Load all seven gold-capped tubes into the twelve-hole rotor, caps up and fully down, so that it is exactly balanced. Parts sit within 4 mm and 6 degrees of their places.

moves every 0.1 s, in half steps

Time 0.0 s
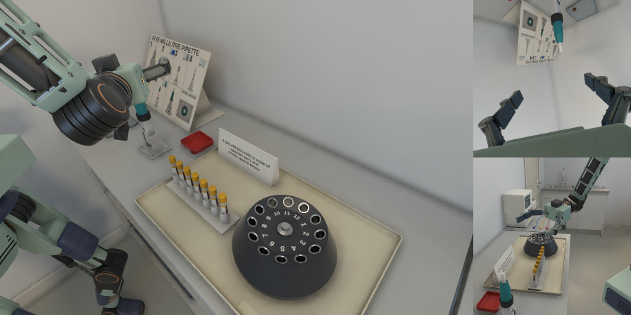C541 R439553391480516597403510478138e406468316

R500500500500500500460
R499506496499500496460
R500514490497502492460
R500518488491502485460
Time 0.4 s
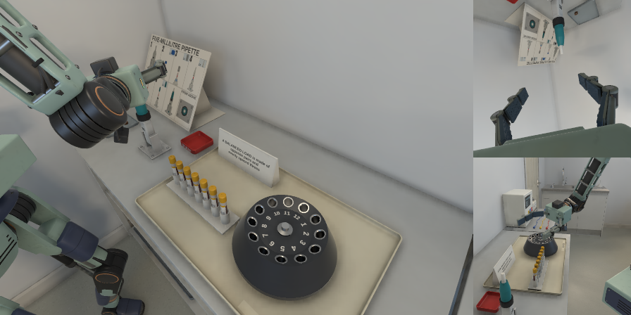C541 R440555389482519597403514479112e405468316

R500518488486502476460
R498516490483502471460
R498516488482500469460
R498518488480500469460
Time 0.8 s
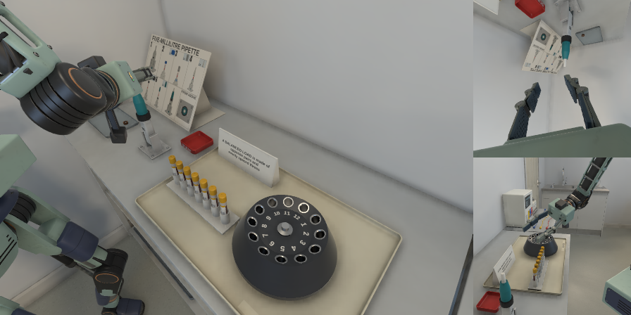C541 R439559387488534593408533477054e398464317

R500518490480500469468
R499516492480498469500
R499516492478496469500
R498516490476494470500
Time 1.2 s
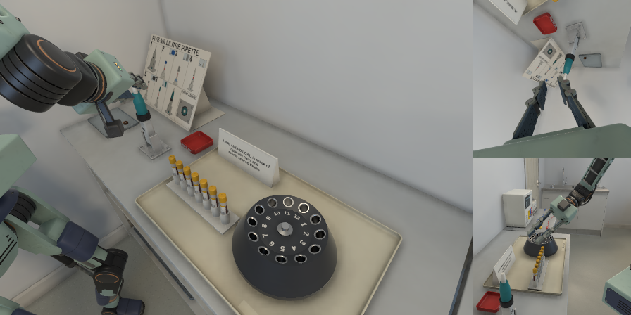C541 R439563385497550587419549469029e389459321

R498518490476494470500
R501518492477494472500
R501518492477492472500
R501518492477492472500
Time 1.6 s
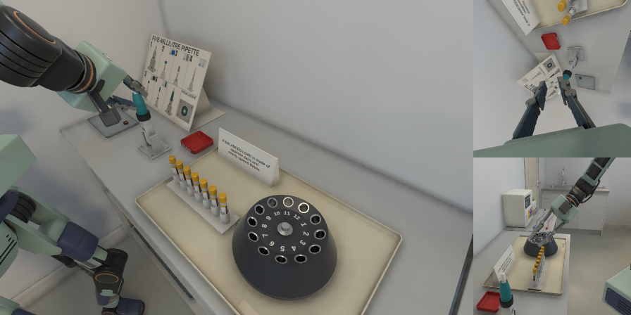C541 R439567383505564577434560455029e380455324

R500518490475492474500
R500518490475490474500
R501518492473488476500
R501518492473488476500
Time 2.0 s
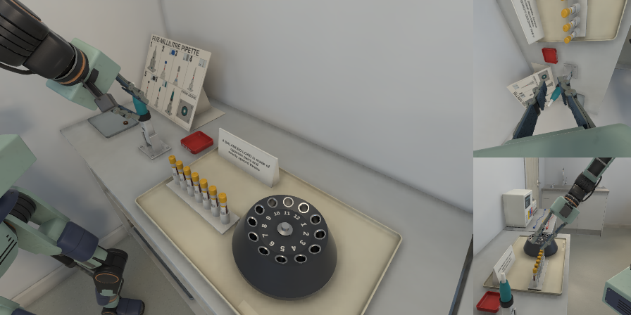C541 R439571381513576564449561439029e372453327

R501518492473488476500
R500520490472488479500
R501520492472486479500
R501520492472486481500
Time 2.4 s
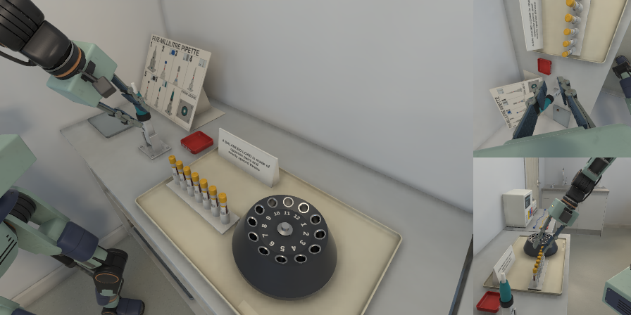C541 R439575379521584549467554422029e366452329

R501520492470486481500
R501518492471486483500
R503520491469484485500
R503520491469484485500
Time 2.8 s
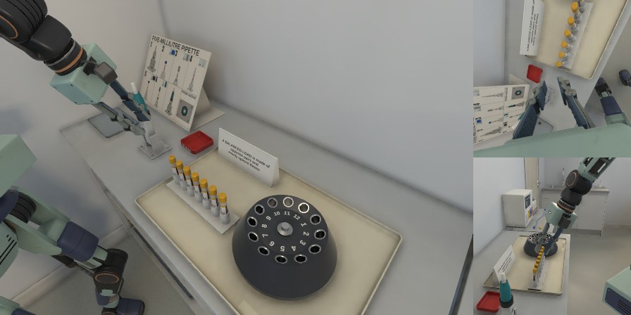C541 R440580377528591532483537409029e364452330

R503518491471486487500
R501518492472486489500
R503518493472486489500
R505518493472486491500
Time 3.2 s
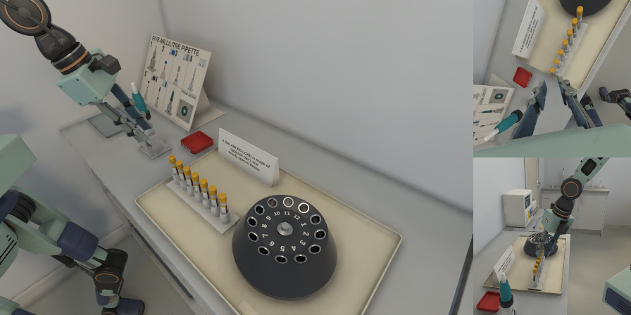C541 R440584376533593516496518402029e367453332

R507518493470486491500e519506529
R509520492472486493500e520506535
R510524496481490493500e524508532
R510524496487494496500
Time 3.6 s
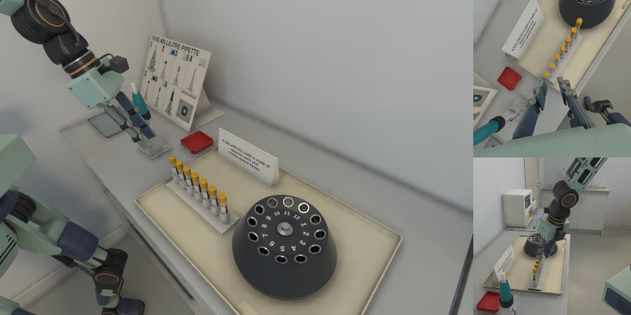C541 R442589375537593503505502400029e372454339

R506516499
R504508499
hold
hold
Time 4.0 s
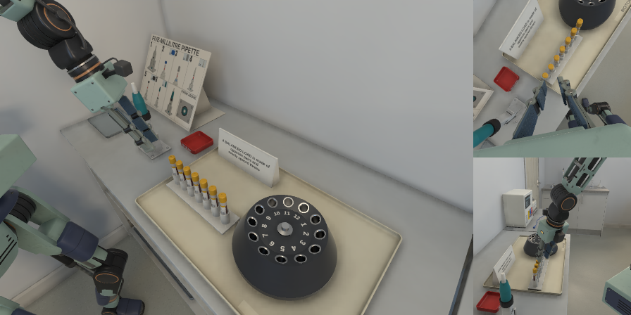C541 R443590375537593502506500400029e374455341

R505514505
R512528512
R522546521
R527558524
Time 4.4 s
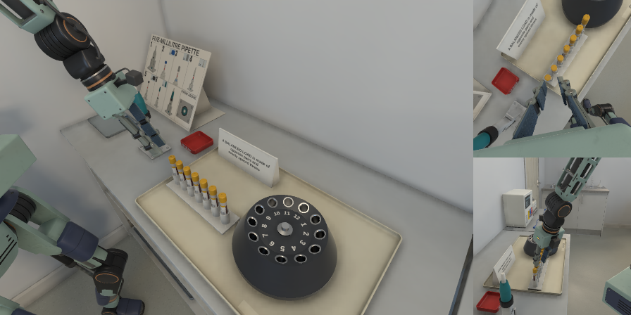C541 R446598378537593502506500400029e380458347

R524560518502498500500
R519556513
R511542506
R507528503500500498500
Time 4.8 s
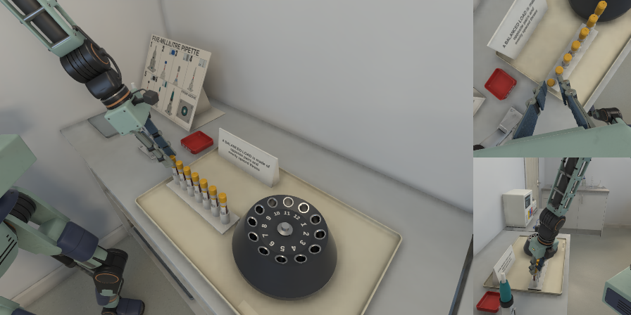C541 R449609380537593503507500400029e387465361

R504516501
R502506502
hold
hold
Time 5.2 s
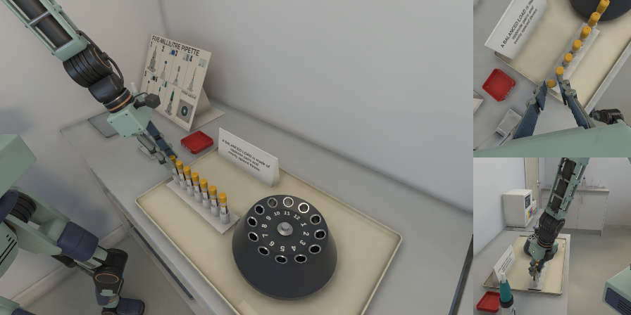C541 R450611381538593503507500400030e386467367

R500500500500500500485
hold
hold
hold
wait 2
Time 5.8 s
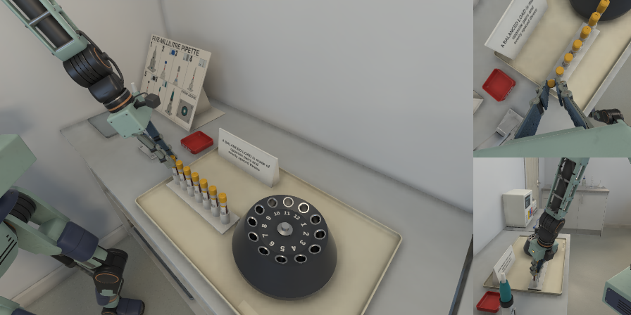C541 R450611381538593503507500400017e386467367

R500482500
R500458500
R502430498
R500410498
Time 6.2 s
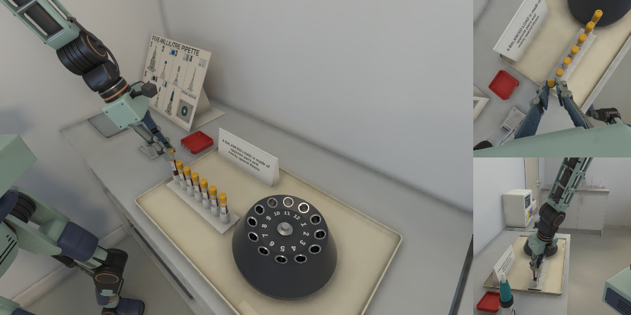C541 R450602381538592503507500400017e386462353

R502400498
R507398495500496500500
R525410481495488497500
R547426465493482493500
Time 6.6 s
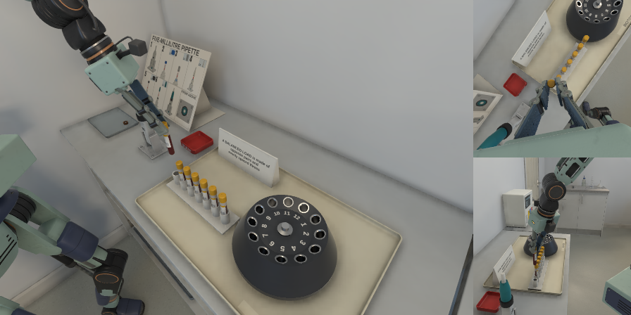C541 R452580378539592503511499401017e375455337

R569448451492474489500
R581468439490470488500
R586484434488468488500
R587496432488468488500
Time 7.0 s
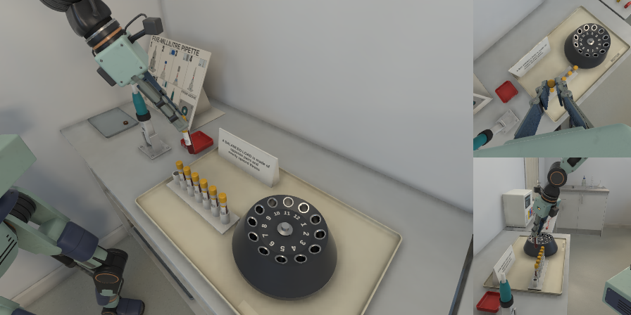C541 R469572366545589506531490405017e375454333

R587504432490468488500
R586508432489468486500
R585512430487468486500
R584516432487468486500
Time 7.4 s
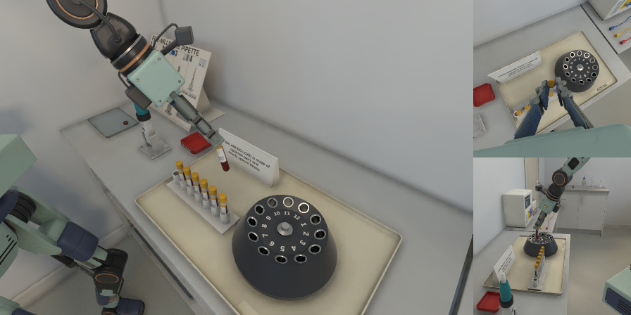C541 R488574351552585510551479417017e387458325

R582520433490468488500
R580524433490468488500
R582526433490470488500
R580528435490470488500
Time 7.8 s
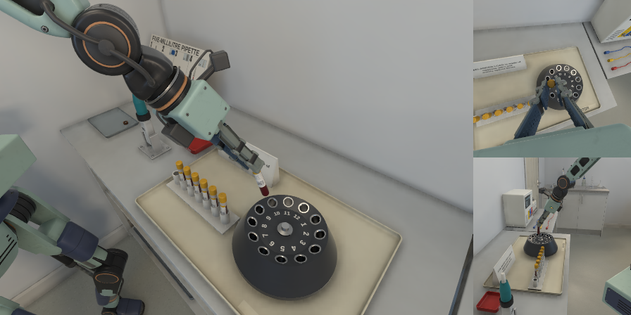C541 R506579337556581517567468432017e401467307

R578528437492474489500
R571528443494480491500
R556526458495488493500
R536522475
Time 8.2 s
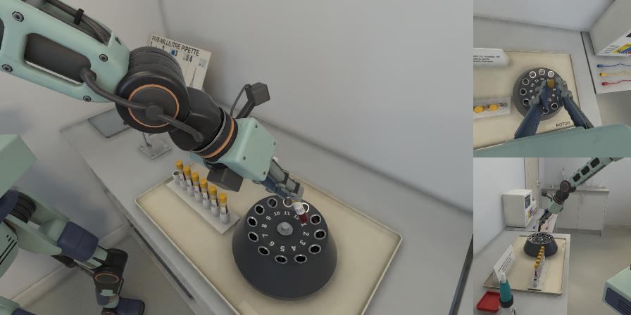C541 R522585325558579522574461445017e410481291

R519516491500498498500
R506510497
hold
R500500502
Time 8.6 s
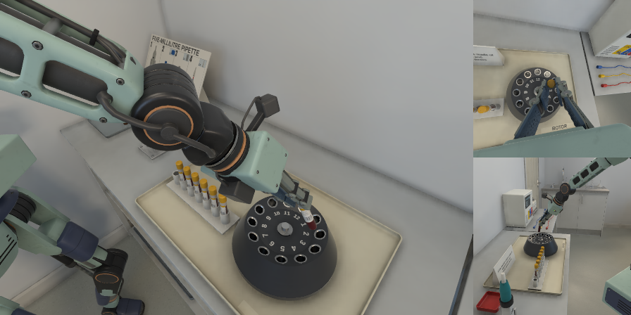C541 R524588323558578522574460446017e412484289

hold
hold
R509514503
R517526505502500498500
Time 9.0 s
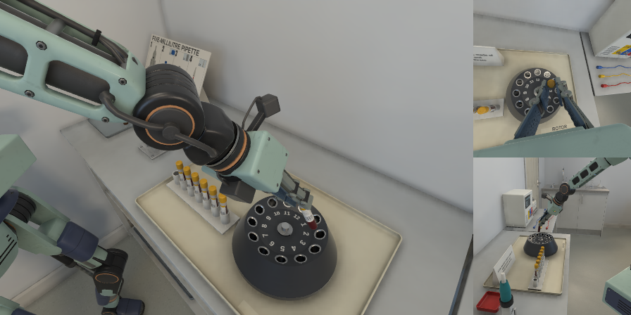C541 R525588323558578522574460446017e413485289

R521534502
R518534499
R516536497500502498500
R518538497
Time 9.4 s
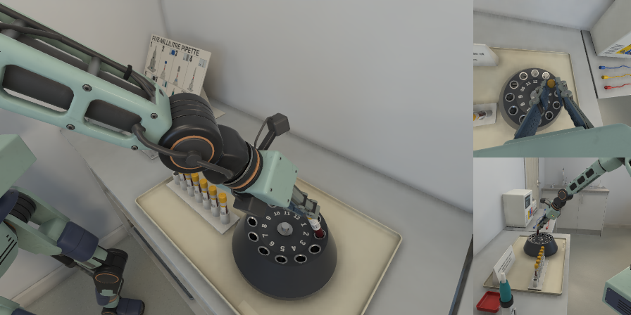C541 R529596323559577522573460445017e418490289

R520540497
R521544494
R519542495
R515536495
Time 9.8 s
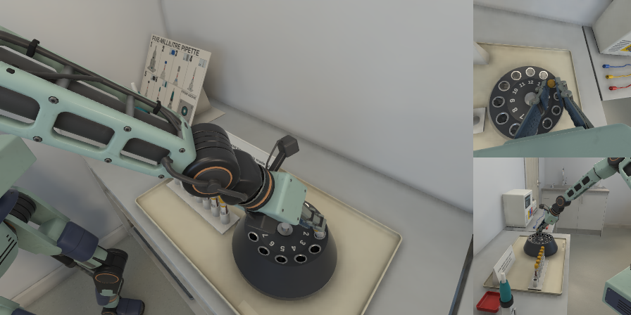C541 R534606323559577522573460445017e424498289

R510520496
R504508499500500500512
R502502500
hold
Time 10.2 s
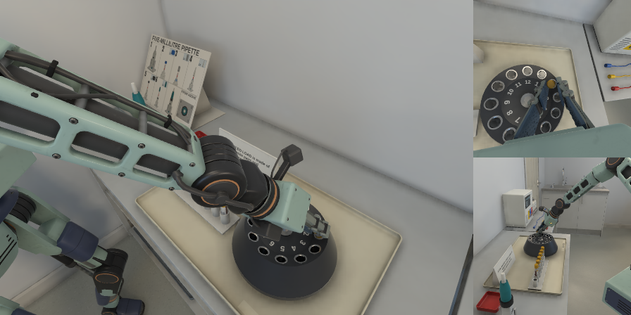C541 R535609322560577522573459445027e425501289

hold
hold
hold
R490484500
R476466500
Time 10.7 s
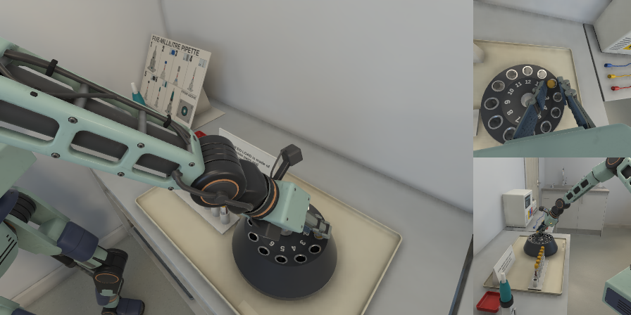C541 R534608322559577522573460445029e425499289

R455452508502504502500
R436450519505510505500
R421458538506518509500
R412472552508526513500
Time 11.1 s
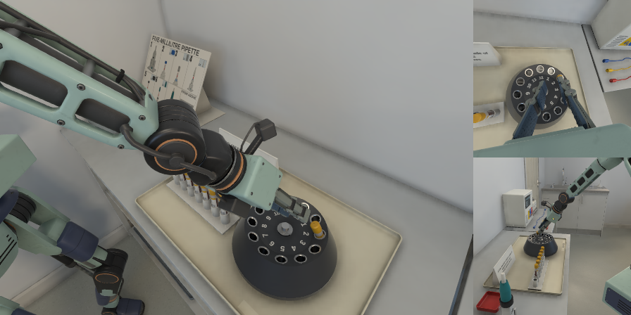C541 R521598326559579520570464438029e416484296

R409482559511532514500
R407486559511534514500
R409490561511534514500
R408494563511534514500
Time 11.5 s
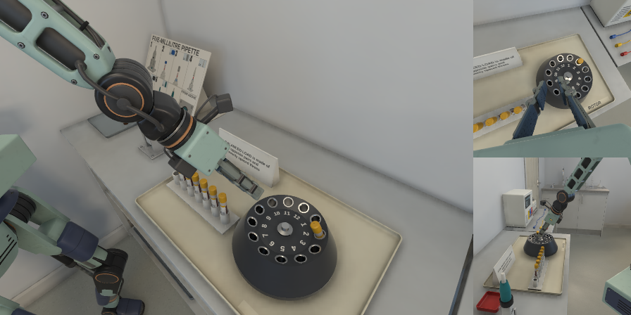C541 R501594339555583513555476420029e407469319

R410498565511532514500
R410500567511532514500
R410502567511532516500
R413502568511532516500
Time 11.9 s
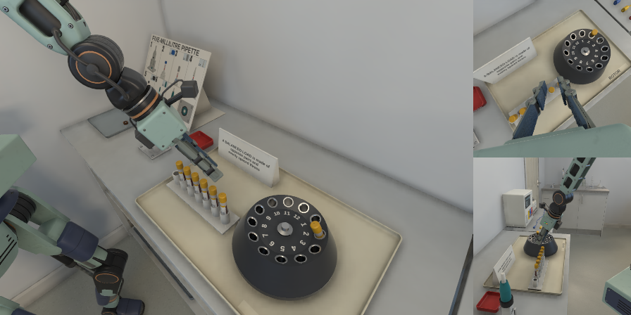C541 R481594353548587507536488408029e395462339

R412506566509534515500
R413508568509532515500
R414510568508528513500
R423512560508524511500
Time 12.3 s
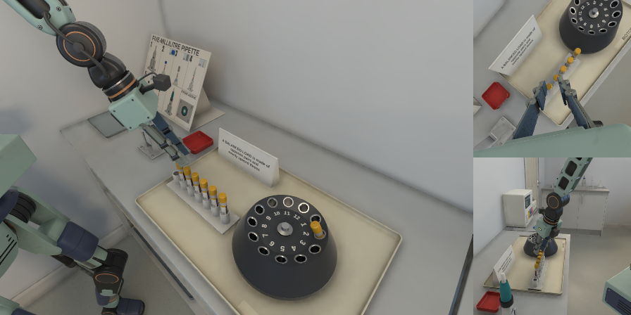C541 R462595367540591503513497401029e382460354

R445516546505514507500
R467518530
R484516515500500502500
R497510505
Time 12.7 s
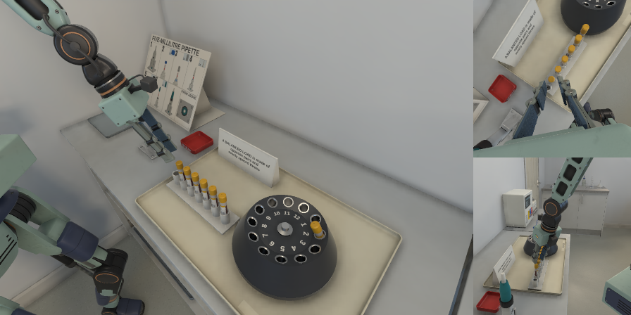C541 R453599374538593502507500400029e378462360

hold
hold
hold
R504520501
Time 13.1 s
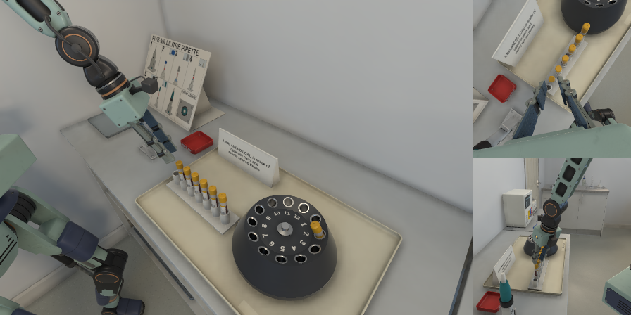C541 R453599374538593502507500400029e379462360

R508538501
R510546500
R508540501
R504526501
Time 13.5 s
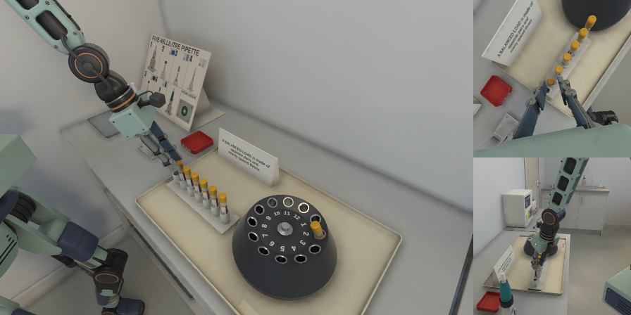C541 R455608374537593502507500400029e387466364

R502514502
hold
hold
hold
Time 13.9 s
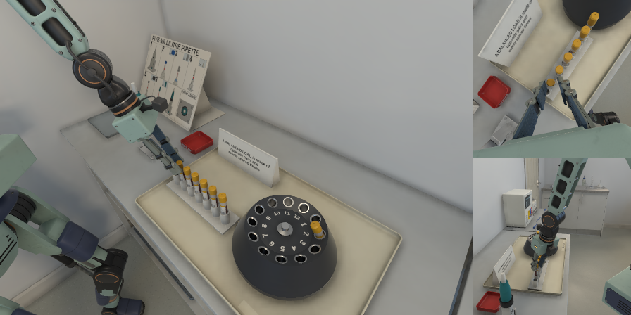C541 R456610374537593503507500400029e389467365

R500500500500500500485
hold
hold
hold
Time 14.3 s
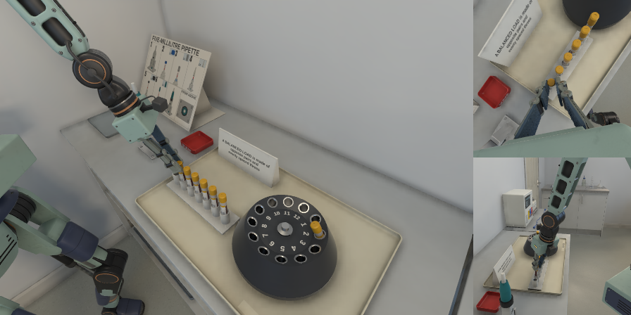C541 R456610374538593502507500400017e389467365

hold
hold
R500480500
R500458500
R500432500
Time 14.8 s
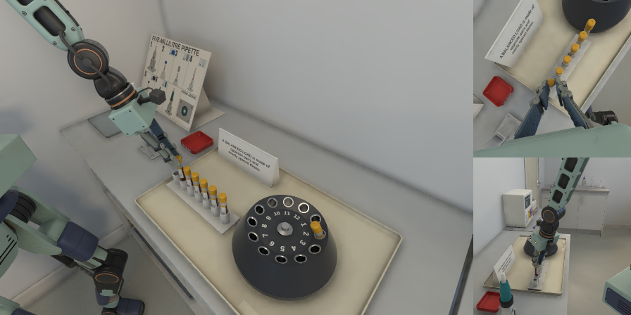C541 R455604374537593503507500400017e385465363

R500414500
R500402498
R504396497498498500500e440464435
R516398489493490497500e456472433
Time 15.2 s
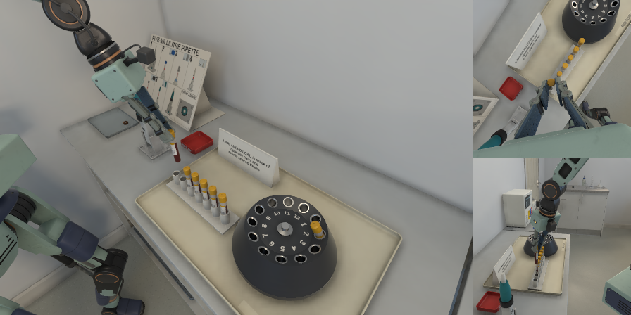C541 R456582374538593503509499400017e371457352

R534404476491482495500e471480440
R552426462487478496500
R571446451485474495500
R581470443484472493500
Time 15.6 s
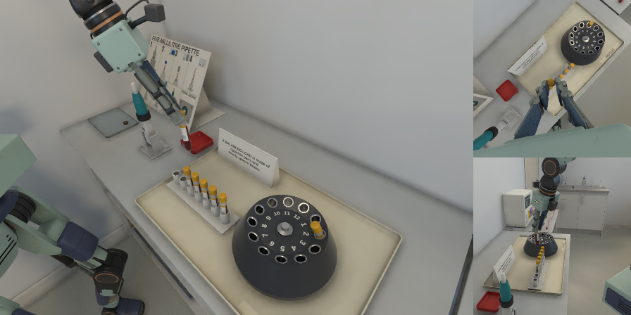C541 R469567365541591501527489404017e369454343

R586486436484472493500
R584502436484472493500
R585512438486470492500
R584520436486470492500
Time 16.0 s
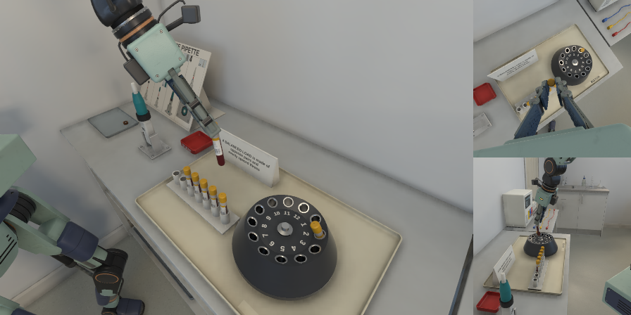C541 R488568351545589501546478414017e380457344

R582524435484472493500
R580528437484472493500
R578532437484472493500
R578538435484472493500
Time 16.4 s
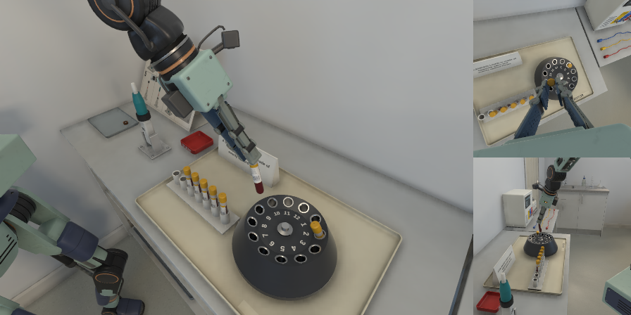C541 R505574337549587500561466429017e396463340

R576542438486472492500
R573542442489476494500
R564538448491482495500
R548532461495488497500
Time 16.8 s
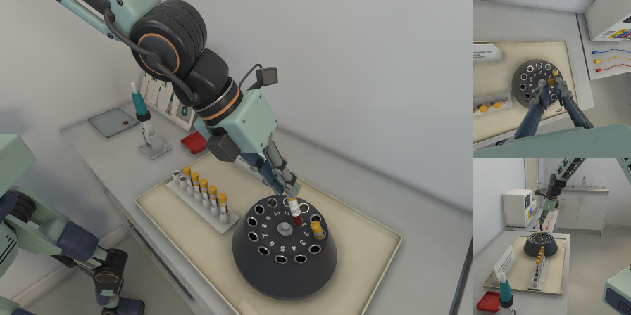C541 R520583325551586502571459442017e411472330

R530526476497494496500
R514516489
R506508497
hold
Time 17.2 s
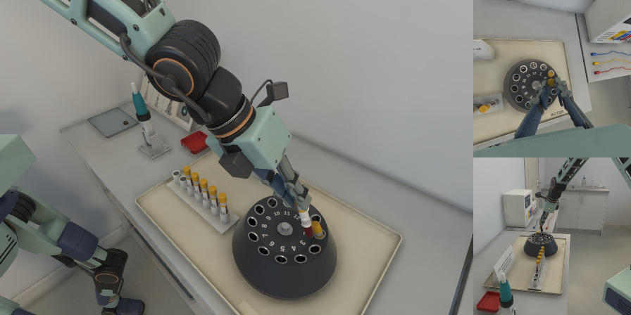C541 R524586323552585502571458444017e415475327

hold
hold
R505516495500500498500
R508530490
R510536488500500498500
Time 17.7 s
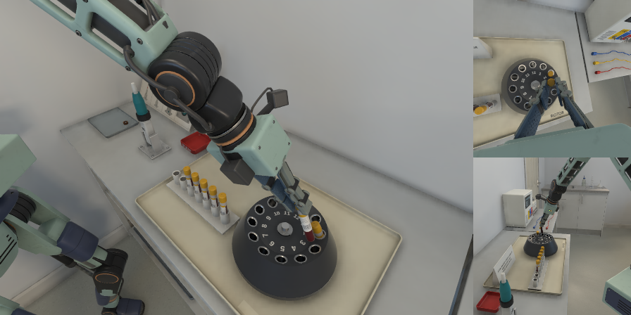C541 R524590322553585502571457444017e417477326

R510534488
R510536488
R512538488
R514542485
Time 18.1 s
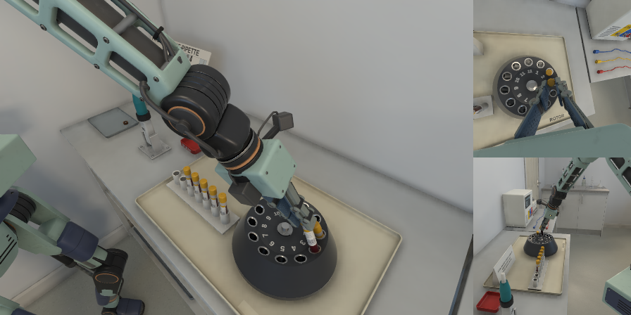C541 R527598319553585502570457444017e422482323

R516544485
R514542487
R512534488
R507520493
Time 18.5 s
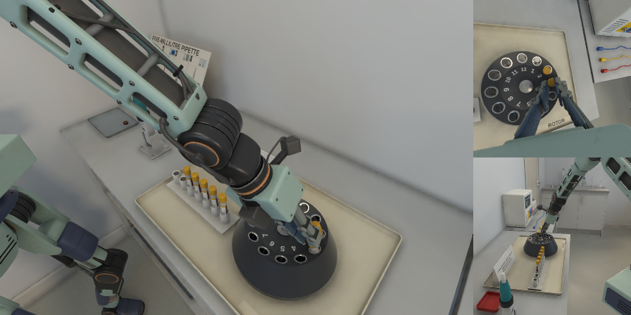C541 R530607316553585502570457444017e427489319

R504510497500500500512
hold
hold
hold
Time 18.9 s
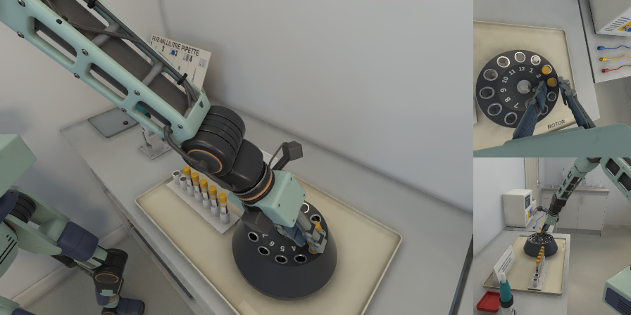C541 R530608316553585502570457444029e428490319

hold
hold
R492486503
R481468507500502500500
R461454519504508501500
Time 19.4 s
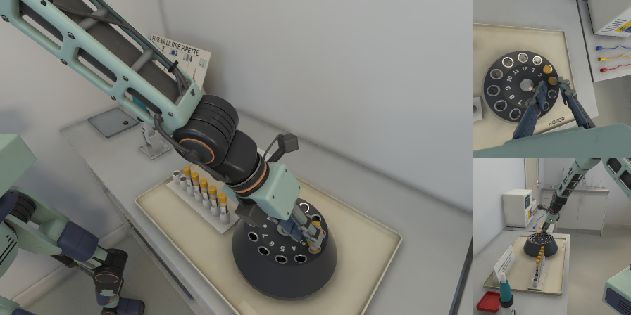C541 R527604317553585501570457442029e426487320

R445450534509514505500
R433456544511522506500
R424466554513528506500
R419476557516530507500
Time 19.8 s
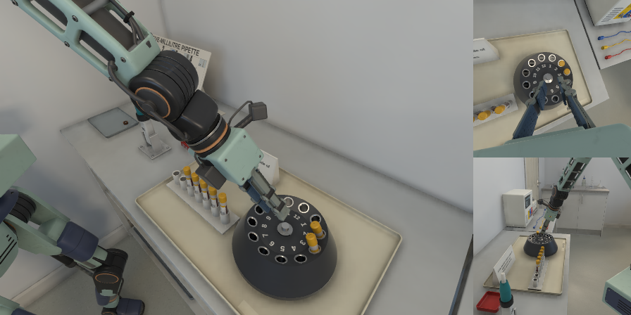C541 R512595327551586500560465428029e415475329

R419482559516530507500e445462567
R421490561516528507500
R420494565516528509500
R418498563516530509500
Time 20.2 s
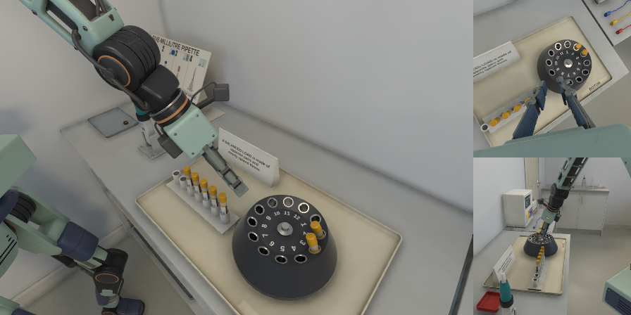C541 R494592340546589501544478413029e403467342

R420500563514530508500
R420504565514530508500
R420508565516530507500
R422510563516528507500
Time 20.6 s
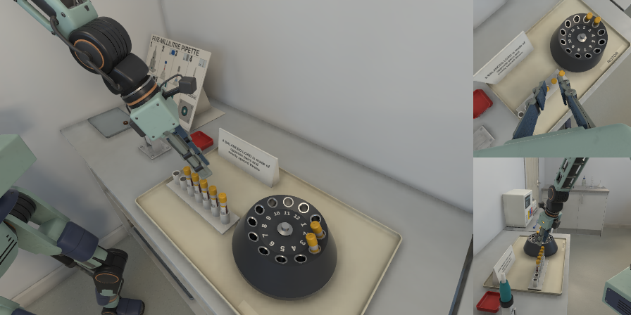C541 R476593354542591501523490403029e391463352

R424512562516528507500
R431514559514524508500
R440516553509518506500
R458518538505510503500
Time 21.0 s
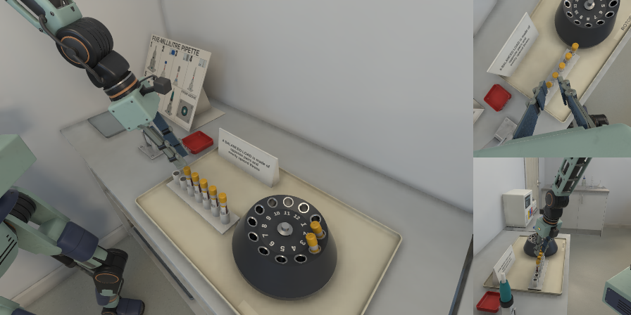C541 R462596366538593502508499400029e382462359

R476520523
R492516510
R498510502
hold
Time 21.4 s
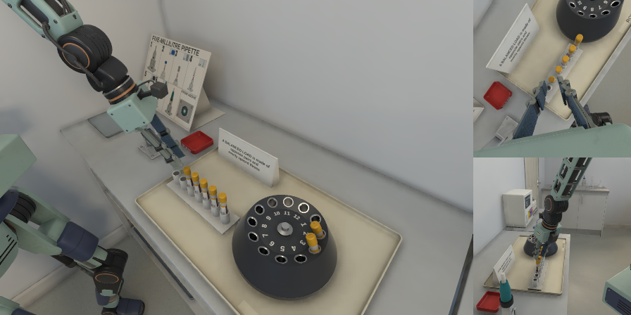C541 R460599368538593502507499400029e382463362

hold
hold
R504520501
R506540501
R508546501
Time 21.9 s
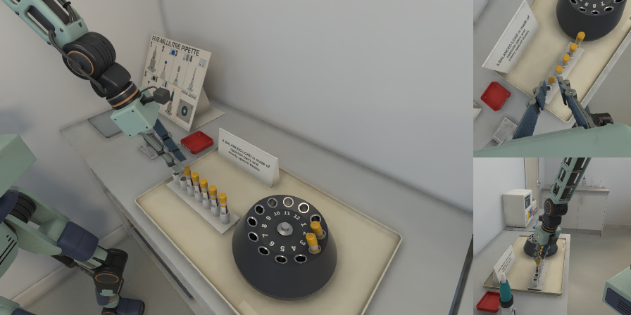C541 R460604369538593502507499400029e386465362

R508540501
R506526501
R502512502
hold
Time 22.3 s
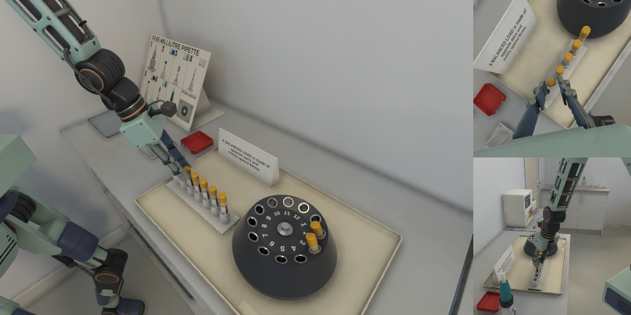C541 R462610369538593502507499400029e393468361

R500500500
hold
R500500500500500502485
hold
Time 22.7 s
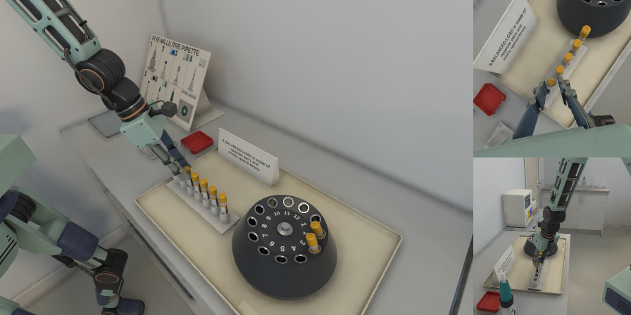C541 R462610369537593502507500400026e393468361

hold
hold
hold
hold
R500482500
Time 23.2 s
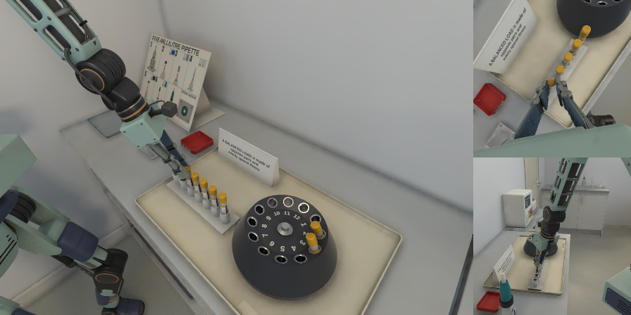C541 R462610369537593502507500400017e393468361

R500460500
R498434500
R500414500e420472506
R502400498502502500500e414472499
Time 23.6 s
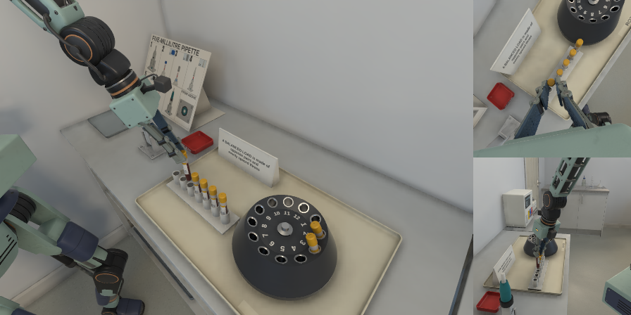C541 R462594369537593503507500400017e381463362

R505400495502506500500e427474487
R522408486506514497500e452480480
R538424473510524496500e476488482
R554446462512530498500
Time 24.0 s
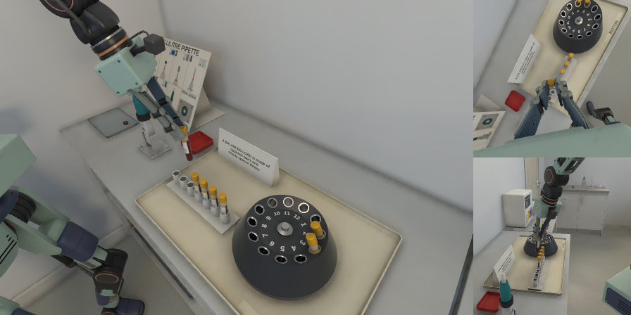C541 R467575365539592504494506400017e369458357

R566466458513534496500
R571482455513534496500
R571492455513534496500
R571502453513534496500
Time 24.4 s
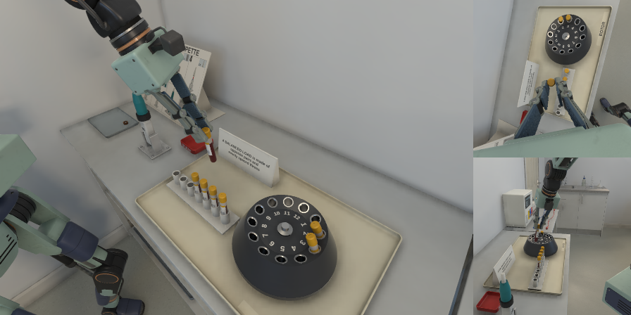C541 R483572355542591503469517406017e378461359

R571506455515534493500
R571510455515534493500
R570514457513532496500
R570518457513532496500
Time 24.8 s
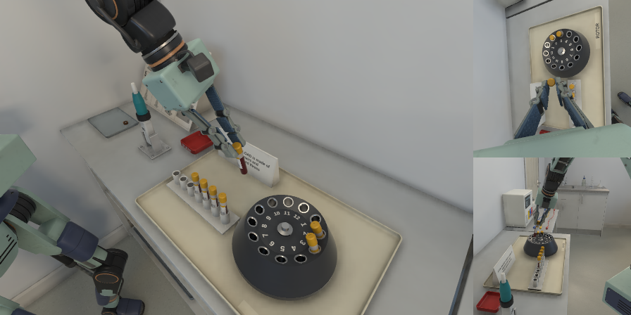C541 R498575345545589502447528420017e391467361

R566522460515532493500e558536508
R566524460515534493500e560540506
R566526462513534496500e559542502
R567528464513530496500e559544498
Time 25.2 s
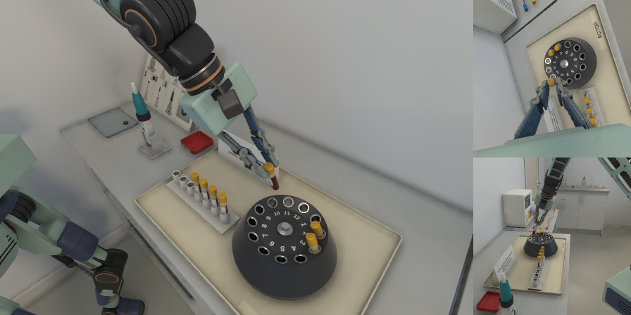C541 R513580337547588500430537439017e405476362

R563530467511526494500
R549526477506516497500
R534522488502506498500
R518514497
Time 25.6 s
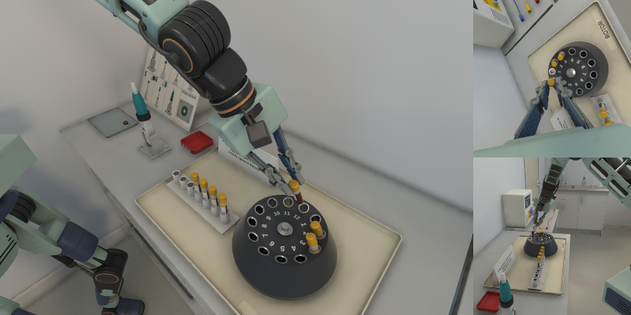C541 R523586332549587498425541448017e415485361

R506508501
R500502502
hold
hold
R505514503
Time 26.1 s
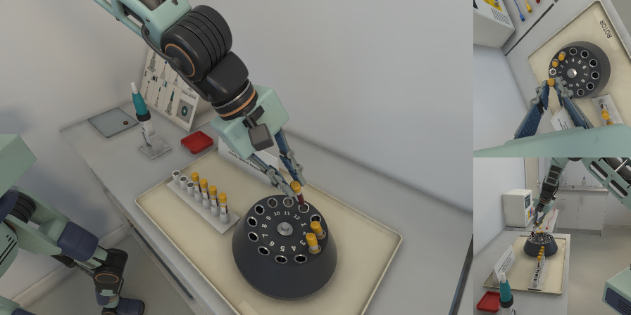C541 R523587332549587498425541448017e416485361

R510530508
R512536510
R510534512
R510534512
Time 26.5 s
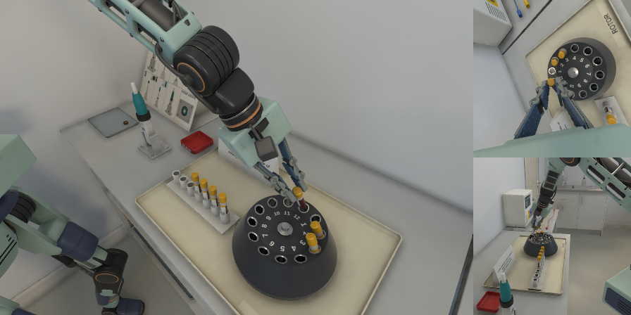C541 R525594335549587498425541448017e419489361

R512536512
R515542514
R515544516
R513542514
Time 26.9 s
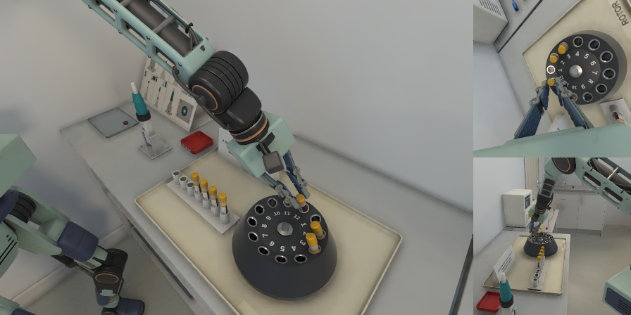C541 R528603338549587498425541448017e423495362

R510532512e512528510
R507520507e508520509
R503510504500500500512e505510503
R502504502e502502500
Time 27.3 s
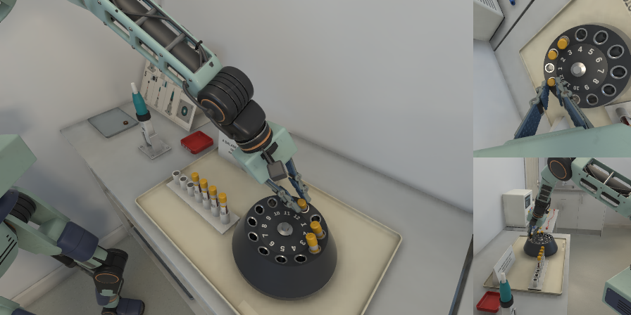C541 R530608339549587498425541448019e425500364

hold
R500500500
hold
hold
hold
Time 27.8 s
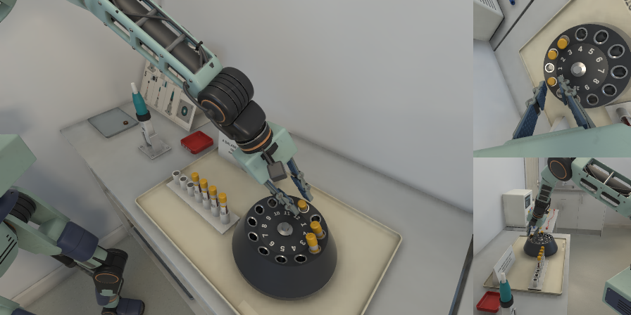C541 R530608339549587498425541448029e426500363

R488486500
R474474503498498500500
R453472512494488501500
R436478519488476502500
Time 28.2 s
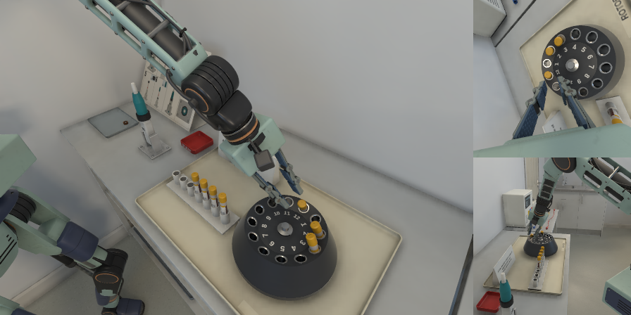C541 R523603341549587499429539442029e421493364

R431482524487470504500
R433488524487468504500
R433492524485466505500
R433490524485466505500
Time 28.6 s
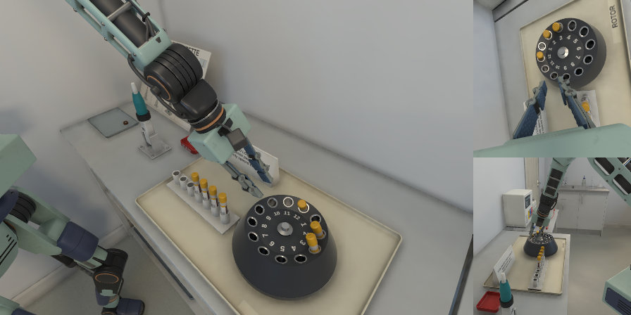C541 R508600346547588501445530422029e412481361

R434490528485466507500
R433492526485466507500e460470501
R433494526487466504500e460470501
R433494524487468504500e461470497
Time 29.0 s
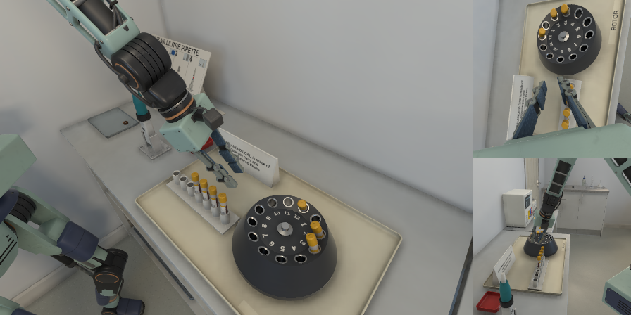C541 R493598352544590503467519408029e403473360

R435496526485468505500
R435496526485468505500
R435496526485468505500
R435498526487468506500
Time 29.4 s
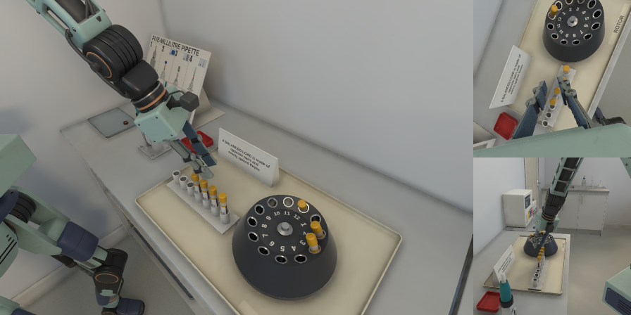C541 R478597357541591503490507401029e393467360

R437500525487470506500
R439502525489474504500
R453506520492484501500
R470512513496492503500
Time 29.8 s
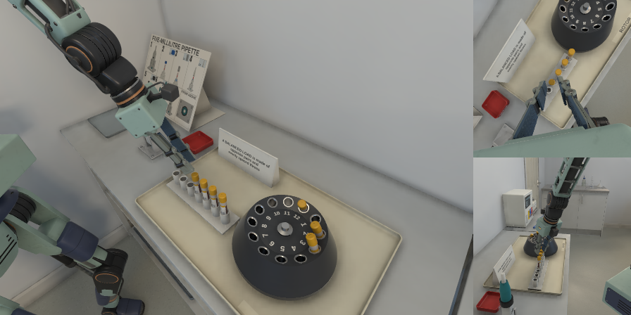C541 R467598362539592502507500400029e386464360

R487514506
R498510502
hold
hold
hold
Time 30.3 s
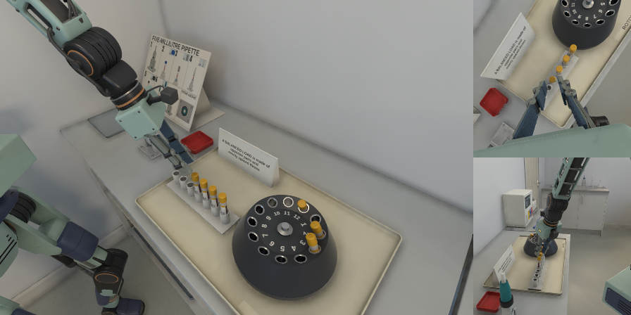C541 R466600363538593502507500400029e387464360

R502520502
R506538501
R510544500
R510540500
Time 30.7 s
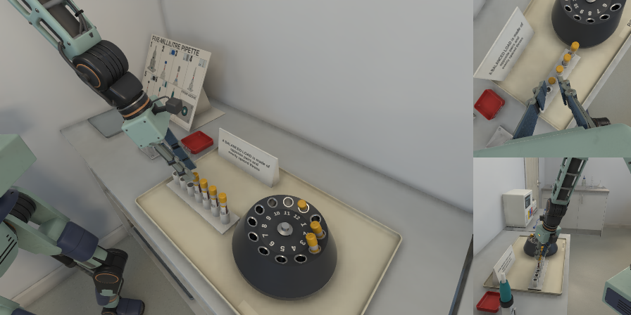C541 R467606363538593502507500400029e394467359

R506526501
R502514502
hold
hold
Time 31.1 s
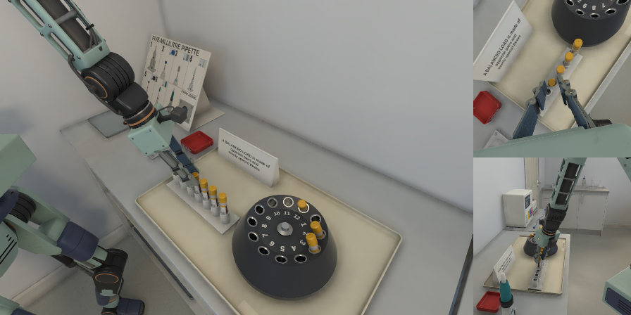C541 R468610363538593502507500400029e398469357

hold
R500500500500500498485
hold
hold
hold
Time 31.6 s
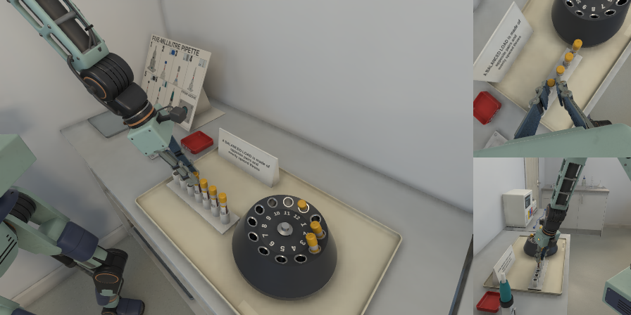C541 R468610363539592502507500400017e398469357

hold
hold
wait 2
R500482500
R500460500
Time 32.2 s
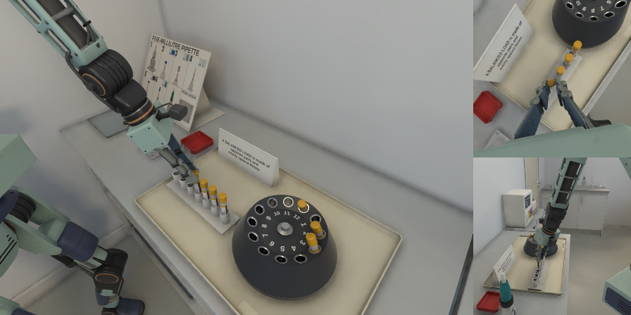C541 R468607363538592503507500400017e397468357

R498434498
R500416498
R500406498
R506400497498502502500e425482513
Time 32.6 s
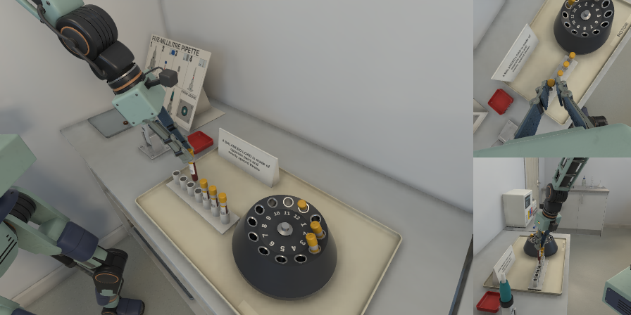C541 R468588363538592503507500400017e381462361

R520408488493504505500e452498525
R541420477487508508500
R562438459484510511500
R576462446484510511500
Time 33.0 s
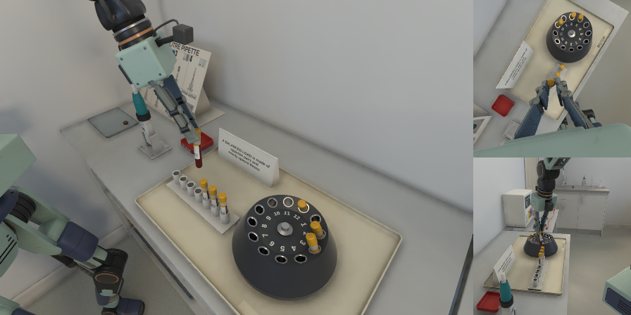C541 R477572357532595493502491400017e376464367

R584484436484510511500
R586502434484510511500
R584514436484510511500
R583522439484510511500e600578515
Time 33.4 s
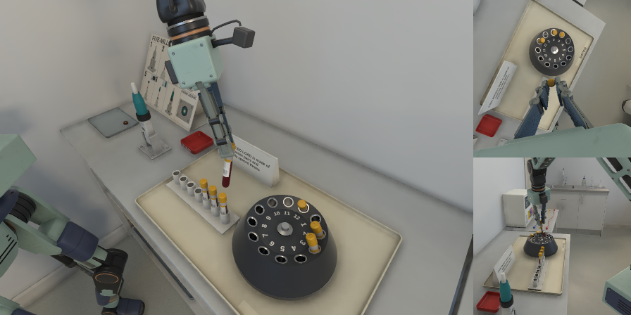C541 R496573343521595479496479402017e397477373

R580528437483510509500e598584505
R579534439483510509500e596586491
R573536442487508508500e587582477
R564536448489506506500
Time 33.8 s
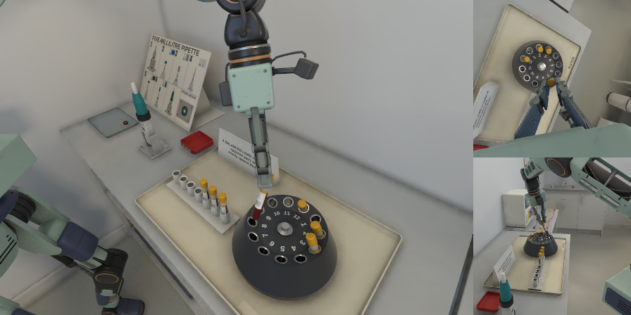C541 R513581330511594467491468406017e419496371

R542530460
R524524473498502498500
R508514486500500498500
R501508496
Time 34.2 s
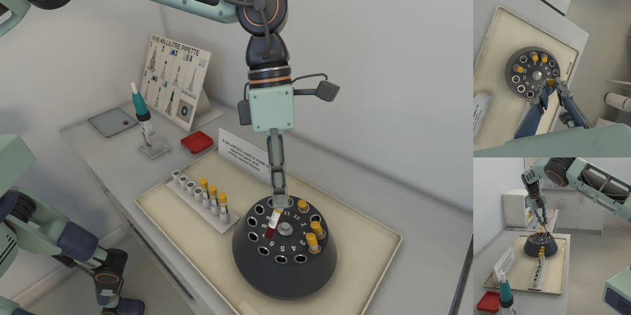C541 R517586325510593465490466407017e426504367

R498504498
hold
hold
hold
R495514497
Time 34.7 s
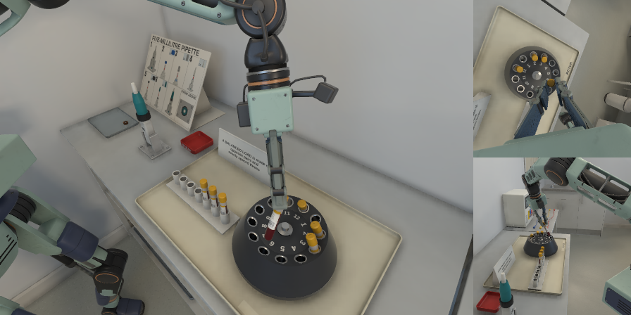C541 R517586325510593465490466407017e426504367

R490528492500500498500
R488536490
R488534490
R488536490
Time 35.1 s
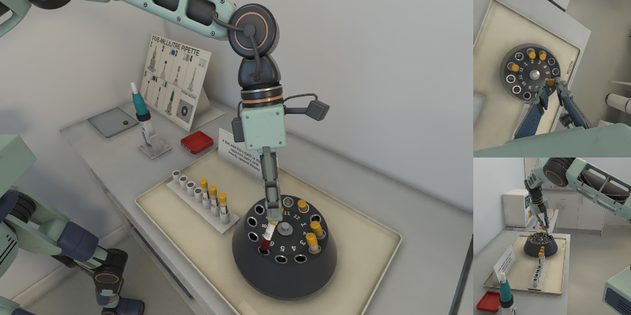C541 R515593323511593465490466407017e425504368

R488538488
R485542484
R485544484
R485542486
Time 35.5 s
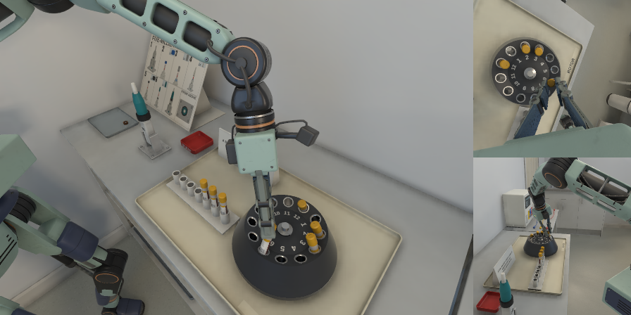C541 R512602319511593465490466407017e426506369

R488532490e503512506
R491520494e503510504
R493512495500500502512e502506502
hold
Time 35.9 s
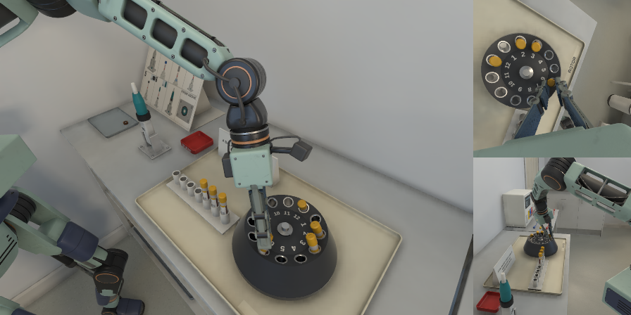C541 R510607318511593465490466407018e426507369

R498504498
hold
hold
hold
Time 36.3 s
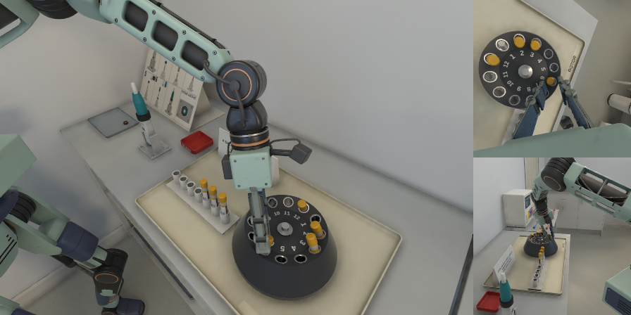C541 R510608318511593465490466407030e427508369

R501482506
R499464516502500498500
R482454536507496493500
R463452553512492490500
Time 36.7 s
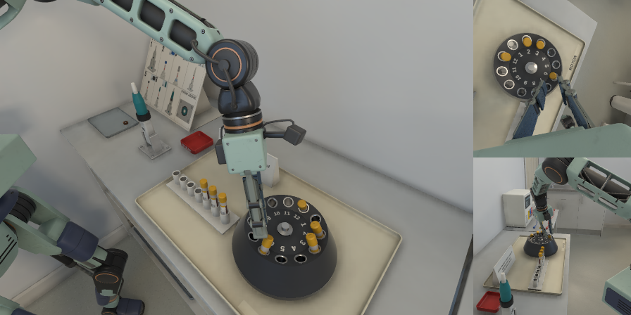C541 R507600323515594468491470405030e423502371

R445460567516488487500
R434472573518488487500
R427484572518488487500
R425494570520488486500
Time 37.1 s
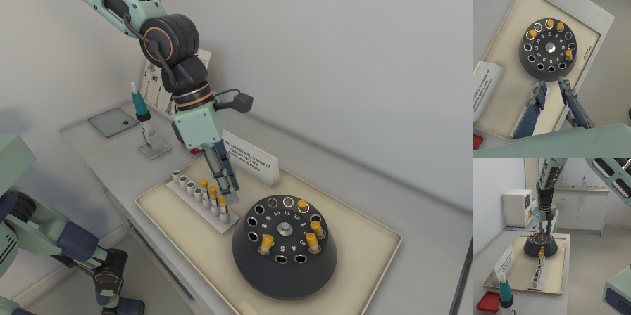C541 R493594339528595483497483401030e405482371

R423500570520488486500e429430468
R423504568520488488500e438438458
R430512563516488489500
R439514555514490489500
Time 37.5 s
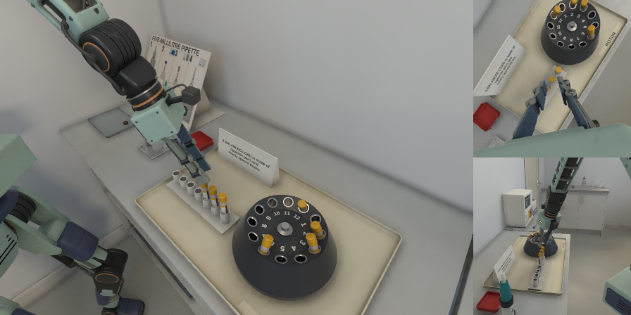C541 R476596353538592499505496400030e391468362

R458516538509494494500
R476518523
R492516512
R499510504
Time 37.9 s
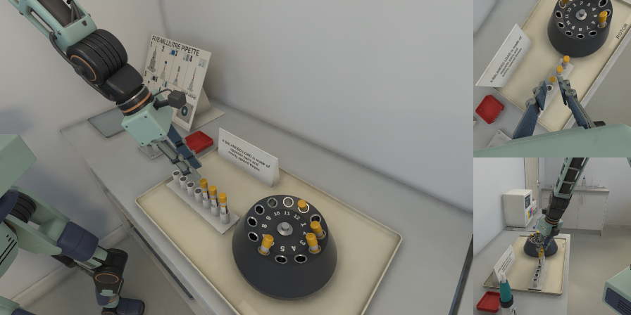C541 R472599357540592502507499400030e390465358

R502504500
hold
hold
hold
R504520499
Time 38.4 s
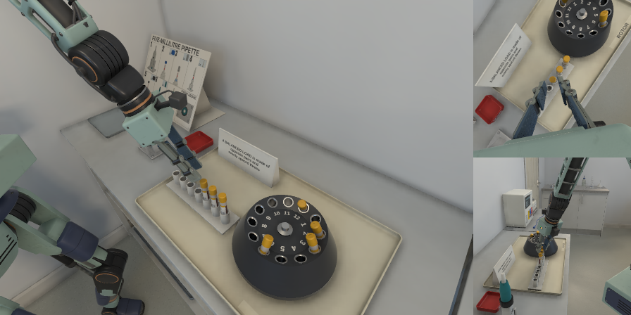C541 R472600357540592502507499400030e391465357

R508538499
R510544498
R508540501502498500500
R504528501
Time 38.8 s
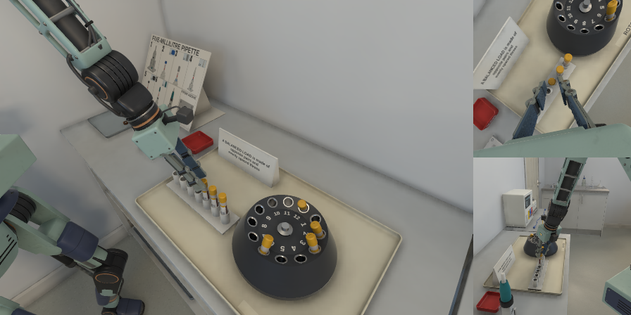C541 R474609357539592502508499400030e401469352

R504512499
R500502502500500500500
hold
hold
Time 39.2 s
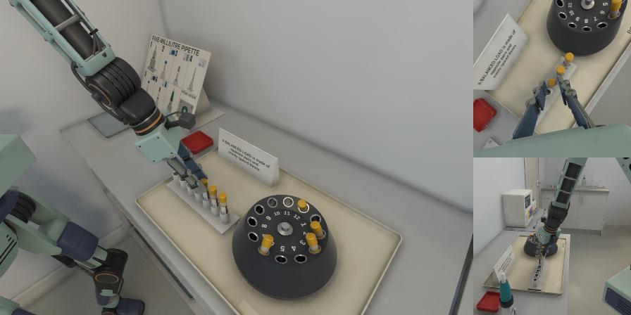C541 R474610357539592503508500400030e403469351

R500502498500500500485
hold
R500500500
hold
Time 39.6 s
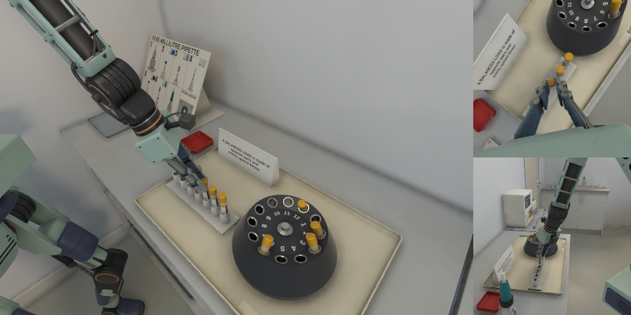C541 R474610357539592503508500400017e403469351

hold
hold
R500482500500500500497
R500460500
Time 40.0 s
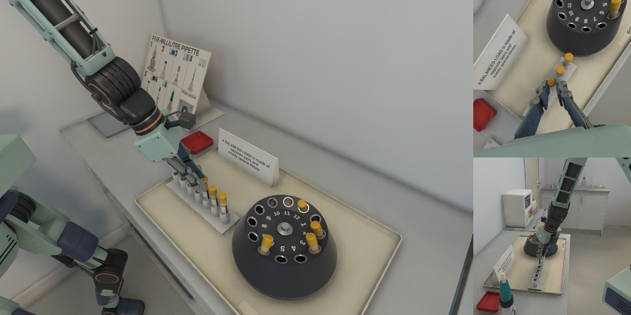C541 R474609357539592503508500400017e401469352

R498432500
R500412500
R502400500500502502500
R508398497499504504500e430484527
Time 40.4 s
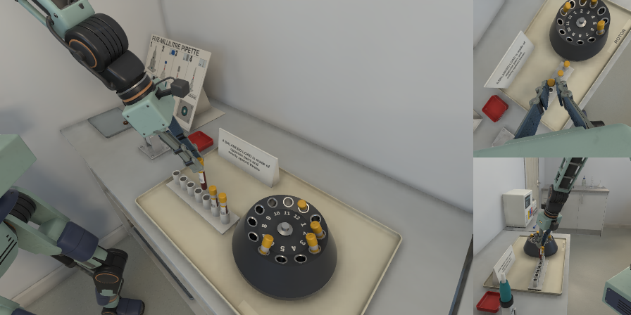C541 R474590357539592503508500400017e385463358

R524406488494510509500
R545416480491518516500
R566442462487522521500
R582466447487522521500
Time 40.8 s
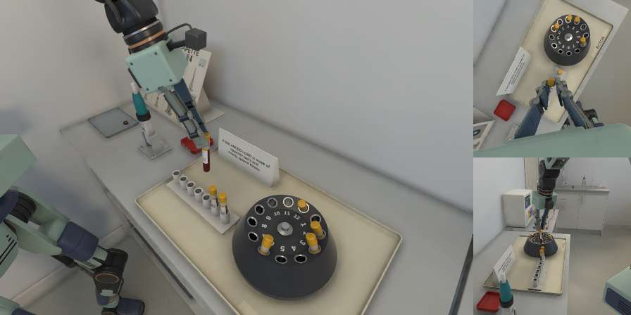C541 R483573353529596494497495400017e384467367

R589494438487522521500
R588512436489522520500
R585526438489520518500
R581534441489518518500
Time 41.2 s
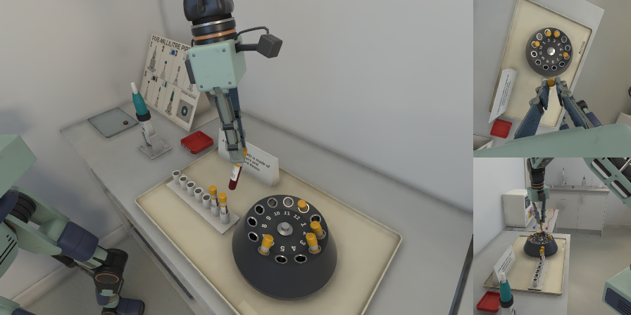C541 R502574340511598482482484403017e410485369

R575542444491518516500
R566542450492516514500
R544536462495510507500
R524530475
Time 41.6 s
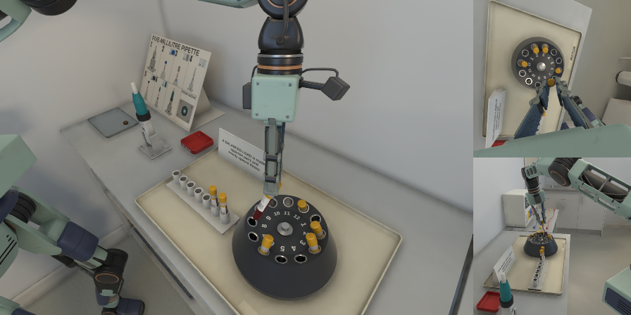C541 R515583328497597476473476407017e431506359

R508516490500500498500e508516499
R502508498
hold
hold
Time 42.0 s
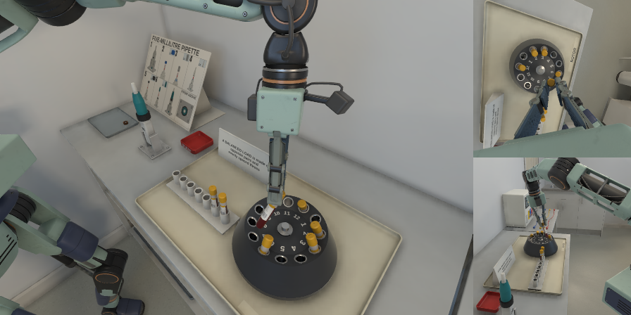C541 R516586327497597475473476407017e432508359

hold
hold
R493514497
R485528497500500498500
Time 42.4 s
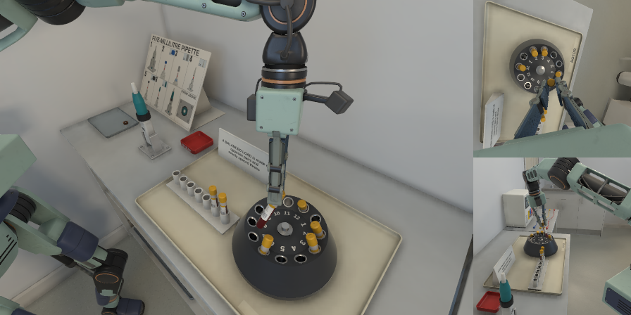C541 R516587327498597475473476407017e432508359

R483534497
R483534497
R483536495
R483538497
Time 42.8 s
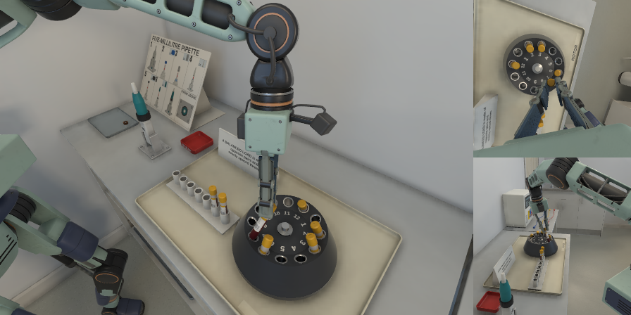C541 R512595326498597475473476407017e430507362

R481542495
R479546494
R481542495
R485532497e498510513
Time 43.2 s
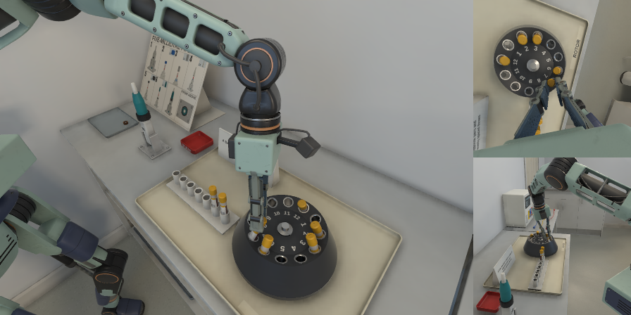C541 R508604325499597475473476407017e429508365

R489520498
R494512499500500500512
hold
hold
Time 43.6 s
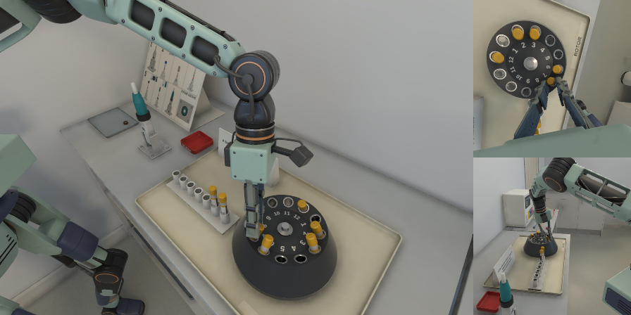C541 R506607324499597475473476407025e429509366

hold
hold
hold
R501484504500498500500
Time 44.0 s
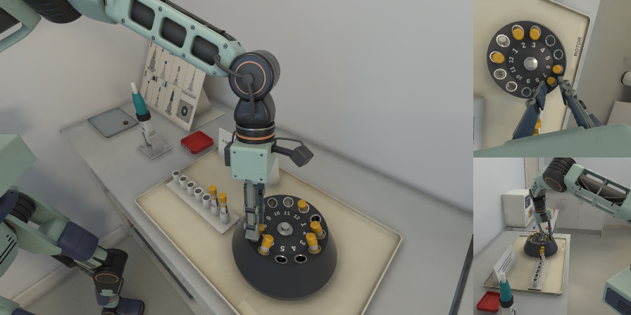C541 R506607324499597475473476407030e429509366

R500470510
R488462522505492493500
R474464535507486484500
R457468546511480480500
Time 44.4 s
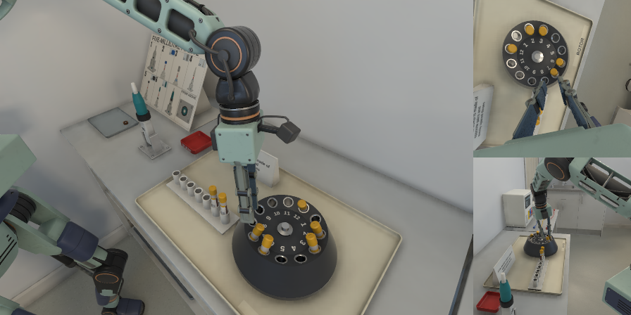C541 R503599330509598480479482404030e422499369

R448478550511478480500
R445486546511478480500
R442492549511478480500
R439496547510478478500e430426472
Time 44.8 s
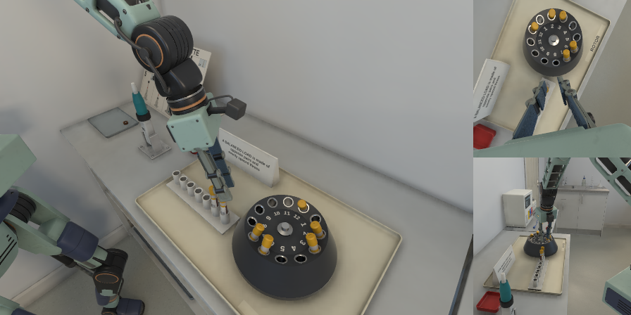C541 R490596341527596491494492400030e405480369

R443500547513478479500e441434455
R449504544511480482500e457444441
R456506536508484486500e472456436
R468512526505490491500e490476455
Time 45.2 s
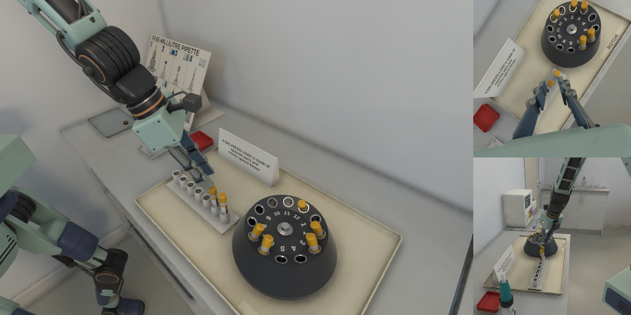C541 R479597350540591502507499400030e394467357

R484516515e504492477
R495514509e508500490
R500508502e508502497
R500504500e504502499
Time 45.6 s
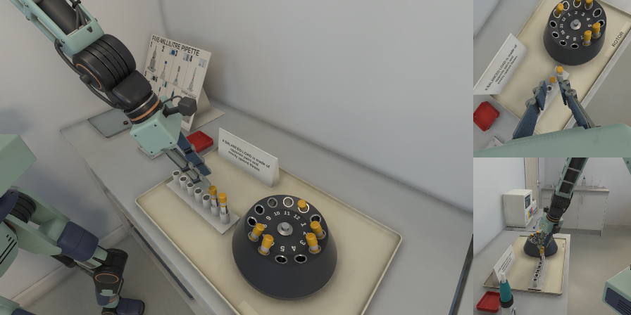C541 R478599351541591503508499400030e395466353

Re502502500
hold
hold
R502520500
R506538499
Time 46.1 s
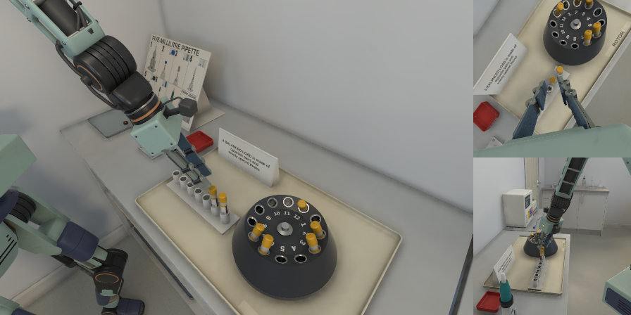C541 R478601351541591503508500400030e397467353

R510546500
R510540500
R506526501
R504512501
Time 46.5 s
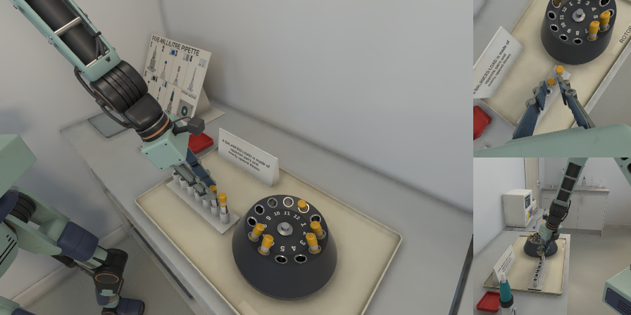C541 R480610351541591502507499400030e406470347

hold
hold
hold
R500500500500500500485
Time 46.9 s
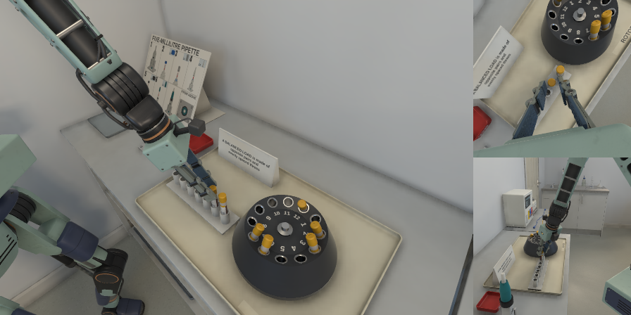C541 R480610351541591503507500400030e406471347

hold
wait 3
R500500500500500500497
hold
hold
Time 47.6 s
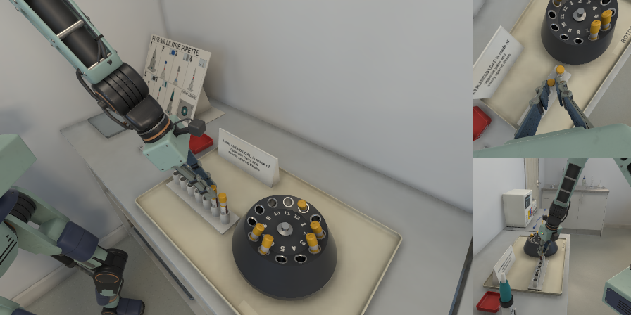C541 R480610351541591503507500400017e406471347

R498480500
R498458500
R498430500e438478552
R500410498502500500500e425474548
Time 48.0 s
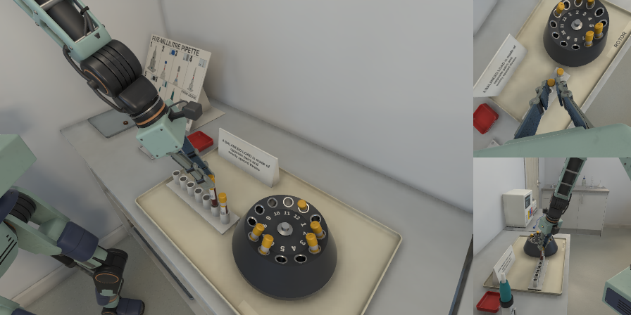C541 R480599351541591503508500400017e398467353

R504400497e426472527
R509402492504502499500e440474503
R529420479512502498500
R551440467520502497500
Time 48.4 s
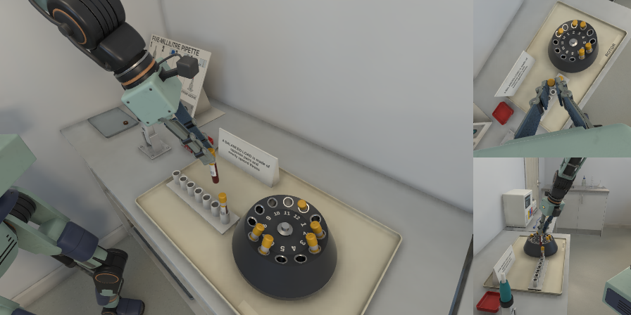C541 R484579348542590509507507400017e386462353

R575466454523504494500
R591488450527504493500
R595510449529504493500e590538458
R597522448529504493500e596550459
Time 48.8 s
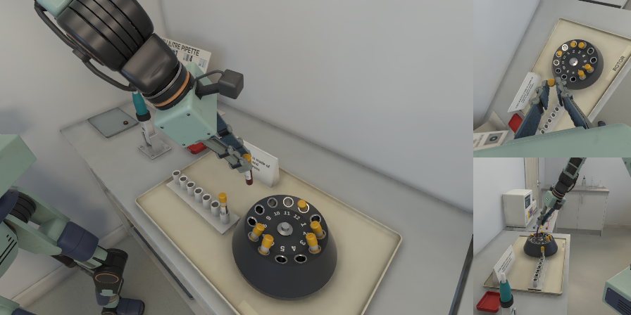C541 R503578338546585526504527404017e400466344

R589530454527502491500e591558453
R580536459523502492500
R560536473515502493500
R539530489508502497500
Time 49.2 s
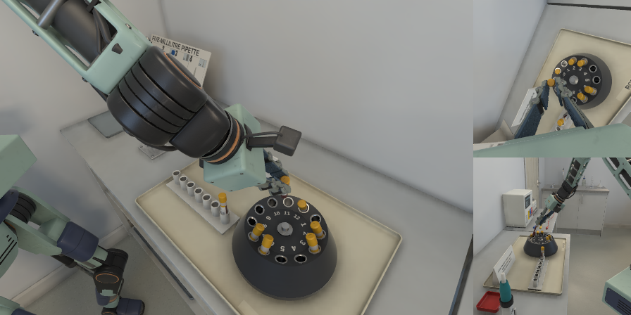C541 R519585331549579537505540409017e418478335

R518518501504502497500
R507512503
hold
hold
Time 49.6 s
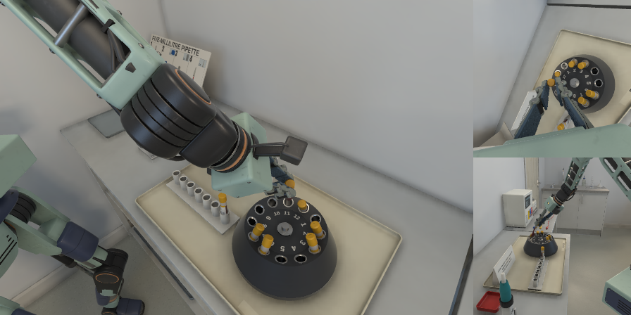C541 R520587331550578538504541409017e420481334

hold
R501514508
R502530514
R505538515
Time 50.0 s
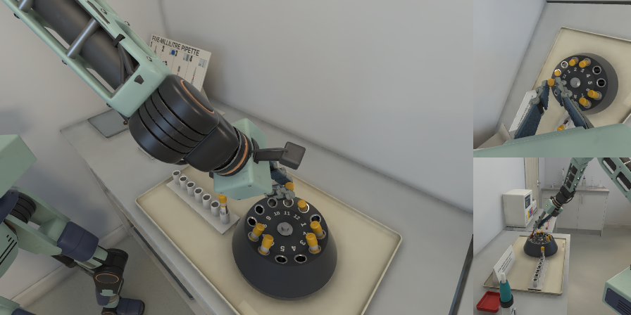C541 R521591333550578538504541409017e422482334

R504534513
R503534516
R505538515
R505542519
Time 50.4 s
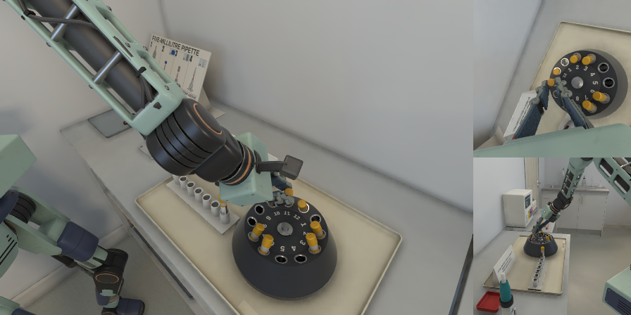C541 R522600336550578538504541409017e425486334

R506544521
R503540520e518524511
R503534516
R502522510
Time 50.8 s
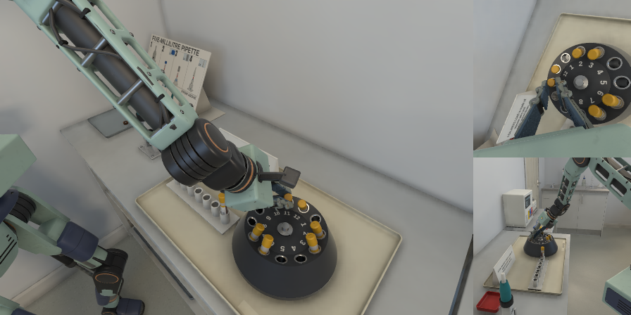C541 R523608340550578537504541409017e429491336

R501510506500500500512
hold
R500502500
hold
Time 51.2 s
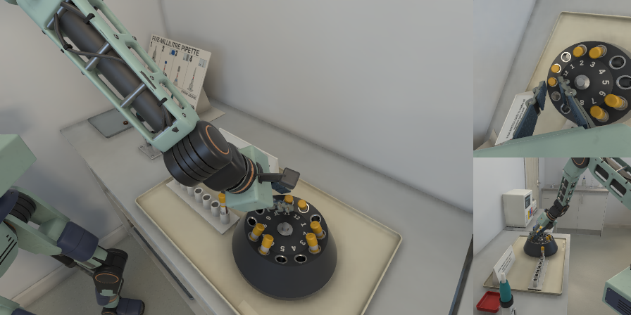C541 R523609341550578537504541409030e429492336

hold
hold
R493486495
R482472489498500500500
R460462491488498502500
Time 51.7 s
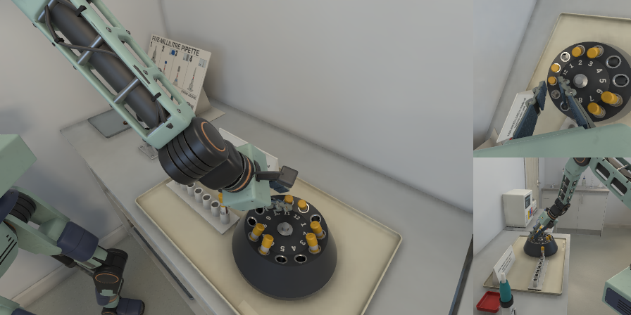C541 R521606339550578537504540409030e427489336

R439460499479496506500
R420464508473496507500
R409474512469498508500
R408484518468498506500e424448554
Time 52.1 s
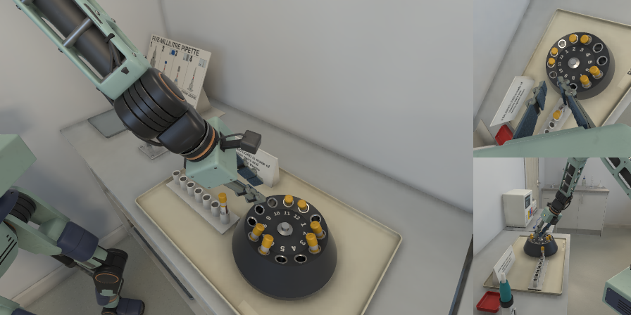C541 R505598340547586522505523403030e413476344

R406490523468496506500
R416496521473496507500
R432502516477498506500
R455512512485498505500
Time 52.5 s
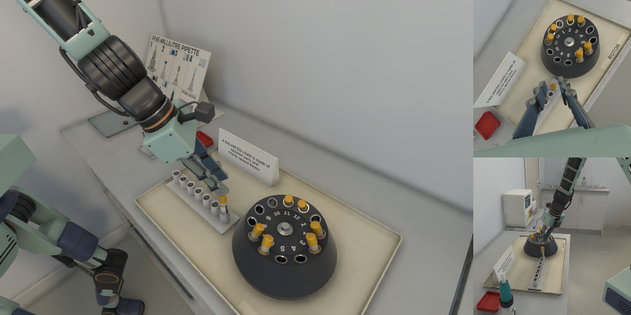C541 R487597344544590505507502400030e399468353

R477516508
R490516504
R498510500
hold
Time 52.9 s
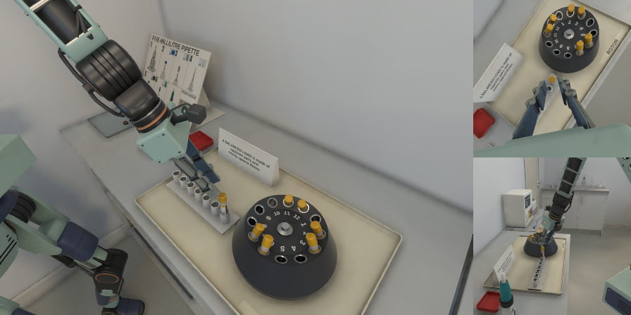C541 R483600345543590503508500400030e399468354

hold
hold
R504520501
R509540503
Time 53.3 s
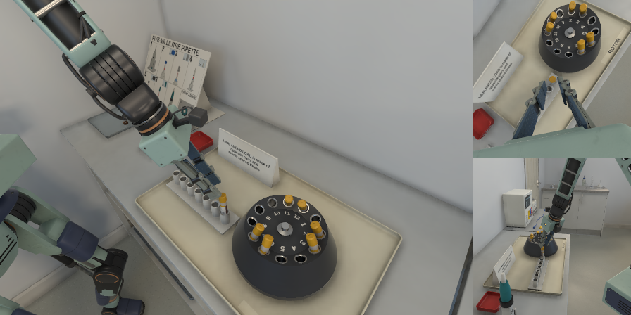C541 R484603345542590503508500400030e400469354

R510546500
R508540501e534520486
R506526499500500500500e523516494
R504514501e513506494
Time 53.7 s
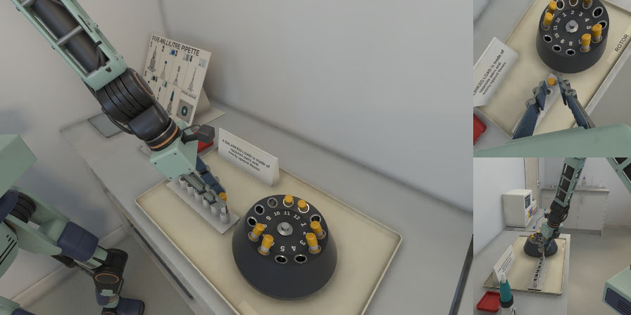C541 R486610345542591503508500400030e408473351

Re505502495
hold
hold
R500500500500500500485
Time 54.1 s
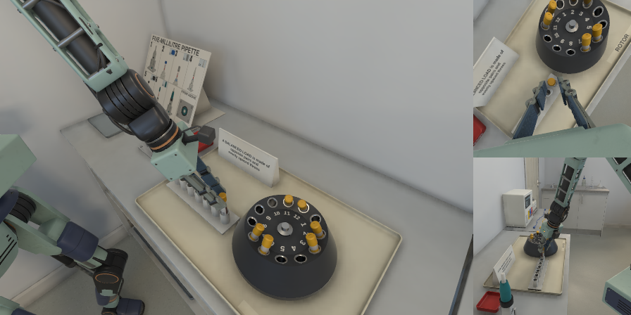C541 R486610345542591503507500400029e408473350

hold
hold
hold
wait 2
R500480500
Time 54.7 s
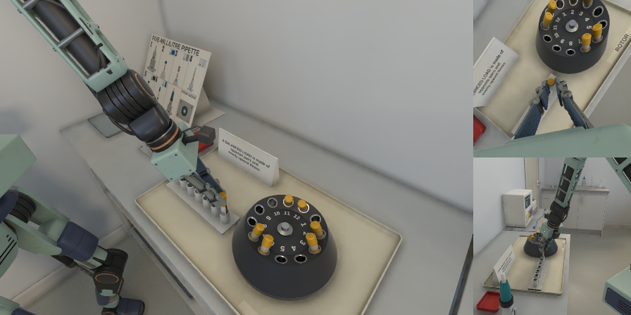C541 R486610345542591503507500400017e408473350

R500458500
R498434500500502502500
R502420502501506504500
R509428503499516508500
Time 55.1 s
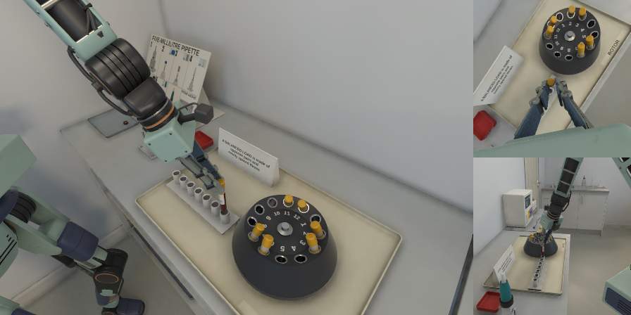C541 R486597346541591503506500400017e398469358

R516444501496526513500
R524452498495532515500
R528454495495534515500e507550572
R531458491495534515500
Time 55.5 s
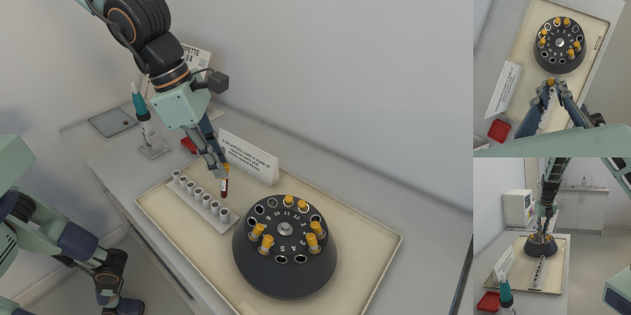C541 R490585345531595492484497401017e396477374

R535462490497534515500
R540470483497534515500
R546476476497534515500
R550488473497532517500
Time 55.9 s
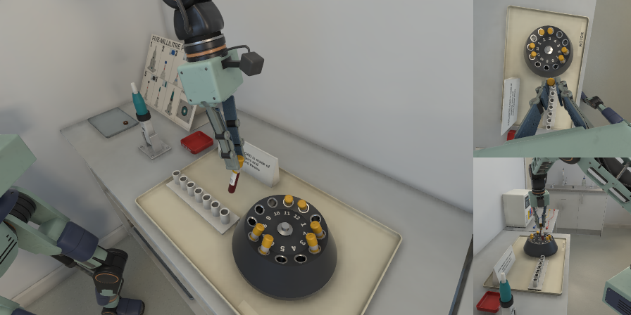C541 R499578342516597483460490409017e407488378

R550496473497532515500
R552506471497534515500
R552512471497532515500
R549520469498530514500
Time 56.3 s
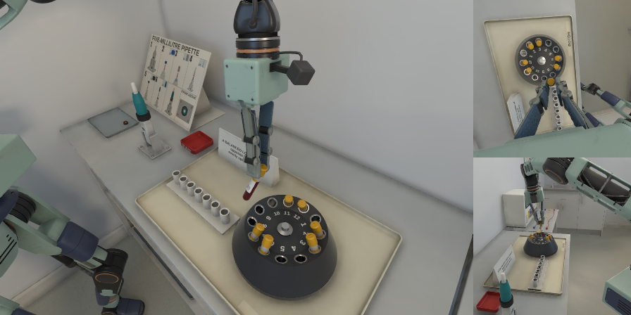C541 R510579336498598478440481422017e426504368

R544524472498528513500
R531526478499520506500
R518526487500510502500
R508516497
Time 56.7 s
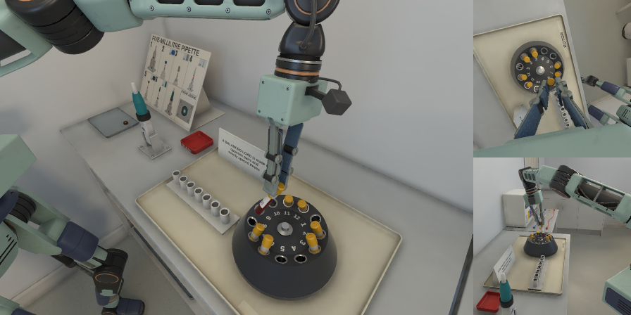C541 R517585330488597478430475433017e438518353

R502510502
hold
hold
hold
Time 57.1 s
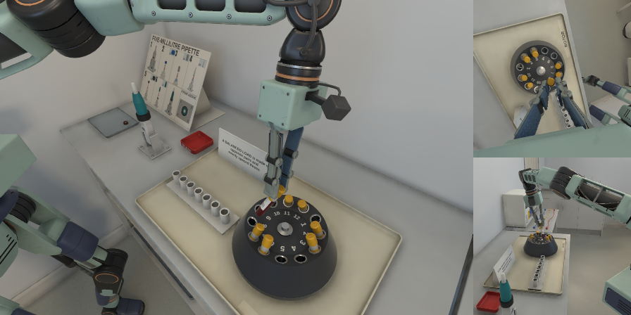C541 R517586330488597478430476433017e438518353

hold
R492514501
R486528502498500500500
R483534505
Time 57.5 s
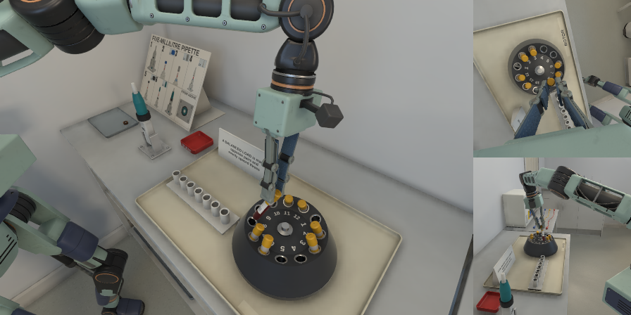C541 R515590331488597477430475433017e437518356

R485534505e487506533
R483536505
R483538505
R481542505
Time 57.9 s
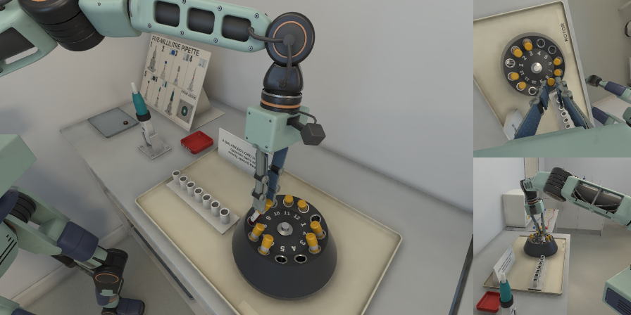C541 R511598332488597477430476433017e434519362

R481544505
R481540505
R484534503
R490522502
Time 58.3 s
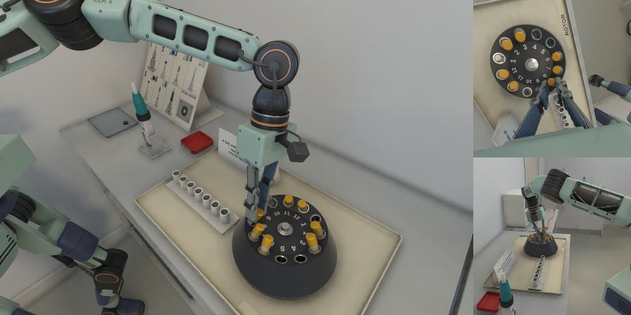C541 R507607333488597477430476433017e432520367

R494512501500500500512
hold
hold
hold
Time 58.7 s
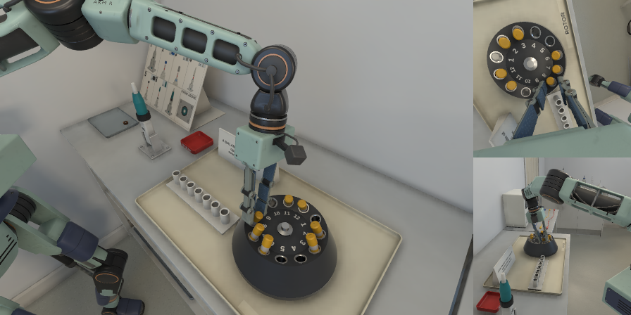C541 R507607333488597477430476433029e432520368

R500500500
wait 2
R506484499500498500500
R514468498500496498500
R514460498501486492500
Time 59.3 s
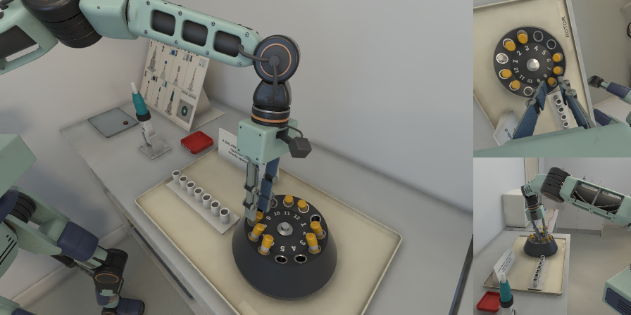C541 R509603332490597477432476431029e432519367

R512458498504476487500
R509456503503472485500e469450522
R511454502503470485540e465452522
R509454503502470486540
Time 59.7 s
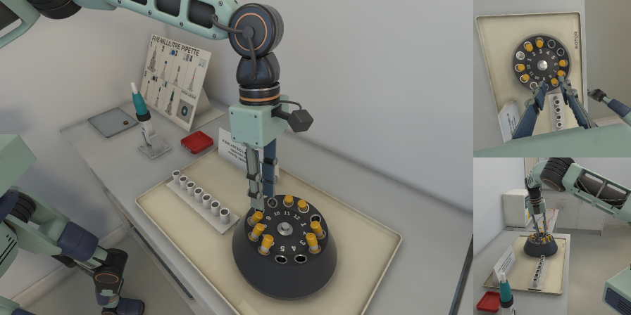C541 R511593333506598479446486417037e426508371

R508454501502470486540
R507458503503472485540
R507464503502476487540
R505470503500482490540
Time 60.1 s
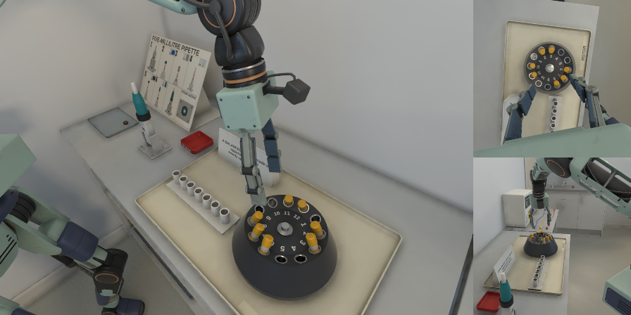C541 R513584333520597483463492408092e419497372

R505478503501488494540
R502490502502494498539
R500502500
hold
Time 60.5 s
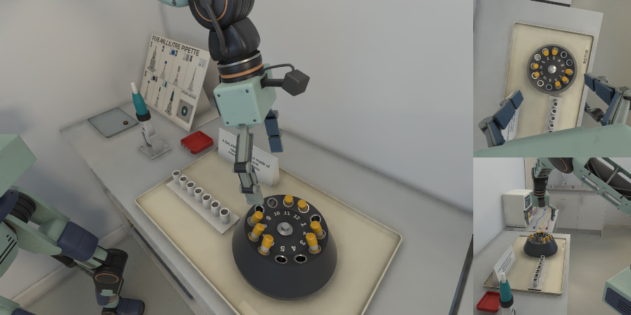C541 R513583333522596485467493406138e417493371

hold
hold
hold
hold
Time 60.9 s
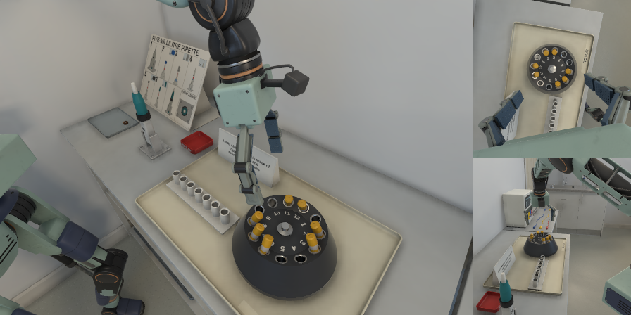C541 R513583333522596485467493406138e417493371

hold
hold
hold
hold
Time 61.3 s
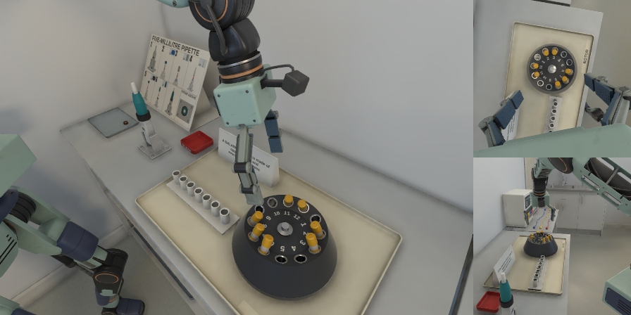C541 R513583333522596485467493406138e417493371

done
